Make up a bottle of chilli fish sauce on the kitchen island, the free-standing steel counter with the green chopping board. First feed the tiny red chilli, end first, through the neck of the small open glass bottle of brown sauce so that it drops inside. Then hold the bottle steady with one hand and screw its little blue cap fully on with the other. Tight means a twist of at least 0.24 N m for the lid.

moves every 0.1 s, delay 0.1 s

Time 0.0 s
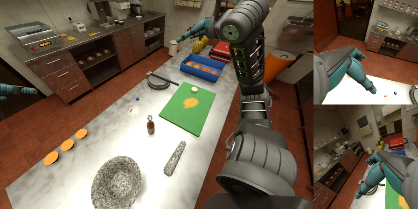C551 R529541378428553546552497585096t515488623i521606624m504606625r487607622e606589330 L410547300526571565596487477096t515512623i521394624m504394625r487393622e411570193

hold
R500498500 L500498500
R500494500e500494500 L500494500e500494500
R500489500e500489500 L500489500e500489500
R500484500e500484500 L500484500e500484500
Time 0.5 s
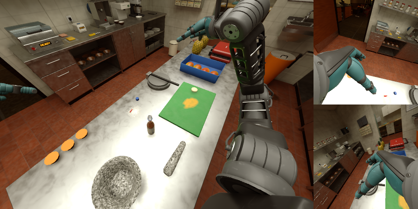C551 R530539374428553546552497585096t515488623i521606624m504606625r487607622e608588326 L411545296526571565596487476096t515512623i521394624m504394625r487393622e412569190

R500479500e500480501 L500479500e500480501
R500475500e499476501 L500475500e501477502
R500475500e500475501 L500475500e501476501
R500481500e500481500 L500481500e500480500
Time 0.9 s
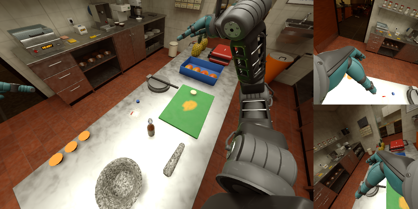C550 R530537380428553545552497586096t515488623i521606624m504606625r487607622e608587332 L412544301525571565596487477096t515512623i521394624m504394625r487393622e414568195

R500483500e500483500 L500482500e500482500
R500482500e500482500 L500482500e500482500
R500481500e500482500 L500482500e500482500
R500482500e500482499 L500482500e500482500
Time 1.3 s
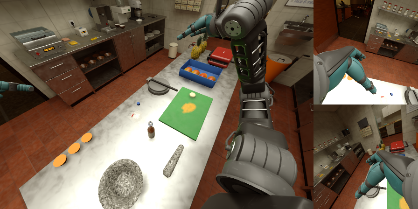C551 R529537373428553546552497585096t515488623i521606624m504606625r487607622e606586325 L410543295526571565596487477096t515512623i521394624m504394625r487393622e412567189

R500479500e500479500 L500479500e500479500
R500481500e500480500 L500480500e500480500
R500482500e500482500 L500482500e500482500
R500483500e500482500 L500483500e500482500
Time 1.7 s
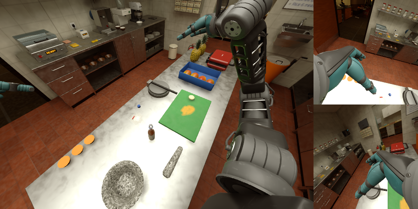C551 R528537376429553546553497585096t515488623i521606624m504606625r487607622e605584327 L409543298526571565596487475096t515512623i521394624m504394625r487393622e409566193

R500483500e500483500 L500484500e500483500
R500484500e500484500 L500484500e500484500
R500484500e500484500 L500483500e500484500
R500484500e500484500 L500483500e500483500
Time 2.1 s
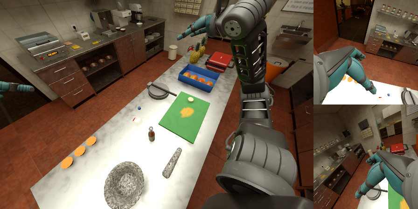C551 R530537376429553546553497585096t515488623i521606624m504606625r487607622e607585328 L410543298526571565596487476096t515512623i521394624m504394625r487393622e411566193

R500484500e500484500 L500484500e500484500
R500484500e500484500 L500485500e500485500
R500484500e500484500 L500485500e500485500
R500484500e500484500 L501484500e500484500
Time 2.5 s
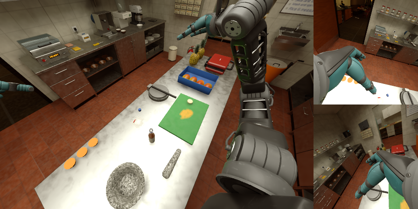C550 R529537379428553546553497585096t515488623i521606624m504606625r487607622e606586331 L410543301526571565596487476096t515512623i521394624m504394625r487393622e411567195

R500485500e500485500 L500484500e500484500
R500486500e500486500 L500485500e499486500
R500487500e500487499 L500487500e499486499
R500490500e501489498 L500490500e499488498
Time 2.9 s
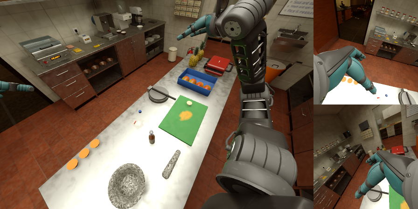C551 R533532380428553546552497585096t515488623i521606624m504606625r487607622e611580332 L415538301526571565596487477096t515512623i521394624m504394625r487393622e416562195

R500495500 Le499493498
hold
hold
hold
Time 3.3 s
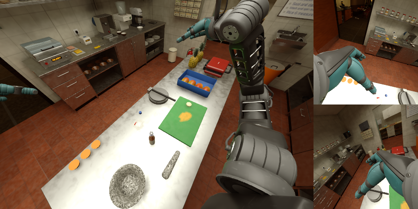C551 R530540377428553546552497585096t515488623i521606624m504606625r487607622e608588329 L412546298526571565596487477096t515512623i521394624m504394625r487393622e413569192

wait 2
B500497502
B500490507
B500482513
B500474518
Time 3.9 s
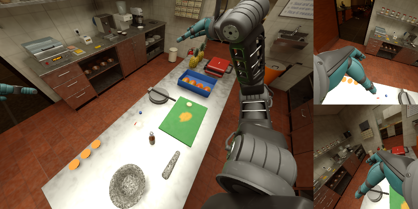C551 R530540377428553545552497586096t515488623i521606624m504606625r487607622e608588330 L412546298525571565596487477096t515512623i521394624m504394625r487393622e413569193

B499466523
B498459528
B498452533
B497447537
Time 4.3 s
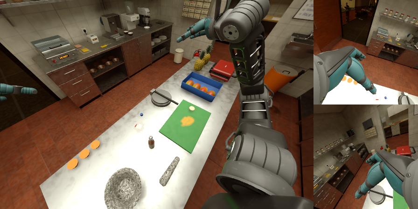C551 R530538378428553545552497585096t515488623i521606624m504606625r487607622e608586330 L411545299525571565596487477096t515512623i521394624m504394625r487393622e413567193

B494442540
L501500500 B491438543
B489434545
B487431547
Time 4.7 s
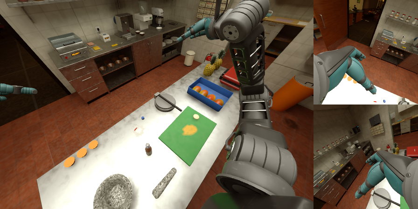C551 R529541378428553545551497586096t515488623i521606624m504606625r487607622e608588331 L412547297525571566597487478096t515512623i521394624m504394625r487393622e415569191

B485430548
B482430548
B479432548
B476434547
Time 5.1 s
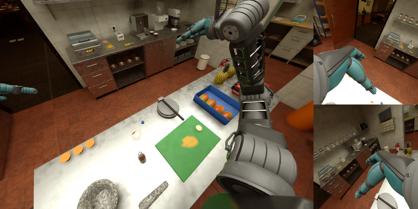C551 R534536377428553545551497586096t515488623i521606624m504606625r487607622e613584330 L417542298525571566597487478096t515512623i521394624m504394625r487393622e419565191

B475437546
B475441544
B475445541
B475451538
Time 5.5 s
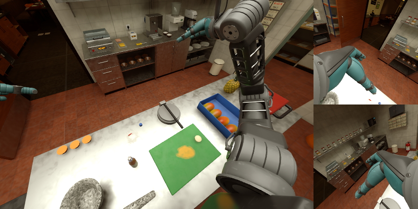C552 R531536376429553546553497585096t515488623i521606624m504606625r487607622e609584327 L413542298526571565596487476096t515512623i521394624m504394625r487393622e413565192

B476457534
B479463530
B481470525
B484477520
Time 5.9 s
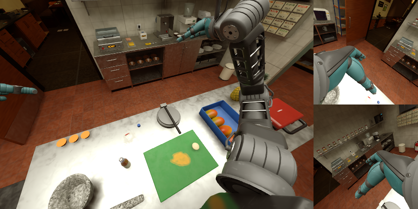C550 R530539377428553545552497586096t515488623i521606624m504606625r487607622e608586330 L412545298525571566596487477096t515512623i521394624m504394625r487393622e414567192

B489483514
B494490509
hold
hold
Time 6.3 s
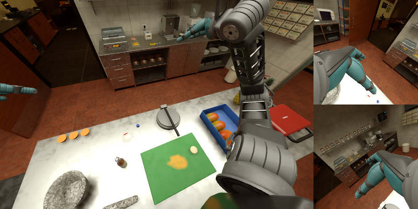C551 R536539376428553546552497585096t515488623i521606624m504606625r487607622e613587327 L417545298526571565596487476096t515512623i521394624m504394625r487393622e418568192

hold
hold
hold
hold
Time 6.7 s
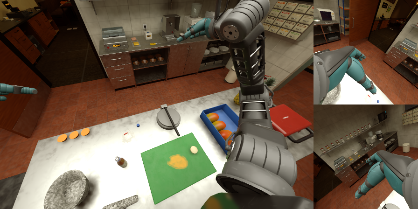C551 R536539376429553546553497585096t515488623i521606624m504606625r487607622e613587327 L417545298526571565596487476096t515512623i521394624m504394625r487393622e417568192

R499502501
R498505503499500500500
R497509505498500499500
R497512507498500499500e498507500
R495515509497500499500e494510502
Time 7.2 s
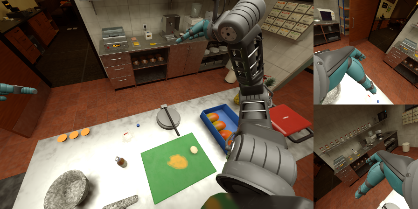C551 R535541377429554545553498585096t515488623i521606624m504606625r487607622e613587327 L417545298526571565596487476096t515512623i521394624m504394625r487393622e417568192

R492519510496499499500e495511501
R490523511496499499500e495511500
R488527511496499499500e493513500
R485530511496499498500e491515501
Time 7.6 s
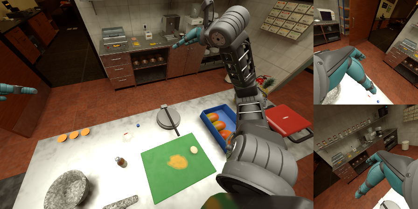C551 R532550381429557542552501586096t515488623i521606624m504606625r487607622e611592327 L417545298526571565596487476096t515512623i521394624m504394625r487393622e417568192

R482533511495498497500e489515502
R479536510494497497500e488516502
R474537507495496497500e486517502
R470539504495495497500e484517502
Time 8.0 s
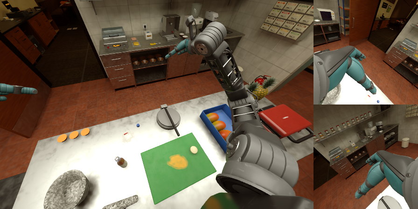C551 R525564385430563535549506587096t515488623i521606624m504606625r487607622e607598328 L417545298526571565596487476096t515512623i521394624m504394625r487393622e417568192

R466541501495495497500e482518502
R463542498496494496500e480517502
R459542495496492496500e478517502
R456542491497491495500e477516502
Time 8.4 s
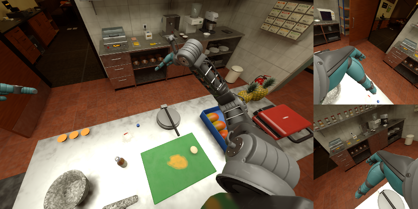C551 R510581386431568525543510590096t515488623i521606624m504606625r487607622e599605329 L417545298526571565596487476096t515512623i521394624m504394625r487393622e417568192

R454545489498491494500e476516501
R454551489500490492500e476516499
R455557489502488489500e477516498
R456560486503487488500e478515497
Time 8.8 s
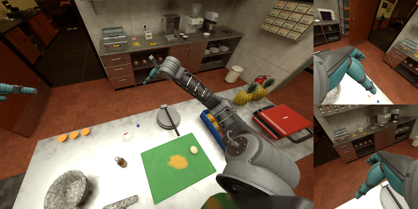C551 R491602382436575514531509595096t515488623i521606624m504606625r487607622e589612329 L417545298526571565596487476096t515512623i521394624m504394625r487393622e417568192

R456559481504486488500e478514497
R458557477505486488500e478513496
R460554473506485489500e478512496
R463551470507484489500e480510495
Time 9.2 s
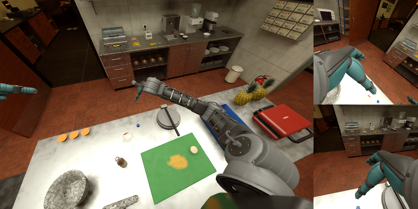C551 R473627374449586507512499599096t515488623i521606624m504606625r487607622e579618328 L417545298526571565596487476096t515512623i521394624m504394625r487393622e417568192

R466548469507484489500e480509495
R469544468508484490500e481508496
R472540467508485491500e482507496
R475536468507485492500e483506496
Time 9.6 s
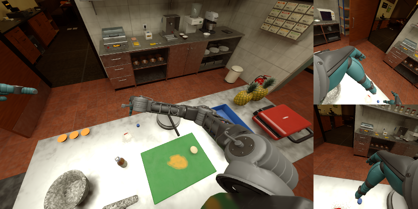C551 R458648361462592506488488599096t515488623i521606624m504606625r487607622e570622326 L417546298526571565596487476096t515512623i521394624m504394625r487393622e417568192

R478531470507486493500e485504496
R482528473507487494500e487504496
R486524475506488494500e489503497
R488520478506490495500e490503498
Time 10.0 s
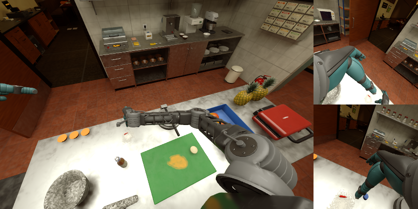C551 R449663348471595510466480592096t515488623i521606624m504606625r487607622e563624325 L417545298526571565596487476096t515512623i521394624m504394625r487393622e417568192

R491516482505492496500e492502498
R493513486504493497500e494501498
R495508490502495498500e496500499
R497505494501497499500
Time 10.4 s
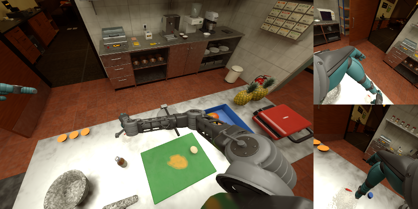C551 R445670340476596514453476585096t515488623i521606624m504606625r487607622e559625324 L417545298526571565596487476096t515512623i521394624m504394625r487393622e417568192

hold
hold
hold
Rm500499500
Ri498500500m500488501r500494501
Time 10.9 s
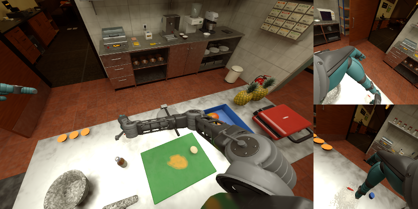C551 R444671339477596514450476583096t515488623i521606624m504606625r487607622e559625323 L417545298526571565596487476096t515512623i521394624m504394625r487393622e417568192

Ri496500500m500457488r500467498
Ri495500500m501442464r502438474
Rm502455454r502444453
Ri498500500m502479465r504469450
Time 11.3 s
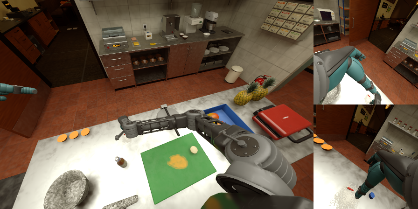C551 R444671339477596514450476583082t515488623i517606624m504564613r486571618e559625323 L417545298526571565596487476096t515512623i521394624m504394625r487393622e417568192

Rr502492472
Rm501498493
Rm500500495r500500495
R500501500t500510501i499490501 L501505498
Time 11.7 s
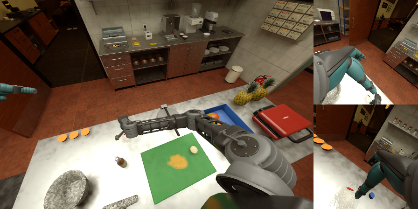C551 R444671339477596514450476583072t515488623i516605624m506543578r490540571e559625323 L417545298526571565596487476096t515512623i521394624m504394625r487393622e417568192

R499504501500500499500t500512501i499489501 L504516493
R499506501499500498500t500513501i500487501 L507528488500499501500
R499507501498500497500t500510497i500487491 L510537484500498502500
R499508501498500497500t500511490i500487486 L512542482
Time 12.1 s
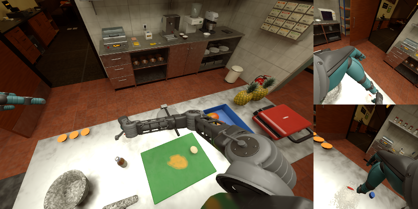C551 R444673339479597513450478584052t515501624i515592625m506544574r490540567e558626323 L419554294524571566597488477096t515512623i521394624m504394625r487393622e416573188

R498509501498500497500t501513483i501489483 L512546480501499502500
R498509502498500497500t501510486i502491490 L512548479501499502500e497528468
R498510502498500496500t501511491i502490496 L513549479500499501500
R498510502498500496500t500511496i501490499 L513549480500499501500
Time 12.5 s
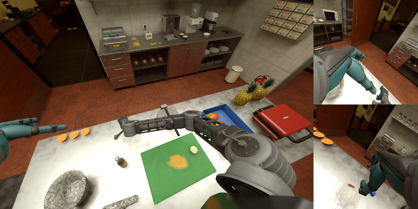C551 R444677340483598510449483584029t516515609i516576608m506544574r490540567e556626322 L424573286521571567597491479096t515512623i521394624m504394625r487393622e414586177

R498511502498500496500t500509499i500495500 L513549479500498502500
R498511502498500496500t501508499i501495500 L514549479
R498511502498500496500t500497499i500498499r500500499 L513548479500499501500e507521469
R498511502498500497500t500496500i500497500 L513549479500499502500e508519468
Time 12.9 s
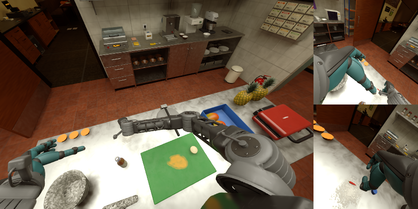C551 R443682340489599507448489585014t517527606i517568608m506544574r490540566e552626321 L430594277518571568598493481096t515512623i521394624m504394625r487393622e416598164

R498510502498500497500t500500501 L513549479500498502500e509518469
R498509502498500497500t500503500 L513549480500498501500
R498508502498500497500t500504500 L512548480501499502500
R499508502498500497500t500501499i500498499 L513548479501499502500
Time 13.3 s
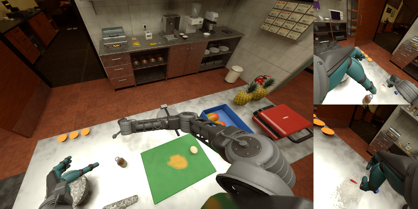C551 R442686341494600504448494585014t517526607i517566608m506544574r490540566e549627320 L435615268514571569599496484096t515512623i521394624m504394625r487393622e420606151

R499508501499500497500t500504499i501495498m500500498r500500499 L513548479500498502500e513513472
R499507501499500498500t500501500i500499500m500499500r500500501 L512545481
R498506501499500498500t500503499i500497499m500500499r500500499 L511540483500499501500
R499505502499500498500t500500501i499503501m500500501r500500501 L509534485500499501500
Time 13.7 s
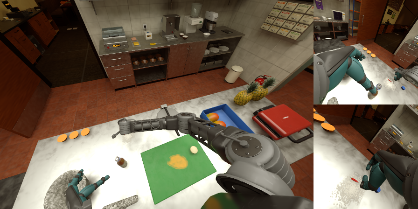C551 R442689341498600502447497585010t517528606i518563607m506543573r490540566e547627319 L440635259511571570599499485096t515512623i521394624m504394625r487393622e426612139

R499504501499500498500 L507527488
R499503501 L504518492500499501500
L502508496
L501502499500500500500
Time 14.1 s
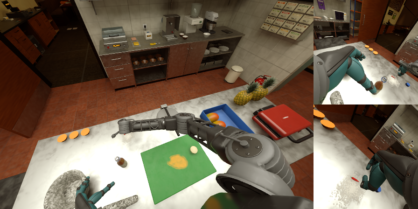C551 R441691342500600500448500585011t517529607i517566608m506543574r490540566e545627319 L443645255509571570599500487096t515512623i521394624m504394625r487393622e430615133

R500500500
hold
hold
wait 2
R498509497500501500500
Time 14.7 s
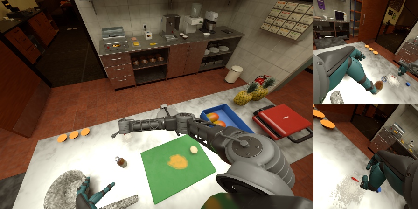C551 R442691342500600501448500585011t517529607i517566608m506543574r490540566e545627319 L443645255510571570599500486096t515512623i521394624m504394625r487393622e431615133

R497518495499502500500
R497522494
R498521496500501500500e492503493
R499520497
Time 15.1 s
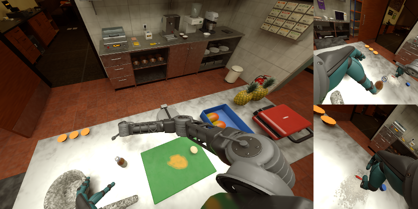C551 R440698340500600500449500586011t517529607i517566608m506543574r490540566e543629316 L443645255510571570599500487096t515512623i521394624m504394625r487393622e431615133

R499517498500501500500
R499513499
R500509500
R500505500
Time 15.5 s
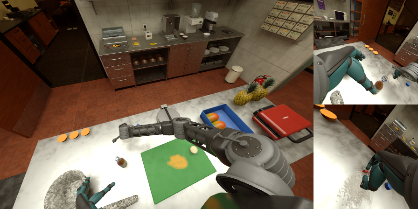C551 R440704340500600500450500587011t517529607i517566608m506543574r490540566e540630313 L443645255509571570599500487096t515512623i521394624m504394625r487393622e431615133

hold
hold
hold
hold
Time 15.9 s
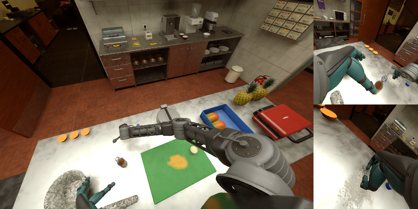C551 R440706339500600500450500587011t517529607i517566608m506543574r490540566e540630313 L443645255510571570599500486096t515512623i521394624m504394625r487393622e431615133

R501492504
R501483509
R500477516
R500478520
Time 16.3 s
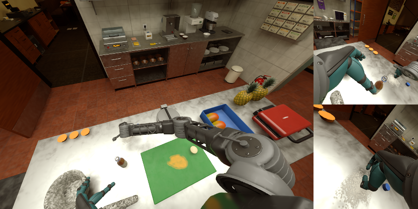C551 R440701342500600500450500587011t517529607i517566608m506543574r490540566e541629314 L443645255510571570599500486096t515512623i521394624m504394625r487393622e431615133

R500481521
R500486521
R500490519
R500493515
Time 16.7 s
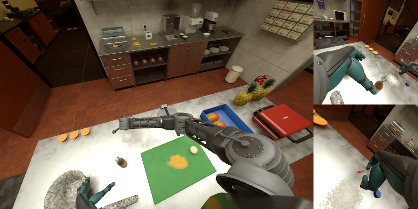C551 R440694351500600500450500587011t517529607i517566608m506543574r490540566e542626318 L443645255510571570599500486096t515512623i521394624m504394625r487393622e431615133

R500496508
R500499503501500500500
hold
hold
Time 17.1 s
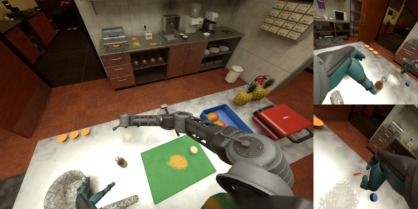C551 R440692354500600500450500587011t517529607i517566608m506543574r490540566e542625319 L443645255510571570599500486096t515512623i521394624m504394625r487393622e431615133

R499502500500496500500
R499503501500492500500
R498503502500489500500
R497504502500488500500e503495506
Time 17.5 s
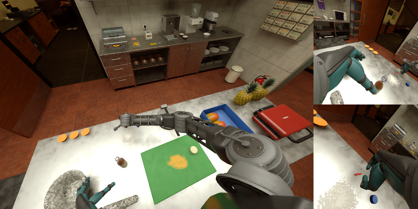C551 R440693354500600500444500583011t517529607i517566608m506543574r490540566e542625320 L443645255510571570599500486096t515512623i521394624m504394625r487393622e431615133

R497505501500486500500
R497504502500485500500
R497505501499483500500
R496506502499482500500
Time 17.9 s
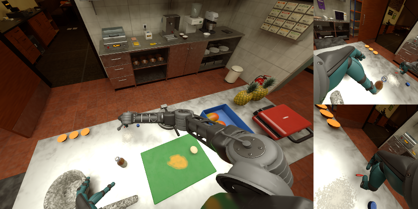C551 R439695355501600500427500569011t517529607i517566608m506543574r490540566e543623322 L443645255510571570599500486096t515512623i521394624m504394625r487393622e431615133

R496506502500483501500
R496505502500484501500
R497505502500484500500
R497505502500485500500
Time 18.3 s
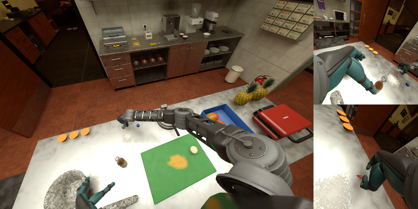C551 R437697356500600500412500548011t517529607i517566608m506543574r490540566e542621323 L443645255510571570599500486096t515512623i521394624m504394625r487393622e431615133

R497505501500488500500
R498507501499490500500
R498511501499492500500
R499514500500495500500
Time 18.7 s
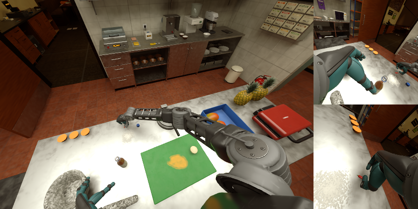C551 R436700356500600500405501532011t517529607i517566608m506543574r490540566e539620323 L443645255509571570599500487096t515512623i521394624m504394625r487393622e431615133

R499513500
R500511500500499500500
R500506500
hold
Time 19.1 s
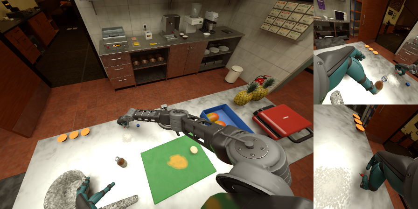C551 R436705357500600500404501529011t517529607i517566608m506543574r490540566e535621320 L443645255510571570599500487096t515512623i521394624m504394625r487393622e431615133

hold
hold
R500502500
R500504500
R500505500
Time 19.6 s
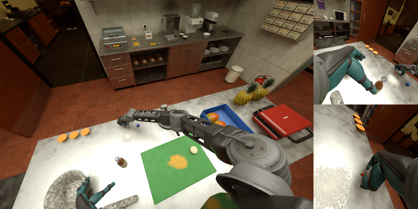C551 R436706356500600500404500529011t517529607i517566608m506543574r490540566e535621320 L443645255510571570599500486096t515512623i521394624m504394625r487393622e431615133

R500506500
R500506500
R500506500
R500506500
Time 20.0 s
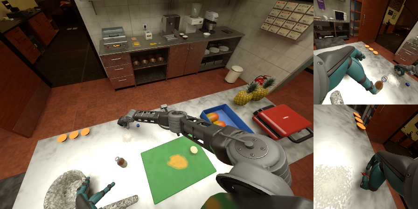C551 R436708356500600500404501529011t517529607i517566608m506543574r490540566e533621318 L443645255510571570599500486096t515512623i521394624m504394625r487393622e431615133

R500506500
R500506500
R500506500
R500506500
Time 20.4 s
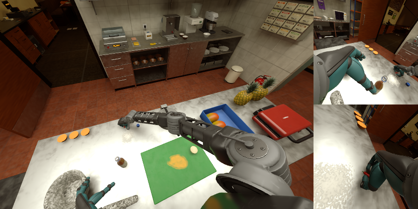C551 R436711356500600500404501529011t517529607i517566608m506543574r490540566e531622316 L443645255510571570599500486096t515512623i521394624m504394625r487393622e431615133

R500505500
R500500500
hold
hold
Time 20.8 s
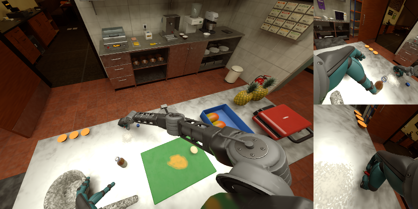C551 R435712356500600500404500529011t517528607i517565607m506543574r490540566e530622315 L443645255510571570599500486096t515512623i521394624m504394625r487393622e431615133

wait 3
Rt500502500i500498501
Rt501505500i501495501
Ri501495500
Ri500495500
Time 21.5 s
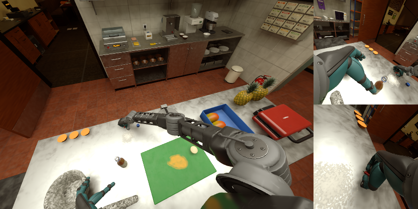C551 R435712356500600500404500529007t517531607i518563608m506543574r490540566e530622316 L443645255510571570599500486096t515512623i521394624m504394625r487393622e431615133

Ri500495500
Rt500501499i501495500
Rt500497500i501495500
Ri501495500
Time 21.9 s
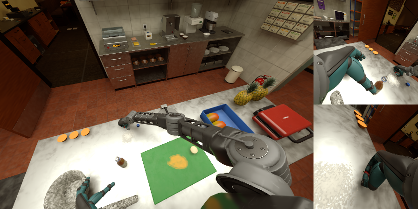C551 R435712356500600500404500529002t518534606i519557608m506543574r490540566e530622316 L443645255510571570599500486096t515512623i521394624m504394625r487393622e431615133

Ri500495500
Rt500501500i499500500
Rt500505498i500498498m500500499r500500498
Rt500506498i500498498m500500497r500500497
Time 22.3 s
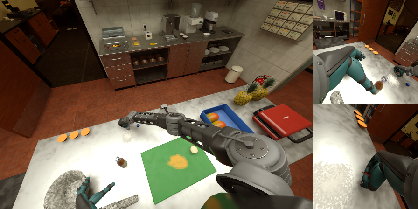C551 R435712356500600500404501529002t518531607i519553608m506543574r490540566e530622316 L443645255510571570599500486096t515512623i521394624m504394625r487393622e431615133

hold
Ri501497499m500500497r500500497
Rm500500497r500500497
Rm500500497
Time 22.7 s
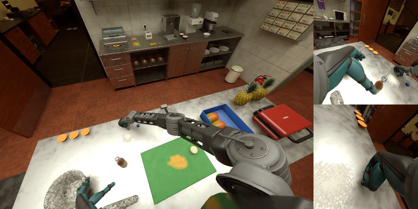C551 R436712356500600500404501529000t518534606i519553607m506544571r490540562e530622316 L443645255510571570599500486096t515512623i521394624m504394625r487393622e431615133

Ri500496498m500500497r500500497
R500500500
R500496500m500500497r500501498 L500501500
R500489500 L500503500
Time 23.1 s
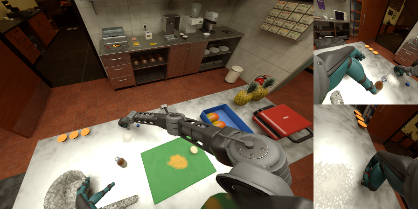C551 R435712356500600500404501529000t518535606i519554608m506544567r490540559e530622316 L443645255510571570599500486096t515512623i521394624m504394625r487393622e431615133

R501481500 L501504501501500500500
R501474499m500501499r500501499 L501505501
R502466496497502503500 L500506501502500500500
R503459491494503506500 L500507501
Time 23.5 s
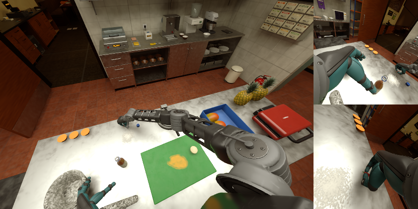C551 R436702356500600500404500529000t518535606i519554608m506544565r490542558e536621320 L443647255510570571599500486096t515512623i521394624m504394625r487393622e431616133

R505455486491505508500 L501509501502500499500
R505453482489506509500 L501509502502501499500
R506455479487507511500 L500510502502500500500
R506457477486507512500e533495509 L500511502503500500500
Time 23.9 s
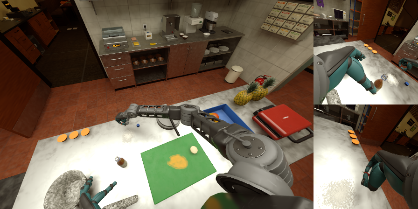C551 R437683349487598487408493537000t518535606i519554608m506545565r490542558e550619327 L443650256511568573599500486096t515512623i521394624m504394625r487393622e432617132

R507460477486507511500 L501513502503500500500
R506463478486507511500 L501513502503500500500
R506469478486507512500 L501514502503500499500
R506475478487507512500 L501515502503501499500
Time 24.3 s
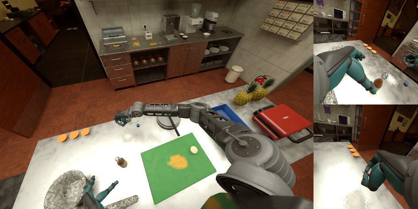C551 R439666339468590471414486549000t518535606i519554608m506545565r490542558e564618330 L443655257511565576599500486096t515512623i521394624m504394625r487393622e435619131

R506481477487507511500 L501516503504501500500
R506485477487507511500 L501517503504500500500e504505500
R507489477487507512500 L501519503504500499500
R506493477487507512500 L500518503504500499500
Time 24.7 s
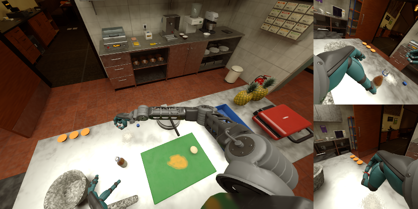C551 R441658330452578460422483560000t518535606i519554608m506545565r490542558e573621327 L444662258512561578599500485096t515512623i521394624m504394625r487393622e437622131

R505496476486507512500 L501518503504501499500
R505497476486507512500 L501517503504501500500
R506499477487508512500 L500516502504500500500
R506500477487508511500 L501515502503500499500
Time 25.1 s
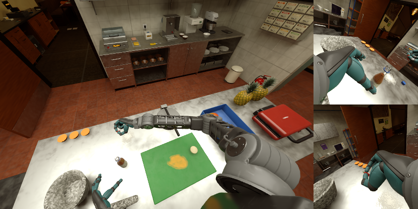C551 R443655318433557452433483572000t518535606i519554608m506545565r490542558e581630318 L444670260513555582599500484096t515512623i521394624m504394625r487393622e440625131

R505500476487507511500 L500514502503500499500
R505499476487507512500 L500512503503500500500
R506500476487508512500 L501511502503500500500
R506500476487508512500 L501511501
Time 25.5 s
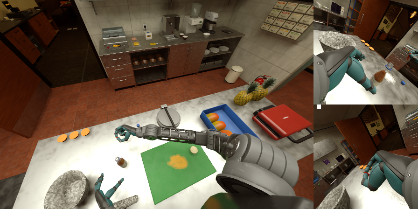C551 R445654308420535451444487582000t518535606i519554608m506545565r490542558e586641300 L444675261514552585599500484096t515512623i521394624m504394625r487393622e443628131

R504499476488507512500 L500510501502500500500
R504500478488507511500 L500509502502500500500e510508499
R504500480489506509500 L501509501502500499500e512509498
R504500482491505508500 L501507501e511508498
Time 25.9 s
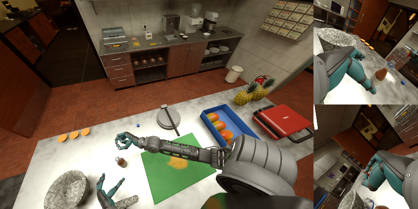C551 R446653298411513456455495589000t518535606i519554608m506545565r490542558e587649278 L445680262514549586599500484096t515512623i521394624m504394625r487393622e446631132

R502499487493504507500 L500505502501500500500e510507498
R501500490494503505500 L500505501501500500500e509506498
R501500494496502503500 Le506504499
hold
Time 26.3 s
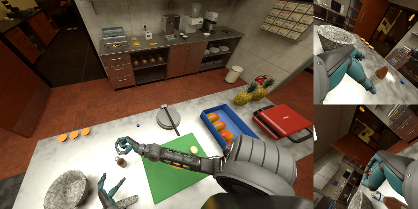C551 R447652293408500460460500592000t518535606i519554608m506545565r490542558e588650267 L445682262515547587599500484096t515512623i521394624m504394625r487393622e450634131

R500500500
Rt500502500i501495497
hold
hold
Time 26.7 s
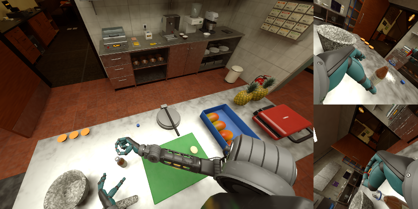C551 R447652293408500460460500592000t518534607i519553608m506545565r490542558e588650265 L445682262515547587599500484096t515512623i521394624m504394625r487393622e451634131

R499502493
R497504486
R496505482
R497505482
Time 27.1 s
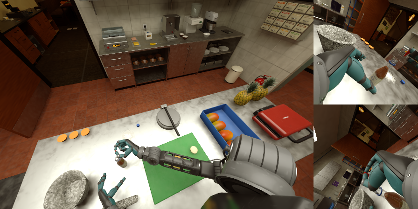C551 R446653289408500460460500592000t518534607i519553607m506545565r490542558e587650263 L445682262514547587599500484096t515512623i521394624m504394625r487393622e451634131

R498509486
R498513490
R499514496
R500513499
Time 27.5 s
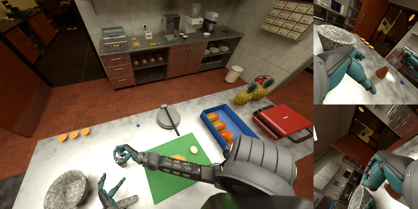C551 R445657283408500460460500592000t518534607i519553607m506545565r490542558e586651259 L445682262514547587599500484096t515512623i521394624m504394625r487393622e451634131

R500512500
R500510500
R500508500
R500506500
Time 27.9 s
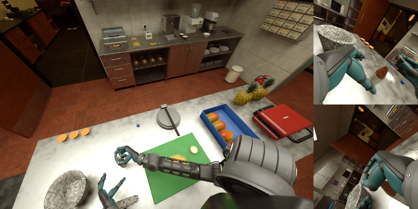C551 R446662283408500460460500592000t518534607i519553607m506545565r490542558e586651261 L445682262514547587599500484096t515512623i521394624m504394625r487393622e451634131

hold
hold
R500500500
hold
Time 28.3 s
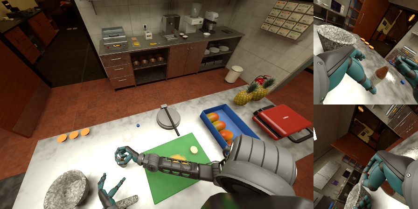C551 R446663283408500460460500592000t518534607i519553607m506545565r490542558e586651262 L445682262514547587599500484096t515512623i521394624m504394625r487393622e451634131

Rt500502499i500497498
Rt500501499i500499499
Rt500499500i500501500
Rt500496500i500503500
Rt500494500i499505500
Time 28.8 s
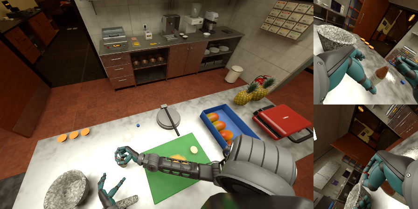C551 R446663283408500460460500592000t518534607i519554608m506545565r490542558e586651262 L445682262515547587599500484096t515512623i521394624m504394625r487393622e451634131

Rt499484500i498520499m500498503r500499504
Rt498485500i497521500m500499507r500499505
Rt498490501m500499507r500498506
Rt499497499m500500506r500499505
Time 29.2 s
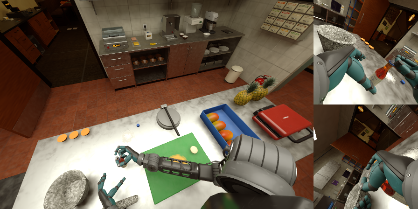C551 R446663283408500460460500592022t517520607i517570607m506543568r490541561e586651262 L445682262514547587599500484096t515512623i521394624m504394625r487393622e451634131

hold
Rt500500499
hold
R501500501
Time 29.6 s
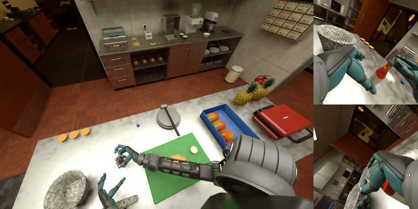C551 R446663283408500460460500592028t516517607i516577607m506543573r490540565e586651262 L445682262514547587599500484096t515512623i521394624m504394625r487393622e451634131

R504499502
R507497503m500501501
R511497505
R515497506
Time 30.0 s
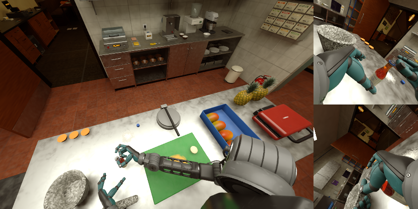C551 R447663284408500460460500592028t516517607i516577607m506543574r490540566e587650262 L445682262515547587599500484096t515512623i521394624m504394625r487393622e451634131

R518498508
R519498508
R517499508
R514498506
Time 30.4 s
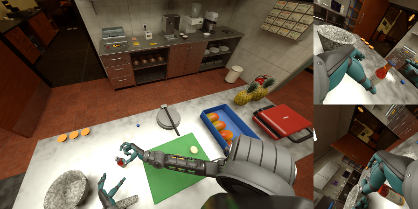C551 R454662287408500460460500592028t516517607i516577607m506544575r490540566e594648265 L445682262515547587599500484096t515512623i521394624m504394625r487393622e451634131

R509499504
hold
hold
hold
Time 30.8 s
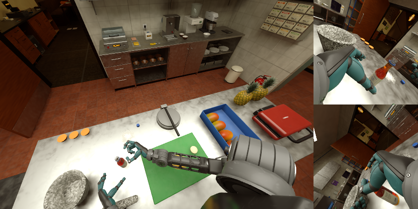C551 R458661289408500460460500592028t516517607i516577607m506544575r490540566e598647267 L445682262515547587599500484096t515512623i521394624m504394625r487393622e451634131

Rt500499501i500501502
Rt502495508i500507510m499500511
Rt503487515i502518516m498509531
Rt499477515i505524514m499537547
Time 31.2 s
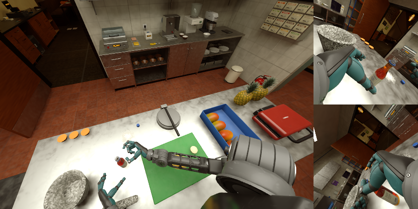C551 R458661289408500460460500592033t517514611i516582614m506543581r490540566e598647267 L445682262514547587599500484096t515512623i521394624m504394625r487393622e451634131

Rt498477509i506517507m500560538
Ri506507501m502546519
Rt499493499i504503499m502530503
Ri502503499m501511499
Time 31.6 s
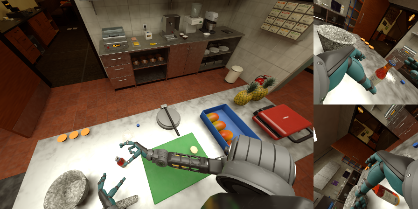C551 R458661289408500460460500592096t516489624i522603625m506598625r490540566e598647267 L445682262515547587599500484096t515512623i521394624m504394625r487393622e451634131

Rm500507500
Rt500505501i500497501m500496500 Lt500497501i500503501m500504500r500504500
R500499505503499498500t500517501i500484501m500487500 L500501502501500500500t500489501i500512501m500512500r500512500
R501497512506497495500t500517501m500488500 L500503504t500488501m500512500r500512500e507505502
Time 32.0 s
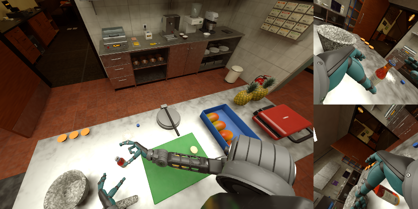C551 R458661289408500460460500592096t515491623i524603625m506603625r490540566e598647267 L445682262515547587599500484096t515511624i521396625m504396625r488396622e451634131

R502495519508496492500t500513500i500488500m500488500 L501504506501500501500t500487500i500512500m500512500r500512500e511508502
R502495523510495490500t500513500i500488500m500488500 L502504506t500497500i499500500m500501500r500505500e511508503
R502495525511494489500t499508500i500487500m500488500 L501504506501500501500t500498500i500502500m500502500e510508504
R501494527512494488500t500508500i500489500m500488500 L500504507t500495500i500503500m500502500r500502500e511508504
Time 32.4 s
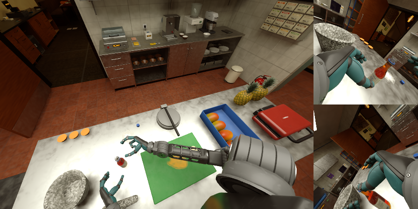C551 R459660297412517455454493588060t515510624i524584625m506586625r490540566e599645276 L445683264514546587599501484076t515498624i521407626m504407625r488408622e454637132

R502494527512493488500t500504500i500495500m500495500 L501504508502501501500t500488500i500507500m500505500e512509505
R502495527512493488500t500503500i500498500m500495500 L502505506t500499500i500499500m500501500e512508505
R501496528513493488500t500503500 L501505508502500501500i500499500m500501500e512508506
R501498527513493488500i500497500 L500505508t500505500i500499500e512509507
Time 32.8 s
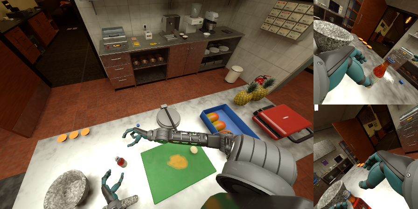C551 R460659307420537452445488583047t515515624i524576625m506578625r490540566e601638295 L446685267514545588598502483064t515491625i521412626m504410625r488410622e459640134

R501500527512494488500i500499500 L501505509501500500500e513509508
R501502526512494488500 L502505509501500500500e513508509
R501505526513493488500i500501500 L502505509501500501500e512507509
R502508527513493488500 L501505510e512508509
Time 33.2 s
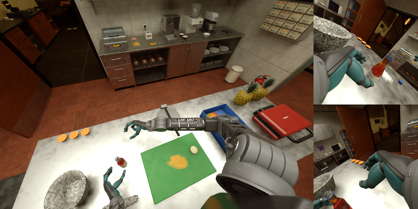C551 R461660320435561455434484573043t515517624i524575625m506576625r490540566e598626314 L446687271514543589598503483070t515495625i521411626m504410625r488410622e464644137

R501510528512493488500 L501504510501500500500e512507509
R501511527512493488500 L501504509e511506509
R501513527513494488500 L501503508e510505508
R501516526513494488500 L502503508e510506508
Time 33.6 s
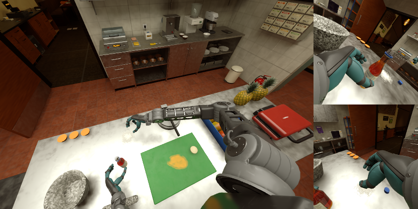C551 R462665332452579462424484563043t515518624i524575625m506576625r490540566e593613327 L446689276514542590598504483070t515495625i521411626m504410625r488410622e469647141

R501518525512493488500 L501503507e510505508
R500518526512493487500 L501503507e510504508
R500519526513493488500 L501502507
R500520525513493488500 L501502506
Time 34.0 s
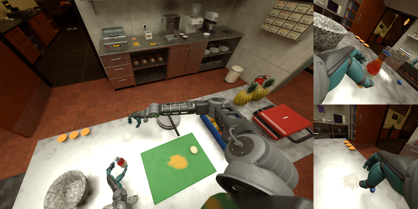C551 R463673344471592474416488552043t515518624i524575625m506576625r490540566e586610332 L447690279514542590598504483070t515495625i521411626m504410625r488410622e474649145

R501521525512494488500 L501502506
R500519525512494488500 L501502506
R501518522511494490500 L501502505
R500515519510495491500 L500501504
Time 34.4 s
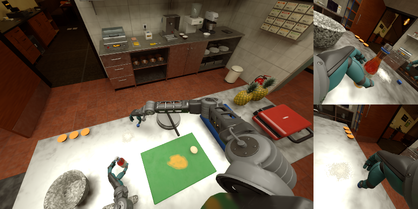C551 R464682355489599489409495542043t515518624i524575625m506576625r490540566e578611333 L447691281514542590598504483070t515495625i521411626m504410625r488410622e475650147

R500513515508496493500 L501501504
R500509512506497494500 L501501504
R501506507504498496500 L500501503
hold
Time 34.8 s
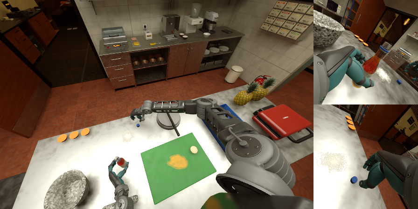C551 R465687362500600499407500537043t515518624i524575625m506576625r490540566e572612333 L448692283514542590598504483070t515495625i521411626m504410625r488410622e475650149

R500501500 L500500500
hold
hold
hold
R499511497 Lt500496500i500504500m500505500r500505500
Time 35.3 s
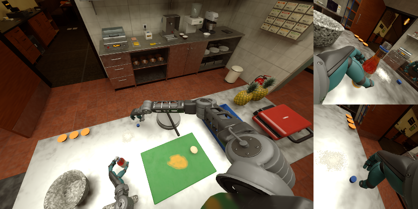C551 R465687362500600500407500536043t515518624i524575625m506576625r490540566e571612333 L448692283514542590598504483070t515495625i521411626m504410625r488410622e475650150

R499522495
R498528493500500501500 L500501499t500496500i500504500m500505500r500505500
R498528495 Lt500496500i500504500m500505500r500505500
R499526496e492508495 Lt500496500i500504500m500505500r500505500
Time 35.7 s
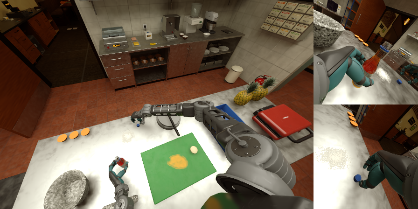C551 R464696360500600500407500536043t515518624i524575625m506576625r490540566e569616331 L448692283514542590598504483061t515492625i521415626m504416625r488415622e475650150

R499522498 Lt500496500i500504500m500505500r500505500
R500515500 Lt500496500i500505500m500505500r500505500
R500512499 Lt500496500i500505500m500505500r500505500
Lt500496500i500505500m500505500r500505500
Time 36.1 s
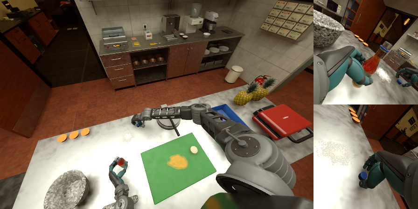C551 R464705359500600500407500536043t515518624i524575625m506576625r490540566e566619329 L448692283514542590598504483051t515487625i521420626m504422625r488422622e476650149

Lt500496500i500506500m500505500r500505500
R500500501 Lt500496500i500506500m500505500r500505500
Lt500501500i500506500m500505500r500505500
R500500500t500506500i500494500m500494500 Li500506500m500500499r500505500
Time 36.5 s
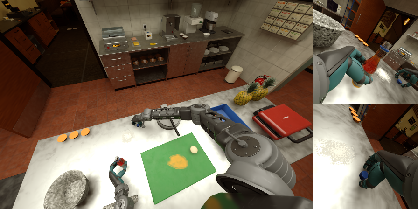C551 R464706359500600500407499536043t515518624i524575625m506576625r490540566e566620328 L448692283514542590598504483042t515484625i521427626m504427626r488428622e476650149

Rt500512500i500488500m500488500 Lt500487498i500507499m500503499r500504500
Ri500488500m500488500 Lt502473494i500511497m500505498
Rt500511500i500488500m500488500 Lt503463490i500518494m500510497r500503500
Ri500494500m500495500 Li500519494m500511497r500505499
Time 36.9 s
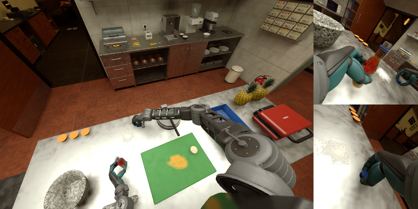C551 R464706359500600500407499536023t515527624i524565626m506565626r490540566e566620328 L448692283514542590598504483040t515483624i521429626m504428625r488431622e475650149

Rt500503499i500499499m500499499
Rt501509497i499498498m500497497r500500498 Lt502465489i499520494r500506498
Rt501514495i499495497m500495496r500500497 Li499520494m500511497
Ri499494498m500494497 Lt503464489
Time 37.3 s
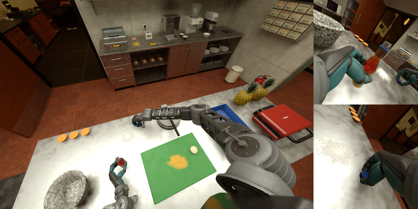C551 R464706359500600500407499536021t515528624i524564625m506564625r490540565e566620328 L448692283514542590598504483039t516483624i521429625m504429625r487432622e475650150

Rt501514496i499492498m499492498r500500497
Rr500500497
Lt502463489i499521494m501512497
Rr500500497
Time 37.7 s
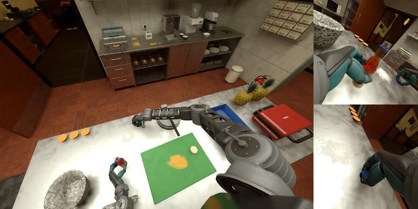C551 R464706359500600500407499536020t515529624i524563625m506564626r490540561e566620328 L448692283514542590598504483038t516483624i521429625m504429625r487433621e475650150

hold
Rr500501497 L500503500
L500506500
L500508500500500500500
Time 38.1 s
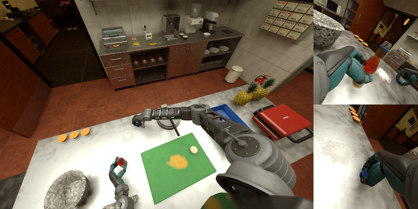C551 R464706359500600500407499536020t515529624i524563625m506564626r490541558e566620328 L448692283514542590598504483038t517483625i520430625m504429625r487433621e476650150

Rr500501499 L501508499
hold
hold
R501494500r499501499
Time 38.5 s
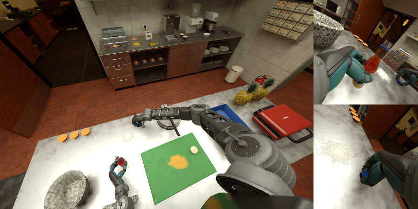C551 R464706360499600500407499536020t515529624i524563625m506564626r490542556e566620328 L447692284513541590598505483038t518483625i520430625m504430625r487434621e477651150

R501487500
R501478500
R500472499
R499465495499497500500
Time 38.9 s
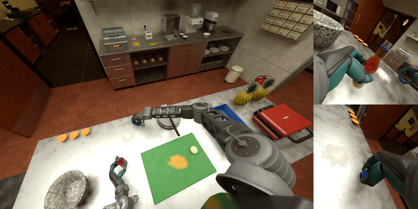C551 R464699359499600501407499536020t515529624i524563625m506564626r489543556e568618330 L447692284513541590598505483038t518483625i521430625m504430625r487434621e477651150

R499459490499494500500
R497455483500490500500
R496455476500487500500
R495456472499485499500
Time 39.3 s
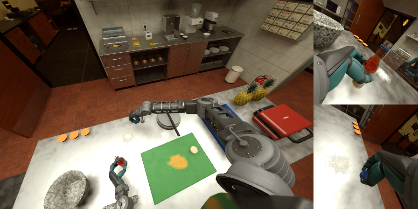C551 R463682354499600501403499526020t515529624i524563625m506564626r489543556e573611333 L447692284513541590598505483038t518483625i520430625m504430625r487434621e477651150

R495456471499483499500
R494457470500482500500
R494459469500483500500e497486507
R494463468499483500500
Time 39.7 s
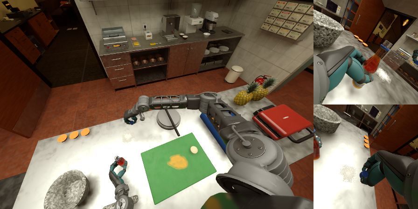C551 R460663342499600501400499502020t515529624i524563625m506563626r489543556e574605336 L447692284513541590598505483038t518483625i521430625m504430625r487434621e477651150

R494468468499482500500
R494476467499481500500
R493482467499481499500
R493490467500481499500
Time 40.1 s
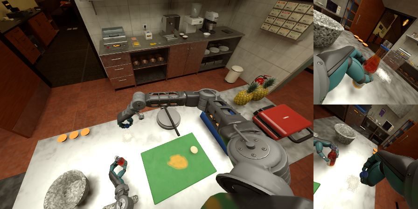C551 R457650328499600500403499475020t515529624i524563625m506563626r489543556e571601338 L447692284513541590598505483038t518483625i521430625m504430625r487434621e477651150

R494495467500482500500
R495500467499482500500
R494503467499482500500
R493505467500482500500
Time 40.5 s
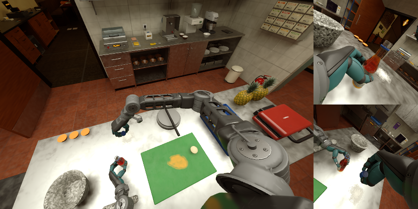C551 R455648314500600500413500450020t515529624i524563625m506564626r489543556e564603338 L447692284513541590598505483038t518483625i521430625m504430625r487434621e477651150

R494506467500482500500
R494506467499482500500
R494507468499482500500
R494507469500482500500e477504493
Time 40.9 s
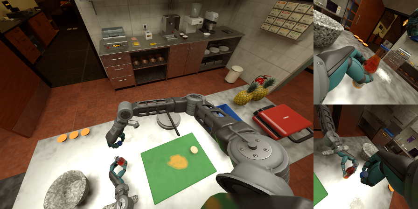C551 R451651300500600499430499429020t515529624i524563625m506564626r489543556e555607335 L447692284513541590598505483038t518483625i521430625m504430625r487434621e477651150

R495506470500483500500
R495504474500486500500
R496504478500488500500
R498503484500491500500
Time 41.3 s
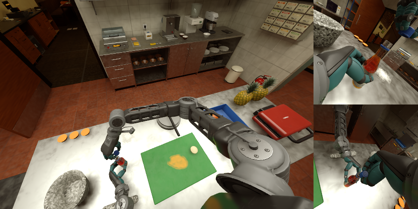C551 R449653289500600499447499415020t515529624i524563625m506564626r489543556e546609332 L447692284513541590598505483038t518483625i521430625m504430625r487434621e477651150

R499503489500494500500
R500502493500496500500
hold
R500500500
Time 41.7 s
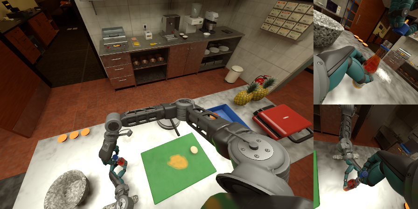C551 R448654284500600500456500410020t515529624i524563625m506564626r489543556e542610330 L447692284513541590598505483038t518483625i521430625m504430625r487434621e477651150

hold
hold
hold
R501501501499500500500
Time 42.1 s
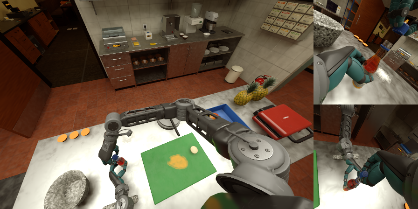C551 R448654284500600500456500410020t515529624i524563625m506564626r489543556e542610330 L447692284513541590598505483038t518483625i521430625m504430625r487434621e477651150

R501502503496500501500
R500504505494500503500
R500504505494501503500t500513497i498492498m501492497
R499503505495501503500
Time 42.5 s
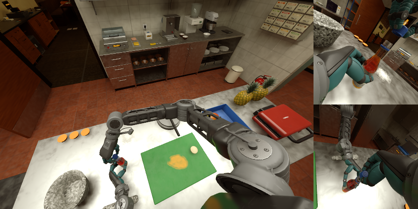C551 R448655285497600494456493410020t515529624i524563625m506564626r489543556e543612330 L447692284513541590598505483038t518483625i521430625m504430625r487434621e477651150

R500504505494500503500
R502505504493500503500
R503506503492500504500
R502506504492500504500t502515496i499494498m499493497
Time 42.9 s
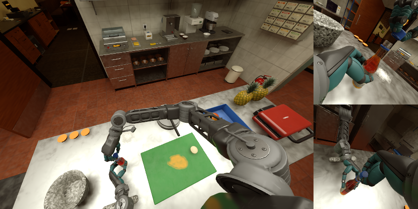C551 R448657287493599484456483412020t514528624i523562625m507563625r489543556e547614329 L447692284513541590598505483038t518483625i521430625m504430625r487434621e477651150

R502506503495500502500
R501506501498500501500
R500505500
R500504499
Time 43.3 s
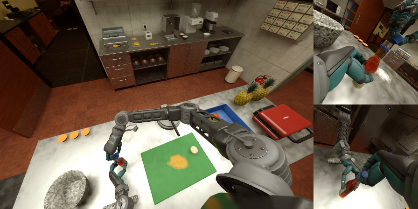C551 R448659287490597478457476413020t515528624i523562625m506563625r489543556e549617328 L447692284513541590598505483038t518483625i521430625m504430625r487434621e477651150

R500503498
R499502496
R499501495
R498500495
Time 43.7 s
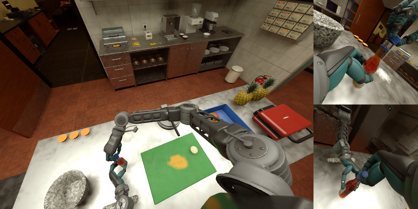C551 R448660287489597478457476413020t515528624i523562625m506563625r489543556e549617328 L447692284513541590598505483038t518483625i521430625m504430625r487434621e477651150

R499500495504500498500
R499500496509500495500
R499501496513500494500
R498502496513500494500e485487504
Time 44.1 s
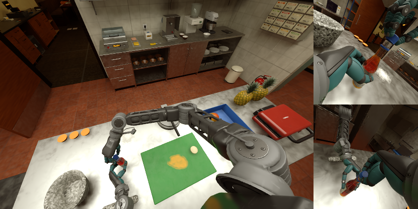C551 R447660285494599487456485411020t515528624i523562625m506563625r489543556e546616328 L447692284513541590598505483038t519483625i521430625m504430625r487434621e477651150

R500503497510500495500
R500504499506500497500
R501505500
R501505501501500499500
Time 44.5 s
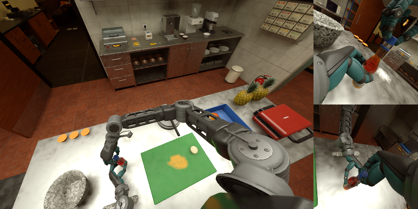C551 R447662285500600499456499410020t515528624i523562625m506563625r489543556e541612329 L447692284513541590598505483038t519483625i521430625m504430625r487434621e477651150

R501505501
R501505500
R501505500
R501504500
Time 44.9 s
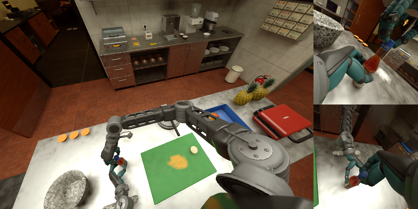C551 R447663285500600500456500410020t515528624i524563625m506563625r489543556e541613328 L447692284513541590598505483038t519483625i521430625m504430625r487434621e477651150

hold
hold
hold
hold
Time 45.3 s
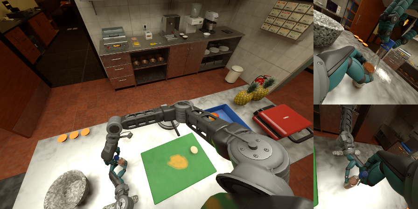C551 R447664285500600500455500410020t515528624i523563625m506563625r489543556e541613328 L447692284513541590598505483038t519483625i521430625m504430625r487434621e477651150

hold
hold
hold
hold
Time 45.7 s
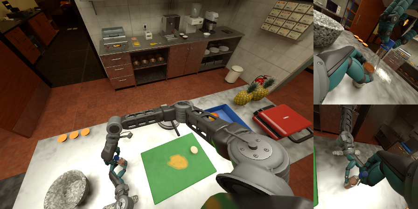C551 R447664285500600500456500410020t515528624i523563625m506563625r489543556e541613328 L447692284513541590598505483038t519483625i521430625m504430625r487434621e477651150

hold
hold
hold
hold
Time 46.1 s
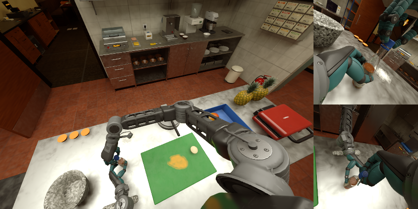C551 R447664285500600500456500410020t515528624i523563625m506563625r489543556e541613328 L447692284513541590598505483038t519483625i521430625m504430625r487434621e477651150

hold
hold
hold
hold
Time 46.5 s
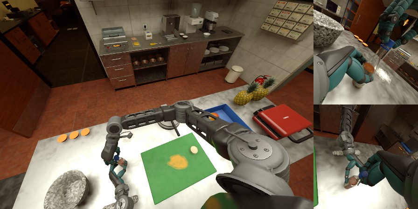C551 R447664285500600500456500410020t515528624i523563625m506563625r489543556e541613328 L447692284513541590598505483038t519483625i521430625m504430625r487434621e477651150

hold
hold
hold
hold
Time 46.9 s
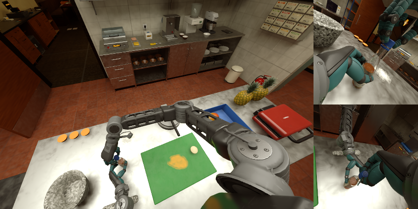C551 R447664285500600500456500410020t515528624i523563625m506563625r489543556e541613328 L447692284513541590598505483038t519483625i521430625m504430625r487434621e477651150

hold
hold
hold
hold
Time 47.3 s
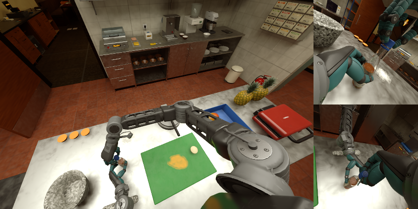C551 R447664285500600500456500410020t515528624i523563625m506563625r489543556e541613328 L447692284513541590598505483038t519483625i521430625m504430625r487434621e477651150

hold
R501503500500503500500
R501503500500514500500
R502503499500527500500
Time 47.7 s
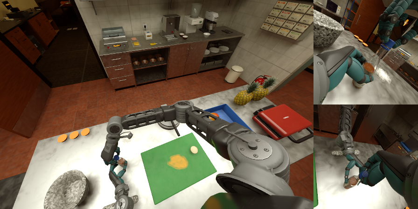C551 R446664285500600500452500412020t515528624i524563625m506563625r489543556e541613328 L447692284513541590598505483038t519483625i521429625m504430625r487434621e477651150

R502502499500537499500
R501502499500542499500
R500502499500544500500
R501502499500545500500
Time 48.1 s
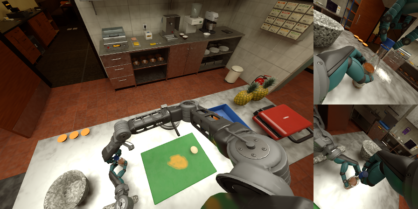C551 R446664285501600500414501450020t515528624i524562625m506563625r489543556e549614330 L447692284513541590598505483038t519483625i521430625m504430625r487434621e477651150

R501502500500545500500
R500502500501545500500
R500502500501546500500
R500501500501546500500
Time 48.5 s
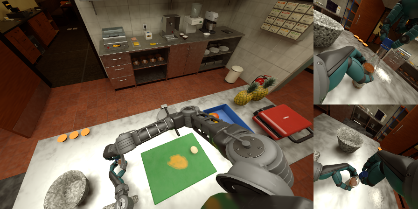C551 R446664285501600500401501513020t515528624i524562625m506563625r489543556e551621326 L447692284513541590598505483038t519483625i521429625m504430625r487434621e477651150

R500501500501545500500
R500502500501545500500
R500502500501546500500
R500501500501546500500
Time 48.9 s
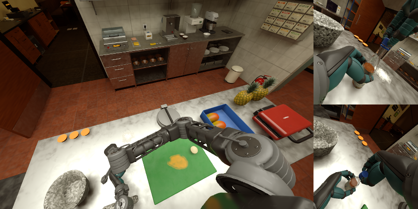C551 R446664286500600499429501571020t515528624i524562625m506563625r489543556e544630314 L447692284513541590598505483038t519483625i521429626m504430625r487434621e477651150

R501502500501545500500
R501501500501538500500
R501501500501522499500
hold
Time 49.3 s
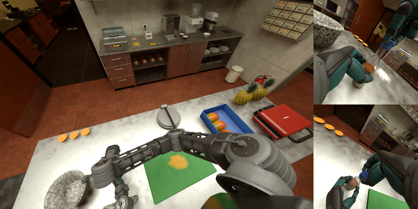C551 R446664286500600500480500598020t515528624i524562625m506563625r489543556e533636300 L447692284513541590598505483038t519482625i521429626m504430625r487434621e477651150

Rt503515496
R501501499500500500500
hold
Rt503513497i499494499m500494498e504507489
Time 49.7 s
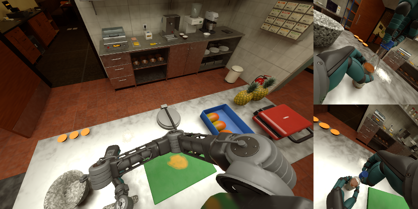C551 R446664286500600500482500598020t515528624i524562625m506563625r489543556e531636298 L447692284513541590598505483038t519483625i521429626m504430625r487434621e477651150

R501501500500499500500t501506499i500497500m500497499
R501502499500497500500t500499500i500501500m500501500
R501501501500494500500t499498500i500503500m500503500 Li500523493m500512496
R501501499500491500500t500496500i500505500m500505500
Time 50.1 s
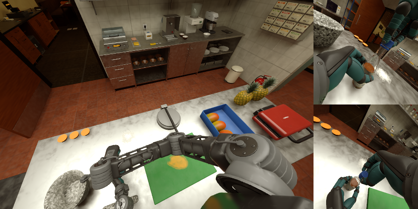C551 R446664286500600500479500598022t515526625i524563626m507564625r489543556e533638296 L447692284513541590598505483038t519482625i521429626m504430625r487434621e477651150

R501502499500483500500t500494500i500508500m500509500r500499503
R501501500500475500500t500494500m500506500r501498506
R501500500500464500500t500497500r501498508e524491531
R501500500500454500500t500501500
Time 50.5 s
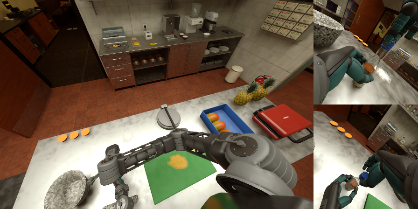C551 R446664286501600500451500587036t515520625i524571626m507572625r490541560e537638301 L447692284513541590598505483038t519483625i522430626m505430625r487434621e477651150

R501500500500449501500r500499504
R501500499499448501500r500500503
R501500499499448500500e523474535 L501507498
R501500500499448500500r500500501
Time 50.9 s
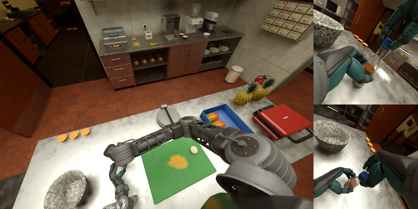C551 R446665285501600501405500531035t515521625i524572626m507572625r490540565e549631316 L447693284513541590598505483038t519483625i522430626m505430625r487434621e477651150

R501500500499449501500
R501500499498451501500
R500499500498453500500e489476516
R500499500499454500500
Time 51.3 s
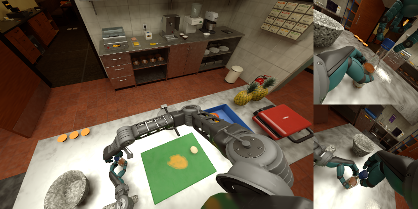C551 R447665285500600501406500467035t515522625i524572626m507572625r490540566e553620327 L447693284513541590598505483038t519483625i522430626m505430625r487434621e477651150

R500499500499456500500
R500500499499461500500
R500500499499470500500
R500500499499484500500
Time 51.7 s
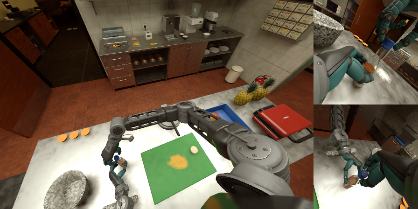C551 R446664285499600500448500415035t515522625i524572626m507572625r490540566e544614329 L447692284513541590598505483038t519483625i522430626m505430625r487434621e477651150

hold
R501500500
hold
hold
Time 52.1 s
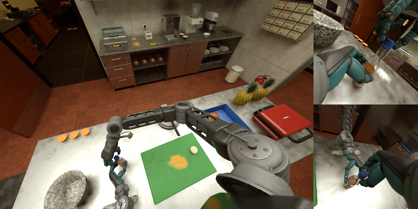C551 R446664285499600500455499411035t515522625i524572626m507572625r490540566e541614328 L447692284513541590598505483038t519483625i522430626m505430625r487434621e477651150

hold
Re499495502
Re498490505
Re498487507
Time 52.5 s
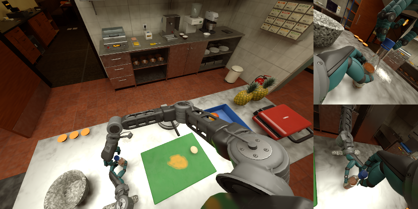C551 R446664285499600500455499411035t515522625i524572626m507572625r490540566e541613328 L447692284513541590598505483038t519483625i522430626m505430625r487434621e477651150

Rt500506500i500493500m500494500e498489506
R501500499500501500500t500513500i500487500m500488500
R501501499500503500500i500487500m500488500
R501501500500503500500t500503499i500498499m500499499
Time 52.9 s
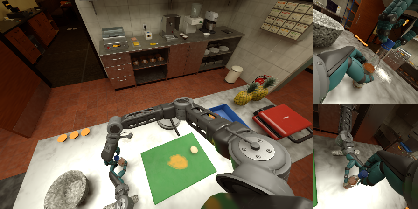C551 R446664285499600500454500411022t515527625i524565626m507564626r490540566e541609330 L447693284513541590598505483038t519483625i522430626m505430625r487434621e477651150

R501501500500504500500t502517494i498493497m499496497r500500498
R500501500500505500500t504531487i497486494m499490494r500500497
R500500500500507500500t505537483i497481493m499485493
R500500500500514500500t505527489i497484494m500489495r500500497
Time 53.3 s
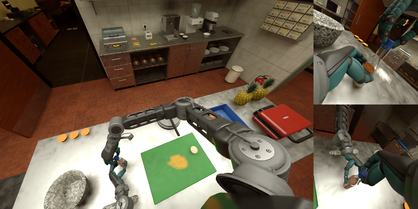C551 R446664285499600500448500414018t514531624i524565626m506563624r490540564e542609331 L447692284513541590598505483038t519483625i522430626m505430625r487434621e477651150

R501500499500523500500t505525491i497483494r500500497
R501500499500532499500
R500500500500538500500m499489496r500500497
R500501500500541500500t505528489i497482494e515511498
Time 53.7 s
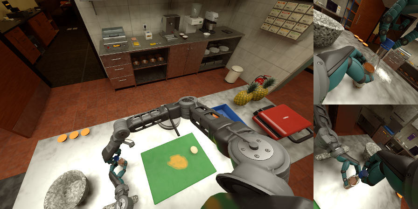C551 R446664286500600500420500440018t514530624i524565626m507563624r490540561e547609332 L447692284513541590598505483038t519483625i522430626m505430625r487434621e477651150

R500501499500542500500r500501497
R500500499500543500500t506531487i497480493m500487495
R500501500500542500500t507535484i497479492m500486493r500501498
R500501500500536500500t507536483i497478491m499485493r500501499
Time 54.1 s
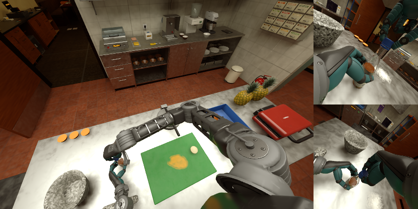C551 R446664286500600500400500497018t514530624i524565626m506562625r490541557e551615330 L447692284513541590598505483038t520483625i522429626m505430625r487434621e477651150

R500500500500529500500r500501499
R500500500500524500500m499485493r500501499
R500500500500521500500
R500500500501519500500
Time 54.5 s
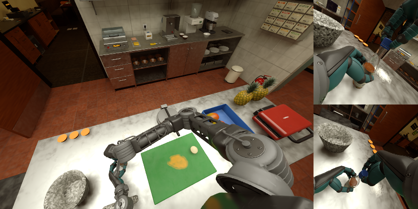C551 R446664286499600499407500537017t514531624i524565626m505561624r490542556e549622324 L447692284513541590598505483038t520483625i522429626m505430625r487434621e477651150

R500500500501519499500
R500500500500519499500
R500500500500519500500e488506489
R500501500500519500500
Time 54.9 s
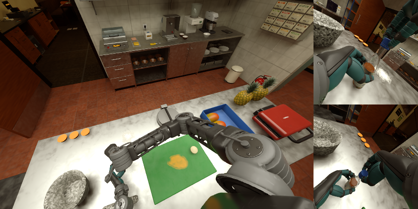C551 R446664286499600499421500561017t514531624i524565626m505561624r490542556e545626319 L447692284513541590598505483038t520483625i522429626m505430625r487434621e477651150

R500501500500519499500 Lt497463488i498523493m500512497r501503499
R501500500500519499500
R501501500501518499500
R501501500501514499500
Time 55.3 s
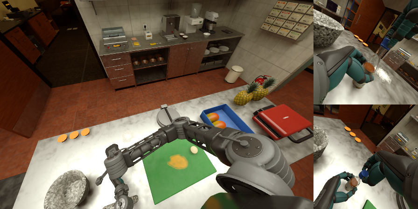C551 R446665286499600500440500580017t511531624i524564625m505562625r490542556e540630314 L447692284514541590598505483038t520482625i521429626m505430626r488434621e477651150

R500500500500510499500t512536483i497478491r500501500
R501500500500507500500
R500500499500506500500
R500500499500507500500
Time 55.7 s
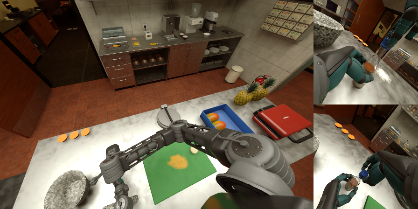C551 R446665286499600500452500588016t510532623i527563625m505562625r490543556e537631310 L447692284514541590598505483038t520482625i521429626m505429626r488434621e477651150

R500500500500508500500t514535483
R501500500500512500500 Lt496464489
R501500500500516500500t516535483i493478490e488502489
R500500498500518500500e485498492
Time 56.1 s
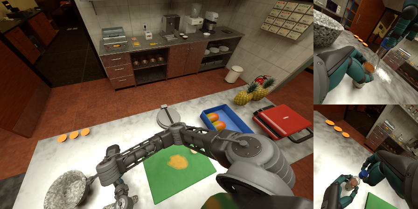C551 R446665286499600500465500594015t509532623i527562625m505562625r490543556e535632307 L447692284514541590598505483038t520482625i521429626m505429626r488434621e477651150

R500500499500518500500e477479509
R500500499500514500500t518535483i494477490e476468520
R500500501500510499500e480469519
R502501501500508499500e484474514
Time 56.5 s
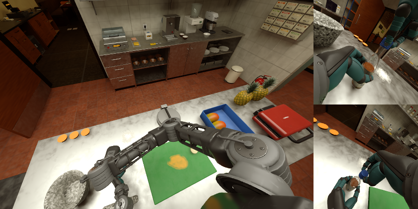C551 R446665285499600500486500599016t509532623i525563625m505562625r490543556e527625309 L447692284514541590598505482037t519481624i521429626m505429626r488433621e476651150

R502501501500508499500t519536482e488480509
R501501501500507500500e491485505
R501501500500507500500e492489502
R501501500500507499500t520536481i495476489e492489502
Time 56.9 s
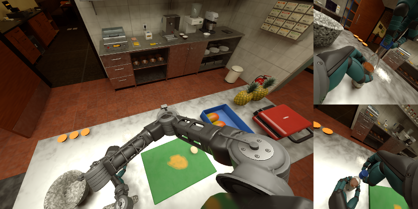C551 R446665285499600500495500600016t510532623i525563625m505562625r490543556e521617314 L447692284514541590598505482037t518481624i521429626m505429626r488432621e476651150

R501501500499507499500e491488502 Lm500514495
R501501501500508500500t519536482i493475489m500484492e492488502
R501500501500508500500i487474488m500488494e492489501
R501500500500507500500t516533484i488473488e492490500
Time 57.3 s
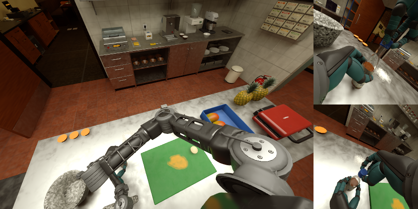C551 R446665286499600500505500600014t515534623i528566626m505558623r490543556e518612314 L447693284514541590598505482036t518481624i521429626m505429626r488432621e476651150

R501501500500507500500t515533483m500492496e492490500
R501501500500512500500t512529485m500498499e489486499
R501501500500517499500t511528486m500500501e486483497 L504507497i499525492r501503500
R500501500500519499500t511527487e485483495 L503507497
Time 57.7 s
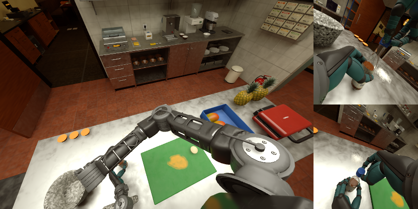C551 R446665286499600500516500599007t518535623i528566626m505549619r490543556e514607314 L447693284514541590598505483036t520480624i521429626m505430626r488434621e476651150

R500501500500518500500t512526488m500501500e487485495
R501501500500513500500t513524489i492474489m500502500
Rt513523490i492475490
Ri491473489m500502501
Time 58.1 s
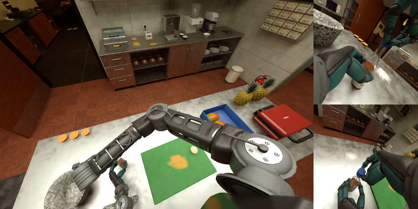C551 R446665286499600500539500592007t516536623i529566626m505550619r490543556e509602313 L447693284514541590598505483036t520480624i521429626m505430626r489433621e476651150

Rt514522490
Rt514525489i494472488m500498500
R500500500500503500500t496520490i501491497m500496499e497496499 Lt491467490r500503499
R499500500500507500500t494520490m500495499e495494498 L503506497
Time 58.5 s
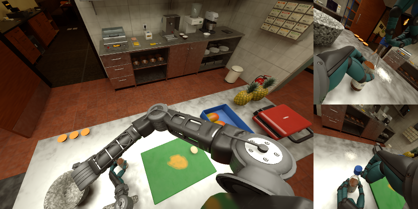C551 R447665286499600500540500592000t526545620i518550621m505550620r490543556e509602312 L447693284514541590598504483035t523480624i520428626m504431625r489435621e476651150

R499500500500508500500t489490505i506508504m501508506r500497510
R500500500500506500500t491494503i503504501m501508505e497496498 L502506497
Rt494505499i501497499m500501502r500498506 L502507497t489466489r500502500
Rt497494502i501502501m500503501r500500503
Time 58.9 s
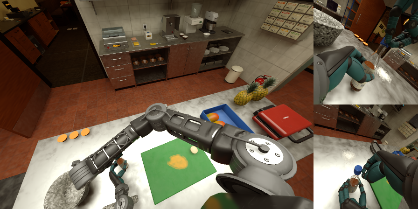C551 R446665286499600500548500588000t517542622i523556624m506555624r490540565e508600312 L447693284514541590598504483035t523480624i520428626m504431625r489435621e477651151

Ri501502502
Ri501503502
Lt487467489
Ri501503502
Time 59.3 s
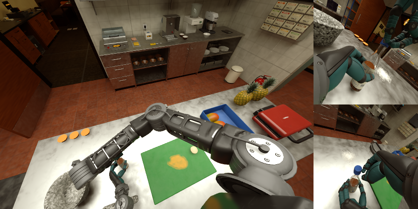C551 R446665286499600500548500587005t515537624i523556625m506557625r490540566e507600311 L447694284514541590598504483035t523480624i520428626m504431625r488435621e477651151

hold
Ri501503501
Lt486466489
Ri501502500
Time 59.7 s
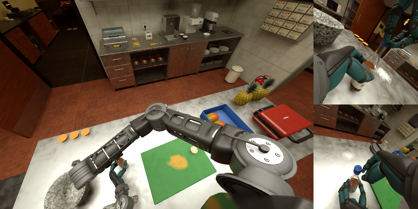C551 R446665286499600500548500587006t515536624i524557626m506557625r490540566e507600311 L447693284514541590599504483035t523480624i520428626m504431625r488435621e477651151

hold
Lt485466489
Ri501502500
hold
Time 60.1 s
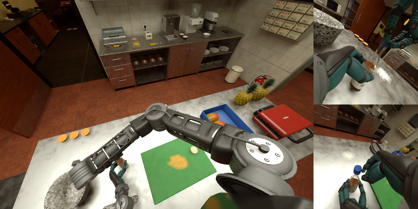C551 R446665286499600500548500587006t515536624i524557626m506557625r490540566e507600311 L447693284514541590599504483035t523480624i520428626m504431625r488435621e477651151

hold
Lt484466488m501511496
hold
hold
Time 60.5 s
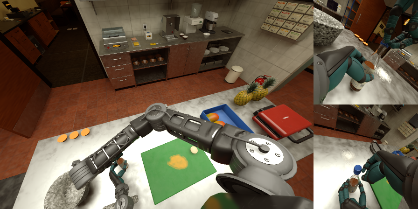C551 R446665286499600500548500587006t515536624i524557625m506557625r490540566e507600311 L447693284514541590599504483036t522480624i520428626m505431625r488435621e477651151

hold
hold
hold
hold
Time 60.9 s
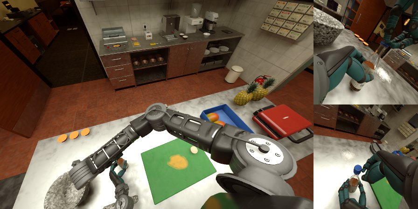C551 R446665286499600500548500587006t515536624i524558625m506557625r490540566e507600311 L447693284514541590599503483036t521480624i520428626m505431625r488435621e477651151

hold
hold
hold
Ri500501501
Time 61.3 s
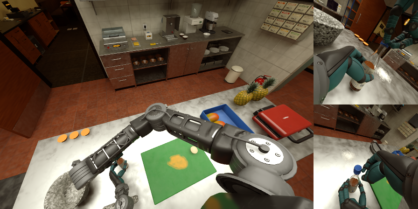C551 R446665286499600500548500587006t515536624i524558625m506557625r490540566e507600311 L447693284514541590599503483036t521480624i520428626m505431625r488435621e477651151

hold
hold
R500496500t500490500i501512500m500510500
R500490500500500499500t500481500i501521499m500519500e498489503
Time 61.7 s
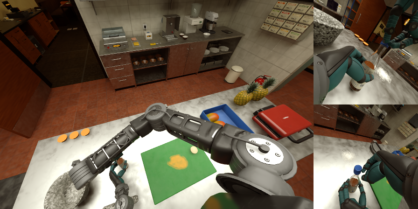C551 R446665286499600500548500587006t515536624i524557626m506557625r490540566e507600311 L447693284514541590599503483036t521480624i520428626m505431625r488435621e477651151

R500484500500498499500t500483500i501522499e497482505
R501481498500495500500i499520498e498480507
R507483492500490500500i499505500e499479508 L500507496t486464488i500523492m501510498
R511486487500484500500i499497500e500476509 L499507496t501464489i500521494m499510498r499503499
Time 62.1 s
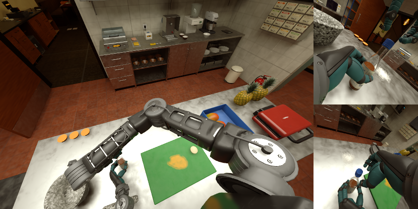C551 R446659286500600500546500589044t515519624i524580625m506575625r490540566e506594313 L448693284514541590598504483036t518482624i521430626m505431624r488434621e477651151

R509492489499477499500i500493501e503480510
R503497495499471499500e508489512 L499506498
R501500499500463500500i500497500
R501501500500456500500i500499500 Lt497465489i498522493m500511496
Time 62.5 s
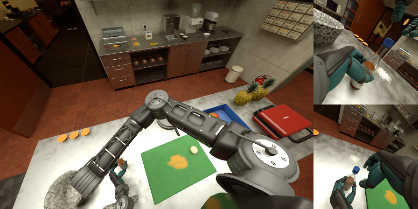C551 R449655282500600500508500600044t515518624i524577625m506576625r490540566e508586318 L448693284514541590598504483036t521481624i522430626m504431626r487434621e477651150

R501501501500452500500 L501505498
R500500500499452500500e526479524 L501506498
R501500499499452500500 L501507498
R501500500499451500500e533482523 Lt496465489r501503499
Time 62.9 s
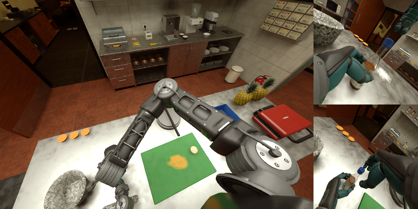C551 R449655282500600500442500581043t515518624i524576625m506576625r490540566e517579327 L448693284514541590598505483036t520481624i522430626m504431625r487434621e477651150

R501501500499451500500e533481521
R500500500499451500500
R500500499499451500500e529483514 Lt494465489
R501501500499453500500e518478507
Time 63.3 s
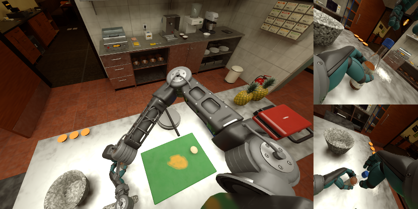C551 R449655282501600501402501521043t515518624i524576625m506576625r490540566e530571336 L448693284514541590598505483036t520481624i522430626m504432625r488434621e477651151

R500500500499461500500
R499499500498470500500
R500501499498474500500e489470490
R500500500499476500500e484464485
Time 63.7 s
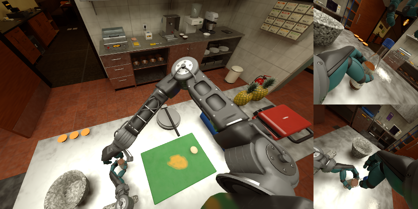C551 R450655282501600500405501468043t515518624i524576625m506576625r490540566e535562337 L448694284514541590598505483036t520481624i522430626m504432625r488434621e477651151

R499499502500480500500e487475488 Lt493465489m501511496
R499500501500483500500
R500501499500484500500e509523510
R501501498499484500500
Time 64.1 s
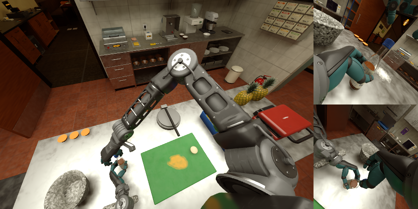C551 R449655282500600500419500442043t515518624i524576625m506576625r490540566e530553333 L448694284514541590598504483036t520481624i522430626m505431625r488434621e477651151

R501500499499484500500e514538512
R501500499500484500500e510536508
R501500500500479500500
R500500500500475500500 Lt492465489r501502500
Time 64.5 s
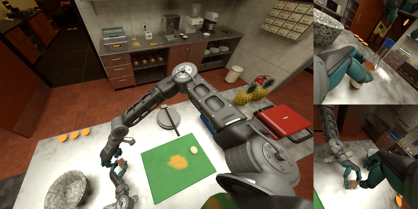C551 R449655282500600500435500424043t515518624i524576625m506576625r490540566e535568338 L448694284514541590598504483036t520481624i522430626m505431625r488433621e477651151

R500500499499482501500
hold
R501501500500499500500
hold
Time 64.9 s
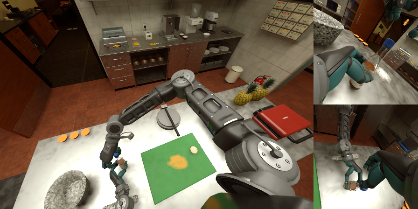C551 R441657282500600499452499412043t515518624i524576625m506576625r490540566e527578338 L440696285514541590598504483036t519482624i522430626m505431625r489433621e470653152

hold
R500500499
L501507496t491465489r500503500
L501506494
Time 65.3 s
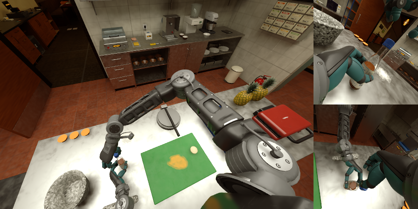C551 R441657283500600500452500412043t515518624i524576625m506576625r490540566e527578338 L440696285514541590598504483036t519482624i522430626m505431625r489433621e470653152

L502506493
L503507493
L503507493i498521493m500512495r500505499
L503507492
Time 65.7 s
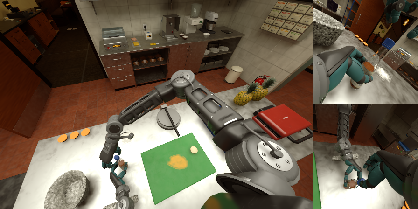C551 R441657283500600500452500412043t515518624i524576625m506576625r490540566e527578338 L440696283513541590598504483036t516482625i522431626m505431625r488432622e470653150

L503507492
L503507493t496464489i499519494r501507498
L503507494
L503507494
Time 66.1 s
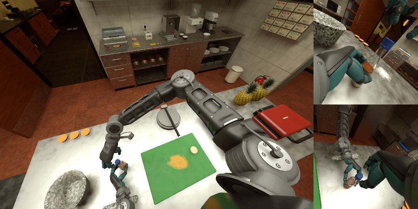C551 R441657283500600500452500412043t515518624i524576625m506576625r490540566e527578338 L441695281513541590598505483036t514482625i522432625m505431625r488431622e471653148

hold
Lt499464489
hold
hold
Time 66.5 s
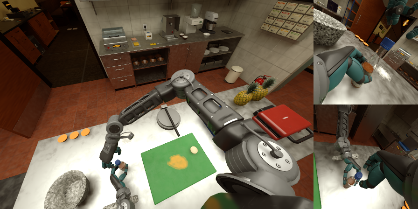C551 R441657283500600500452500412043t515518624i524576625m506576625r490540566e527578338 L442696281513541590598505483036t514482625i522432625m505431625r489431622e471653148

hold
R501509495t500503500i500499500m500499500 Lt500464489m500513495
R501517491t501512498i500494499m500495499r500500498 L501508497
R502521492t500505500i500498500m500498500r500500499
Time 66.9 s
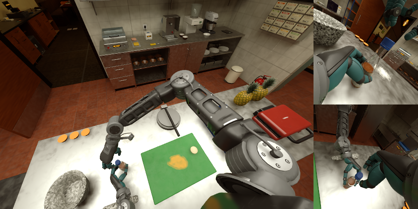C551 R441660281500600500452500412042t515519624i523576625m506576625r490540566e526578338 L442696281513541590598505483036t515482625i522432625m505431625r489431622e471653147

R501518495501500500500t501514497i499493499m500493499r500500498
R501515498t500495501i500501501m500501501r500500501 L502507497t501464489i498518495
R501511499
Rt499491502
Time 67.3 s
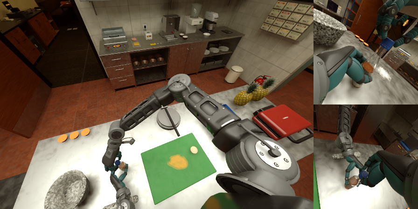C551 R441667280500600501452501412031t516526623i523571625m506571625r490540565e524582337 L441696281513541590598505483036t515482625i522432625m506431625r489431622e471653147

Rt499496501
Rt500499500
hold
Lt502464489
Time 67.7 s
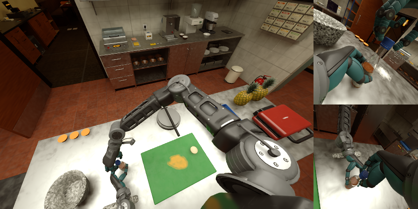C551 R441667280500600501452501412039t515520625i523573626m506574625r490541566e524583337 L441696281513541590598505483035t515482625i521432625m506431625r489431622e472653148

hold
R501501499
hold
hold
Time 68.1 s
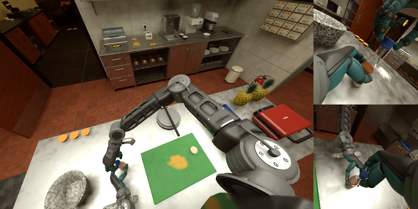C551 R441667280500600501452501412038t515520624i523573626m506574625r490541566e524583337 L441696281513541590598505483035t516482625i521432625m506431625r489431622e472653148

L502508497
hold
Lt503464489
Rt500501500i500498500m500499500
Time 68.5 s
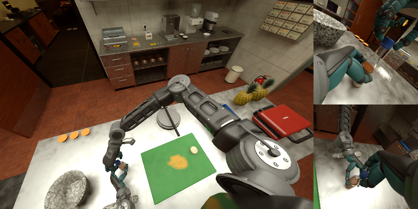C551 R441667280500600501452501412038t515520624i523573626m506574625r490541566e524583337 L441696281513541590598506483035t516482625i521432625m506431625r489431622e472653148

Rt500512500i500487500m500488500
R501501499500501500500
R501501499500502500500t500512500i500487500m500488500 L502507497
R501500499500503500500t500501499i500498499m500499499
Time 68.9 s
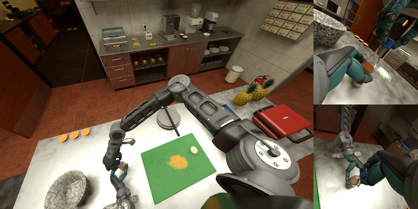C551 R441668280500600501451500413022t515527625i524563626m506565626r490541566e524583337 L441696281513541590598506483035t517482625i521432625m506431625r489432622e472653148

R501501499500503500500t502516495i499492497m500493497r500500499
R501501499499504499500t504531488i497486494m500487493r500500497
R501500499499507500500t505539482i497481492m499482491
R501500500500510500500r500500497
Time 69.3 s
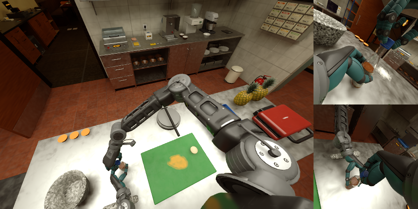C551 R442668280500600500446500416019t515529624i524561625m506564625r490541564e525582337 L441696280513541590598506483035t517482625i521432625m506431625r489432622e472653148

R501500500500512500500t506537483i496481492m499480491r500500497e499485501
R500500499500513500500
R500500499500513500500r500500497
R501500499500513500500e497486499
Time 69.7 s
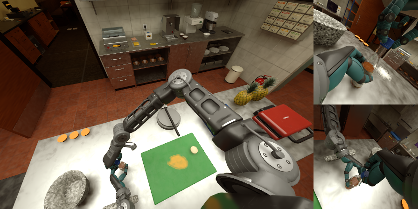C551 R450665279500600500432500426017t510530624i523560625m504565626r490541561e533574337 L449693280513541590598506483035t517482625i521432626m506431625r489432622e479651147

R501500500500511500500t512537483m501479490r500501497e498491499
R501500500500508500500e500497500
R500500500500506500500t515538482i498483493r500501498 Lt502464489r500508497
R500501500500505500500
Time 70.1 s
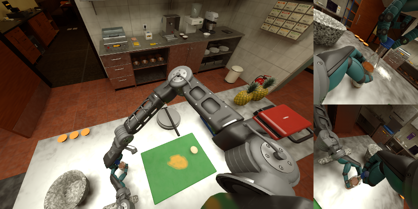C551 R450665279500600500423500436018t508530624i523560625m507565626r490542557e532571337 L450693280514541590598505483035t518482625i521432626m506431625r489432622e479651147

R501501500501505499500t515538482r500501499
R501501500501505499500
R501501500500505500500t516537483i496484494r499501499 Lr500506498
R501501500500505500500
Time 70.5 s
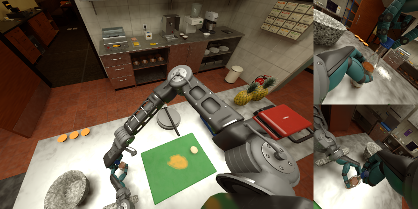C551 R450665279500600500419500441017t509530624i525559625m508565626r490542556e532570336 L450693280514541590598506482035t518482625i521432626m506431625r489432622e479651147

R501500499500499500500t517537483
hold
Rt518537482i496484493m497478489
hold
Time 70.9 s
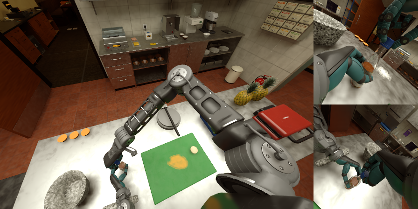C551 R450665279500600500419500441017t509530624i525559625m508565626r489543556e532569336 L450693280514541590598506482035t518482625i521432626m506431625r489432622e479651147

Rt518537482
Rt512535483i497487494m500479489
Rt499531485i497488495m501480491
Rt495520490i497485494m501490496 Lt501462488i499520493m499511497r499503500
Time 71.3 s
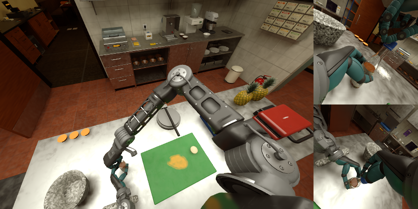C551 R450665279500600500419500441000t525547618i523555623m504553621r489543556e532570336 L450693280514541590598506482035t518482625i521432626m506432624r489432621e479651147

Rt495517492i497484494m502492497 L499508496
Rt497514493
Rt497511495i498485495m501494498 L499507496
Rt496507497i499487496m500497499
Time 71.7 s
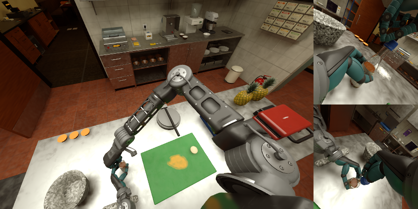C551 R449665279500600500419500441000t521549619i522556625m506551621r489543556e532570336 L450694280514541590598506483035t518482625i522433625m505432625r488432622e480651147

Rt496503499i500489497m499499500
Rt495500501i499491498m500500501 Lt500463488r500505499
Rt495498501i499493498m500501501
Rt496497502i499495499m500502502
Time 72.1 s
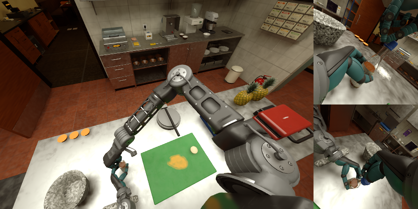C551 R449665279500600500419500441000t520545621i524554626m506552623r489543556e532569336 L450694280513541590598506483035t518482625i522432626m505432625r487432621e480651147

Rt496497502r500500501
Rt497496502i499497499m500501501r501499502
Rr501499504
Rr500499504
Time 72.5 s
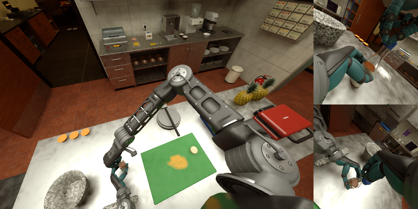C551 R449665279500600500419500441000t518542623i524553626m506554625r490542557e532569336 L450694280513541590598505483035t519482625i522432626m505431625r487432621e479651147

Rr500499504
Rt498497501i500498500r500499503
R501501500r500499503
Rt498497501
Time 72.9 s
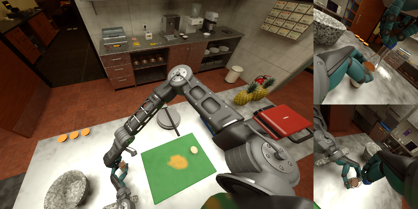C551 R450665279500600500419500441000t517541623i524553626m506554625r490541562e532569336 L450694280513541590598505483035t519482625i521432626m505432625r487432621e479651147

Lt497464488
Rr500500501
hold
Rr500500501
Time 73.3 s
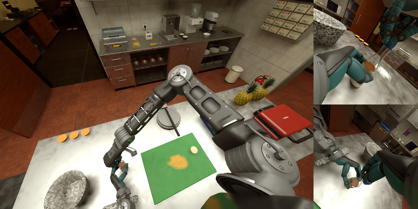C551 R450665279500600500419500441000t517541624i524552626m506554625r490541564e532569336 L450694280513541590598505483035t519482625i521432626m505432625r487432621e479651147

hold
R500501499500503500500
R500501499500505500500
R501501499500506500500
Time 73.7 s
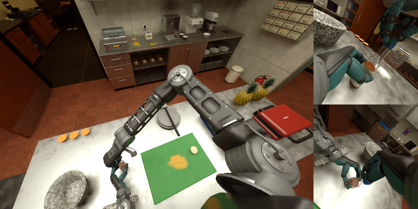C551 R449665279500600500417500444000t517540624i524552626m506554625r490541564e532570336 L450694280513541590598505483035t519481624i521432626m505432625r487432621e479651147

R502501500500505500500
Lt496464488r501505499
hold
hold
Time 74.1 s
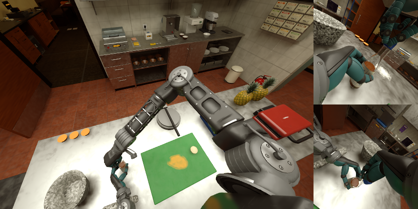C551 R450665279500600500414500448000t516540624i524552626m506555625r490541564e533571337 L450694280513541590598505483035t519481624i521432626m505432625r487432621e479651147

hold
R500494500t499498500m500499500
R500488500500501499500t499493501i501505501m500505501r500500501
R500482500500502500500t499485501i501518502m500513501 Lt495464489m500512496
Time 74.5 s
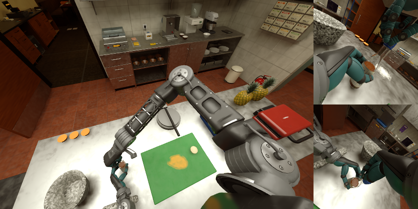C551 R450664279500600500414500448000t516539624i523552626m506556626r490541564e533570337 L450694280513541590598505483035t519481624i521432626m505431625r488432621e479651147

R501481499500505500500t499481500i500518500m500517499r500500501
R503485496500510499500t499485500i499517499m500515499r500500501e505496502
R503490494500516499500i499510498e504503502
R502495495500523500500i500506499
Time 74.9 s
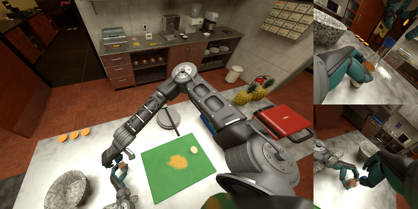C551 R450657278501600500410501455034t515522625i524569626m506572625r490541566e535568338 L450694280513541590598505483035t519481625i521432626m505432625r488432621e479651147

R501499498500529501500
R500500499501538500500
R500500499501545500500e484523492
R500500499500542501500
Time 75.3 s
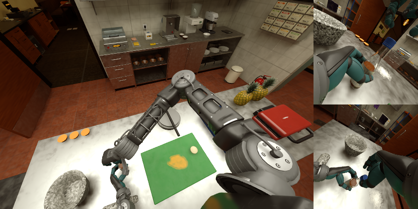C551 R450656277501600500400501505042t515519625i524575625m506575625r490541566e536576338 L450694280513541590598505483035t519481625i521432626m505432625r488432621e479651147

R500500499500533501500
R501500499501518500500 Lt494464488
R501501499501506499500
hold
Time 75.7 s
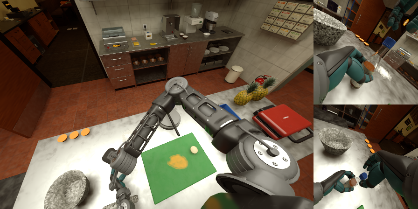C551 R450655277500600500410500544042t515518625i524575625m506575625r490541566e530582334 L450694280514541590598505483035t519481624i521432626m505432625r488432621e479651147

hold
hold
L501507498
L502507497
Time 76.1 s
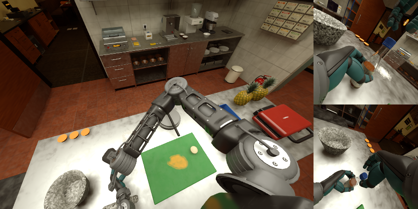C551 R450656277500600500410500544042t515518625i524575625m506575625r490541566e529582334 L450694280514541590598505483035t518481624i521432626m505432625r488432621e479651147

L502507496
L503506495
L503507494
L503507494
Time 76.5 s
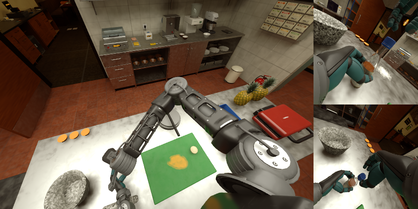C551 R450656277500600500410500544042t515518625i524575625m506575625r490541566e529582334 L450694279513541590598505483035t517482624i521432625m505431625r488432622e480650146

L503507494
L503507495
L503507496
hold
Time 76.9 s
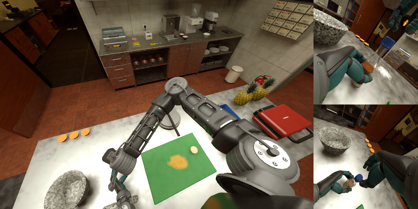C551 R450656277500600500410500544042t515518625i524575625m506575625r490541566e529582334 L451694278513541590598505483035t516482624i521432625m505431625r488431622e480650145

hold
L502507496t502463489m500512497r500505498
hold
hold
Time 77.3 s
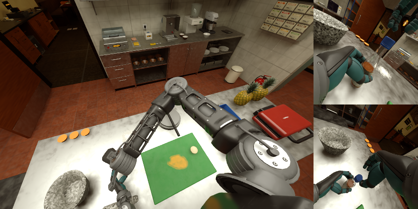C551 R450656277500600501410500544042t515518625i524575625m506575625r490541566e529582334 L451694277513541590598505483035t517481624i521432625m505431626r487431622e480650144

hold
hold
R501508498499500500500t500503499e499502499 L502507497
R502516497t501508499i500498500m500498500r500500499e498506498 L502508497
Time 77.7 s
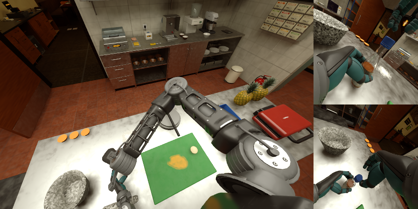C551 R450656277500600500410500544042t515519625i524575625m506575625r490541566e529582334 L451694277513541590598505483035t517481625i522432625m505431626r487431621e481650144

R502519497t500502500i500497500m500497500r500499500e497508497
R501517498t501506499r500500499
R501512499500500501500t500498500i500501500m500501500r500500501
R501509499i500499500m500500501
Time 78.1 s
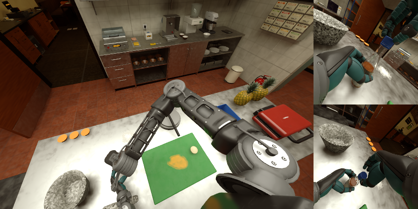C551 R450663277500600500410500544033t515524624i524572625m506572625r490540565e528585333 L451694277513541590598505483035t518481625i522432625m505431626r487431621e481650144

R501506499
Ri500499500m500499500
hold
hold
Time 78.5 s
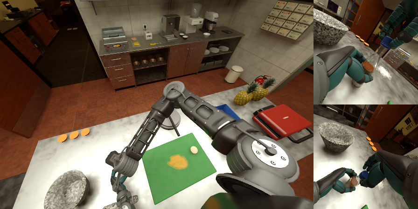C551 R450665277500600500410500544035t515522624i524572625m506573626r490540566e528587333 L451694277513541590598505483035t518481625i522432625m505431626r487431621e481650144

hold
R501501499500501500500t500508500i500491500m500490500
R501501499500502500500t500511500i500489500m500488500
R501502499500503500500i500488500m500488500
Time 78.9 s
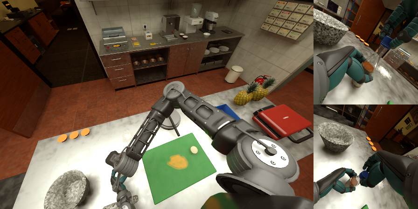C551 R450665277500600500410500544028t515525624i524568625m506568626r490540566e528587333 L451694277513541590598505483035t518481625i522432625m505431626r487431621e481650144

R501502500500503500500t500497500i500495500m500497500
R501502500500504499500t501507498i499497499m500496498r500500499
R501502500500506499500t503524492i498492497m499490495r500500497
R501502499500510500500t504538485i497486494m499484492
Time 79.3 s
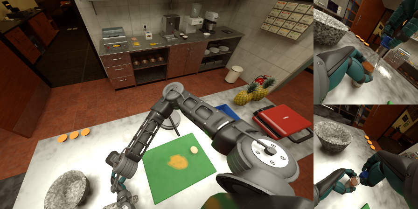C551 R450665277500600500412500548022t515525625i524562626m507563626r490540566e527588332 L451694277513541590598505483035t518481625i522432625m505431626r487431621e481650144

R501501499500514500500t505539483i497483493m499482491r500500497
R501501499500515500500t506538483i497482493m499480491r500500497e490504493
R501501500500516500500t508538482m498480490
R501501500500516500500t510538482r500500497
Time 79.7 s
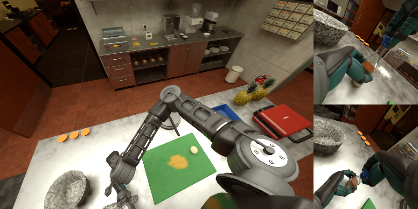C551 R450665277499600500424500565018t510529624i523561625m507563626r490540562e524590330 L451694277513541590598505483035t518481625i522432625m505431626r487431621e481650144

R501501499500515499500t512538483r500501497
R501501500500511499500
R501501500500508500500t513537483m503479490r500501497
R502501500500506500500
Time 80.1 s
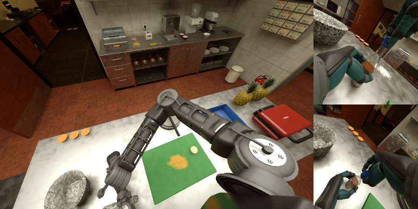C551 R450666277500600499437500578017t509530623i523560625m502563626r490541559e521593327 L451694277514541590598505483035t518481625i522432625m505431626r487431621e481650144

R501501499500506500500
R501501499500506499500t514538483m498478489r500501499
R501501499500505499500
R501501500500505500500t515538482r500501499
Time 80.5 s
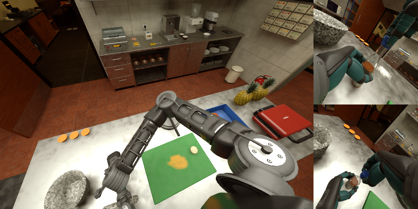C551 R450665277500600500443500582018t509529623i524560625m507564626r490542557e520595325 L451694277514541590598505483035t518481625i522432625m505431626r487431621e481650144

R501501500500506500500
R501500499500498500500
Rt517537483
hold
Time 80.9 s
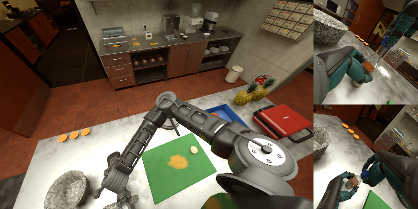C551 R450665277500600500444500583016t509530623i524560625m500562625r490543556e519595325 L451694277514541590598505482035t518481625i522432625m505431626r487431621e480650144

Ri497483493m505480490
hold
Rt515535485i497484493 Lt501466490i499519495m499511496r500504499
Rt506517495i497492497m499491496 Lt500484497i499509498m500505498r500502500
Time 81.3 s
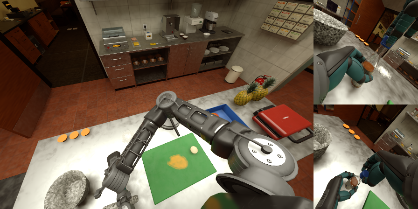C551 R450665277500600500444500583018t512529624i525561625m507563626r490543556e520595325 L451694277514541590598505482035t518481625i522432625m505431626r487431621e480650144

Rt498500500i499500500m494499500 Lt500501500i500499500m500499500r500499500
Rt498498500i499502500m494502500 Lt500503500i499498500m500498500r500497500
Rt499496500i499504500m497504500 Lt499505500i500496500m500496500r500495500
Rt502490500i499513500m499514500r500499503 Lt497511499i500487499m500488499r500488500
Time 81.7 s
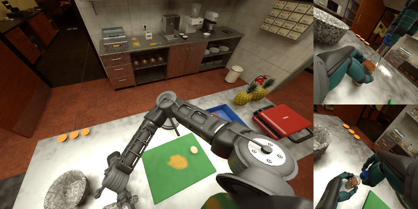C551 R451665277500600500444500583022t509526624i525563625m502564626r490543556e520595325 L451696277514542590598505483040t519484625i522429626m505428626r487429622e481650144

Rt505476499i499526499m501523499r500499505 Lt497520499i499473498m500474498r501483501
Rt505478500i499524500m503521500r500499505 Lt497520499i499474499m500478499r500477500
Rt503486500i500515500m504513500r500499506 Lt498513500i499484500m499484499r500483499
Rt501497500m503505500r500499505 Lr500489499
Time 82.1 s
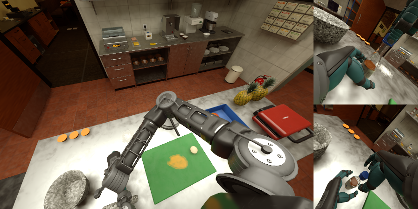C551 R450665277500600500444500583062t513507624i524585625m503584625r490542560e520595325 L451696276514542590598504483080t516501624i521405625m505406625r488411623e481650144

Rr500499504
Rt501501500
Rm501500500
Rr500500501
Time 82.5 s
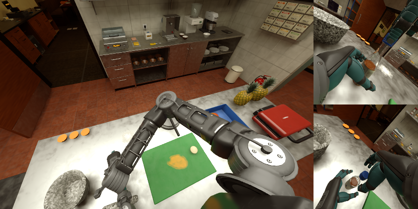C551 R450665277500600500444500583070t515504624i524590625m505589625r490540565e520595325 L451696277514542590598504483090t515506624i521401625m504401625r488400622e481650144

hold
hold
hold
hold
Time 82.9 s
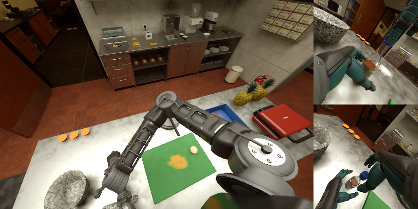C551 R450665277500600500444500583070t515504624i524590625m506589626r490540566e520595325 L451696277514542590598504483090t515506624i521401625m504401625r488400622e481650144

hold
hold
hold
hold
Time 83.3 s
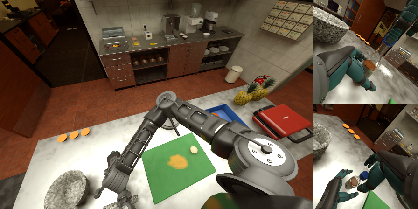C551 R450665277500600500444500583070t515504624i524590625m506589626r490540566e520595325 L451696277514542590598504483090t515506624i521401625m504401625r488400622e481650144

hold
R500495500 L499499496
R500487500 L499498490e506499491
R500479502500499501500 L498496483e511498485
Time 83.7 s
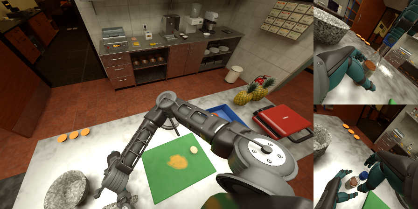C551 R450664277500600500444500583070t515504624i524590625m506589626r490540566e520595325 L451695275514542590598504483090t515506624i521401625m504401625r488400622e481650144

R501473507501497503500 L498495479e513496481
R503473513502493507500 L496490474498499500500e506493475
R504477518503489510500 L495484471495499500500e490487469
R505482521504487512500 L495476471491499500500
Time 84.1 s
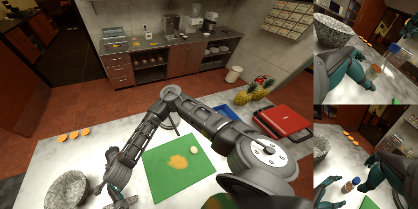C551 R451653280492600501438494579070t515504624i524590625m506589626r490540566e523589330 L450692265513544589599504484090t515506624i521401625m504401625r488400622e484648136

R504483523504487513500 L495471474488499500500
R504485521503488512500 L496471478488499499500
R504487519503490510500e533488514 L498475481489499499500
R504490515503492508500 L499479484490499500500
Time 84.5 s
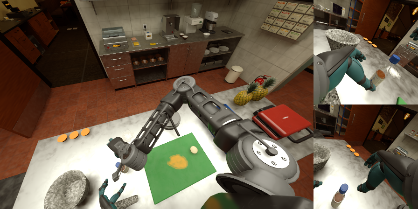C551 R452646290474597504427478565070t515504624i524590625m506589626r490540566e539584338 L448681254512558581599501485090t515506624i521401625m504401625r488400622e472640123

R503492512502493507500 L499484488492500500500
R502496507 L499490493496500500500e488492496
L499496497
R499499500500500501500
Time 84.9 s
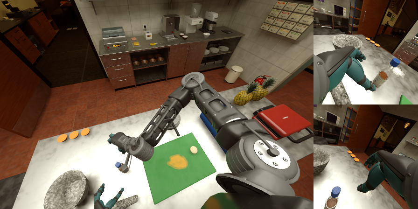C551 R453643294467594504424471559070t515504624i524590625m506589626r490540566e548581341 L447675250511565575599499486090t515506624i521401625m504401625r488400622e465635119

R500500500
hold
hold
hold
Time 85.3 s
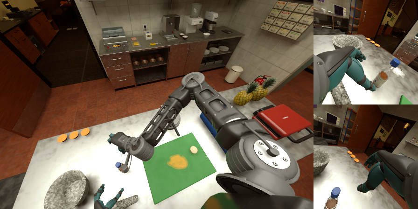C551 R453643294466594504425470559070t515504624i524590625m506589626r490540566e549581342 L447675250511565575599499486090t515506624i521401625m504401625r488400622e464635119

hold
R499500500
hold
hold
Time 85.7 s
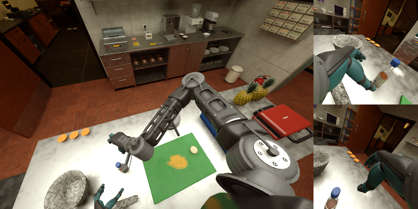C551 R453643294466594504425470559070t515504624i524590625m506589626r490540566e549581342 L447675250511565575599499486090t515506624i521401625m504401625r488400622e464635119

hold
hold
hold
hold
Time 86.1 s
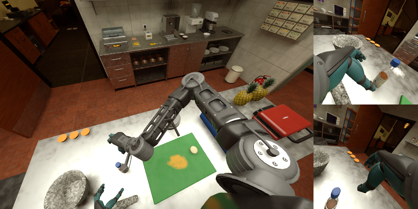C551 R453643294466594504425470559070t515504624i524590625m506589626r490540566e549581341 L447675250511565575599499486090t515506624i521401625m504401625r488400622e464635119

hold
hold
hold
hold
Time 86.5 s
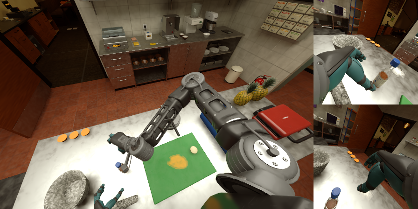C551 R453643294466594504425470559070t515504624i524590625m506589626r490540566e549581341 L447675250511565575599499486090t515506624i521401625m504401625r488400622e464635119

hold
hold
hold
hold
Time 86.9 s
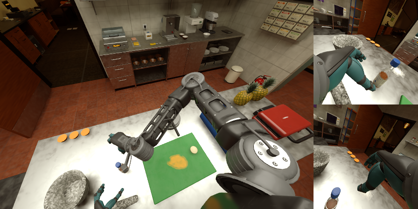C551 R453643294466594504425470559070t515504624i524590625m506589626r490540566e549581342 L447675250511565575599499486090t515506624i521401625m504401625r488400622e464635119

hold
hold
hold
hold
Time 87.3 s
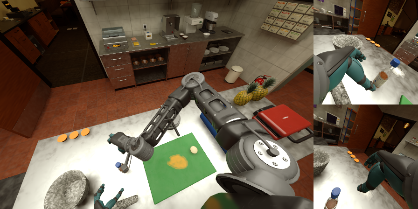C551 R453643294466594504425470559070t515504624i524590625m506589626r490540566e549581342 L447675250511565575599499486090t515506624i521401625m504401625r488400622e464635119

done
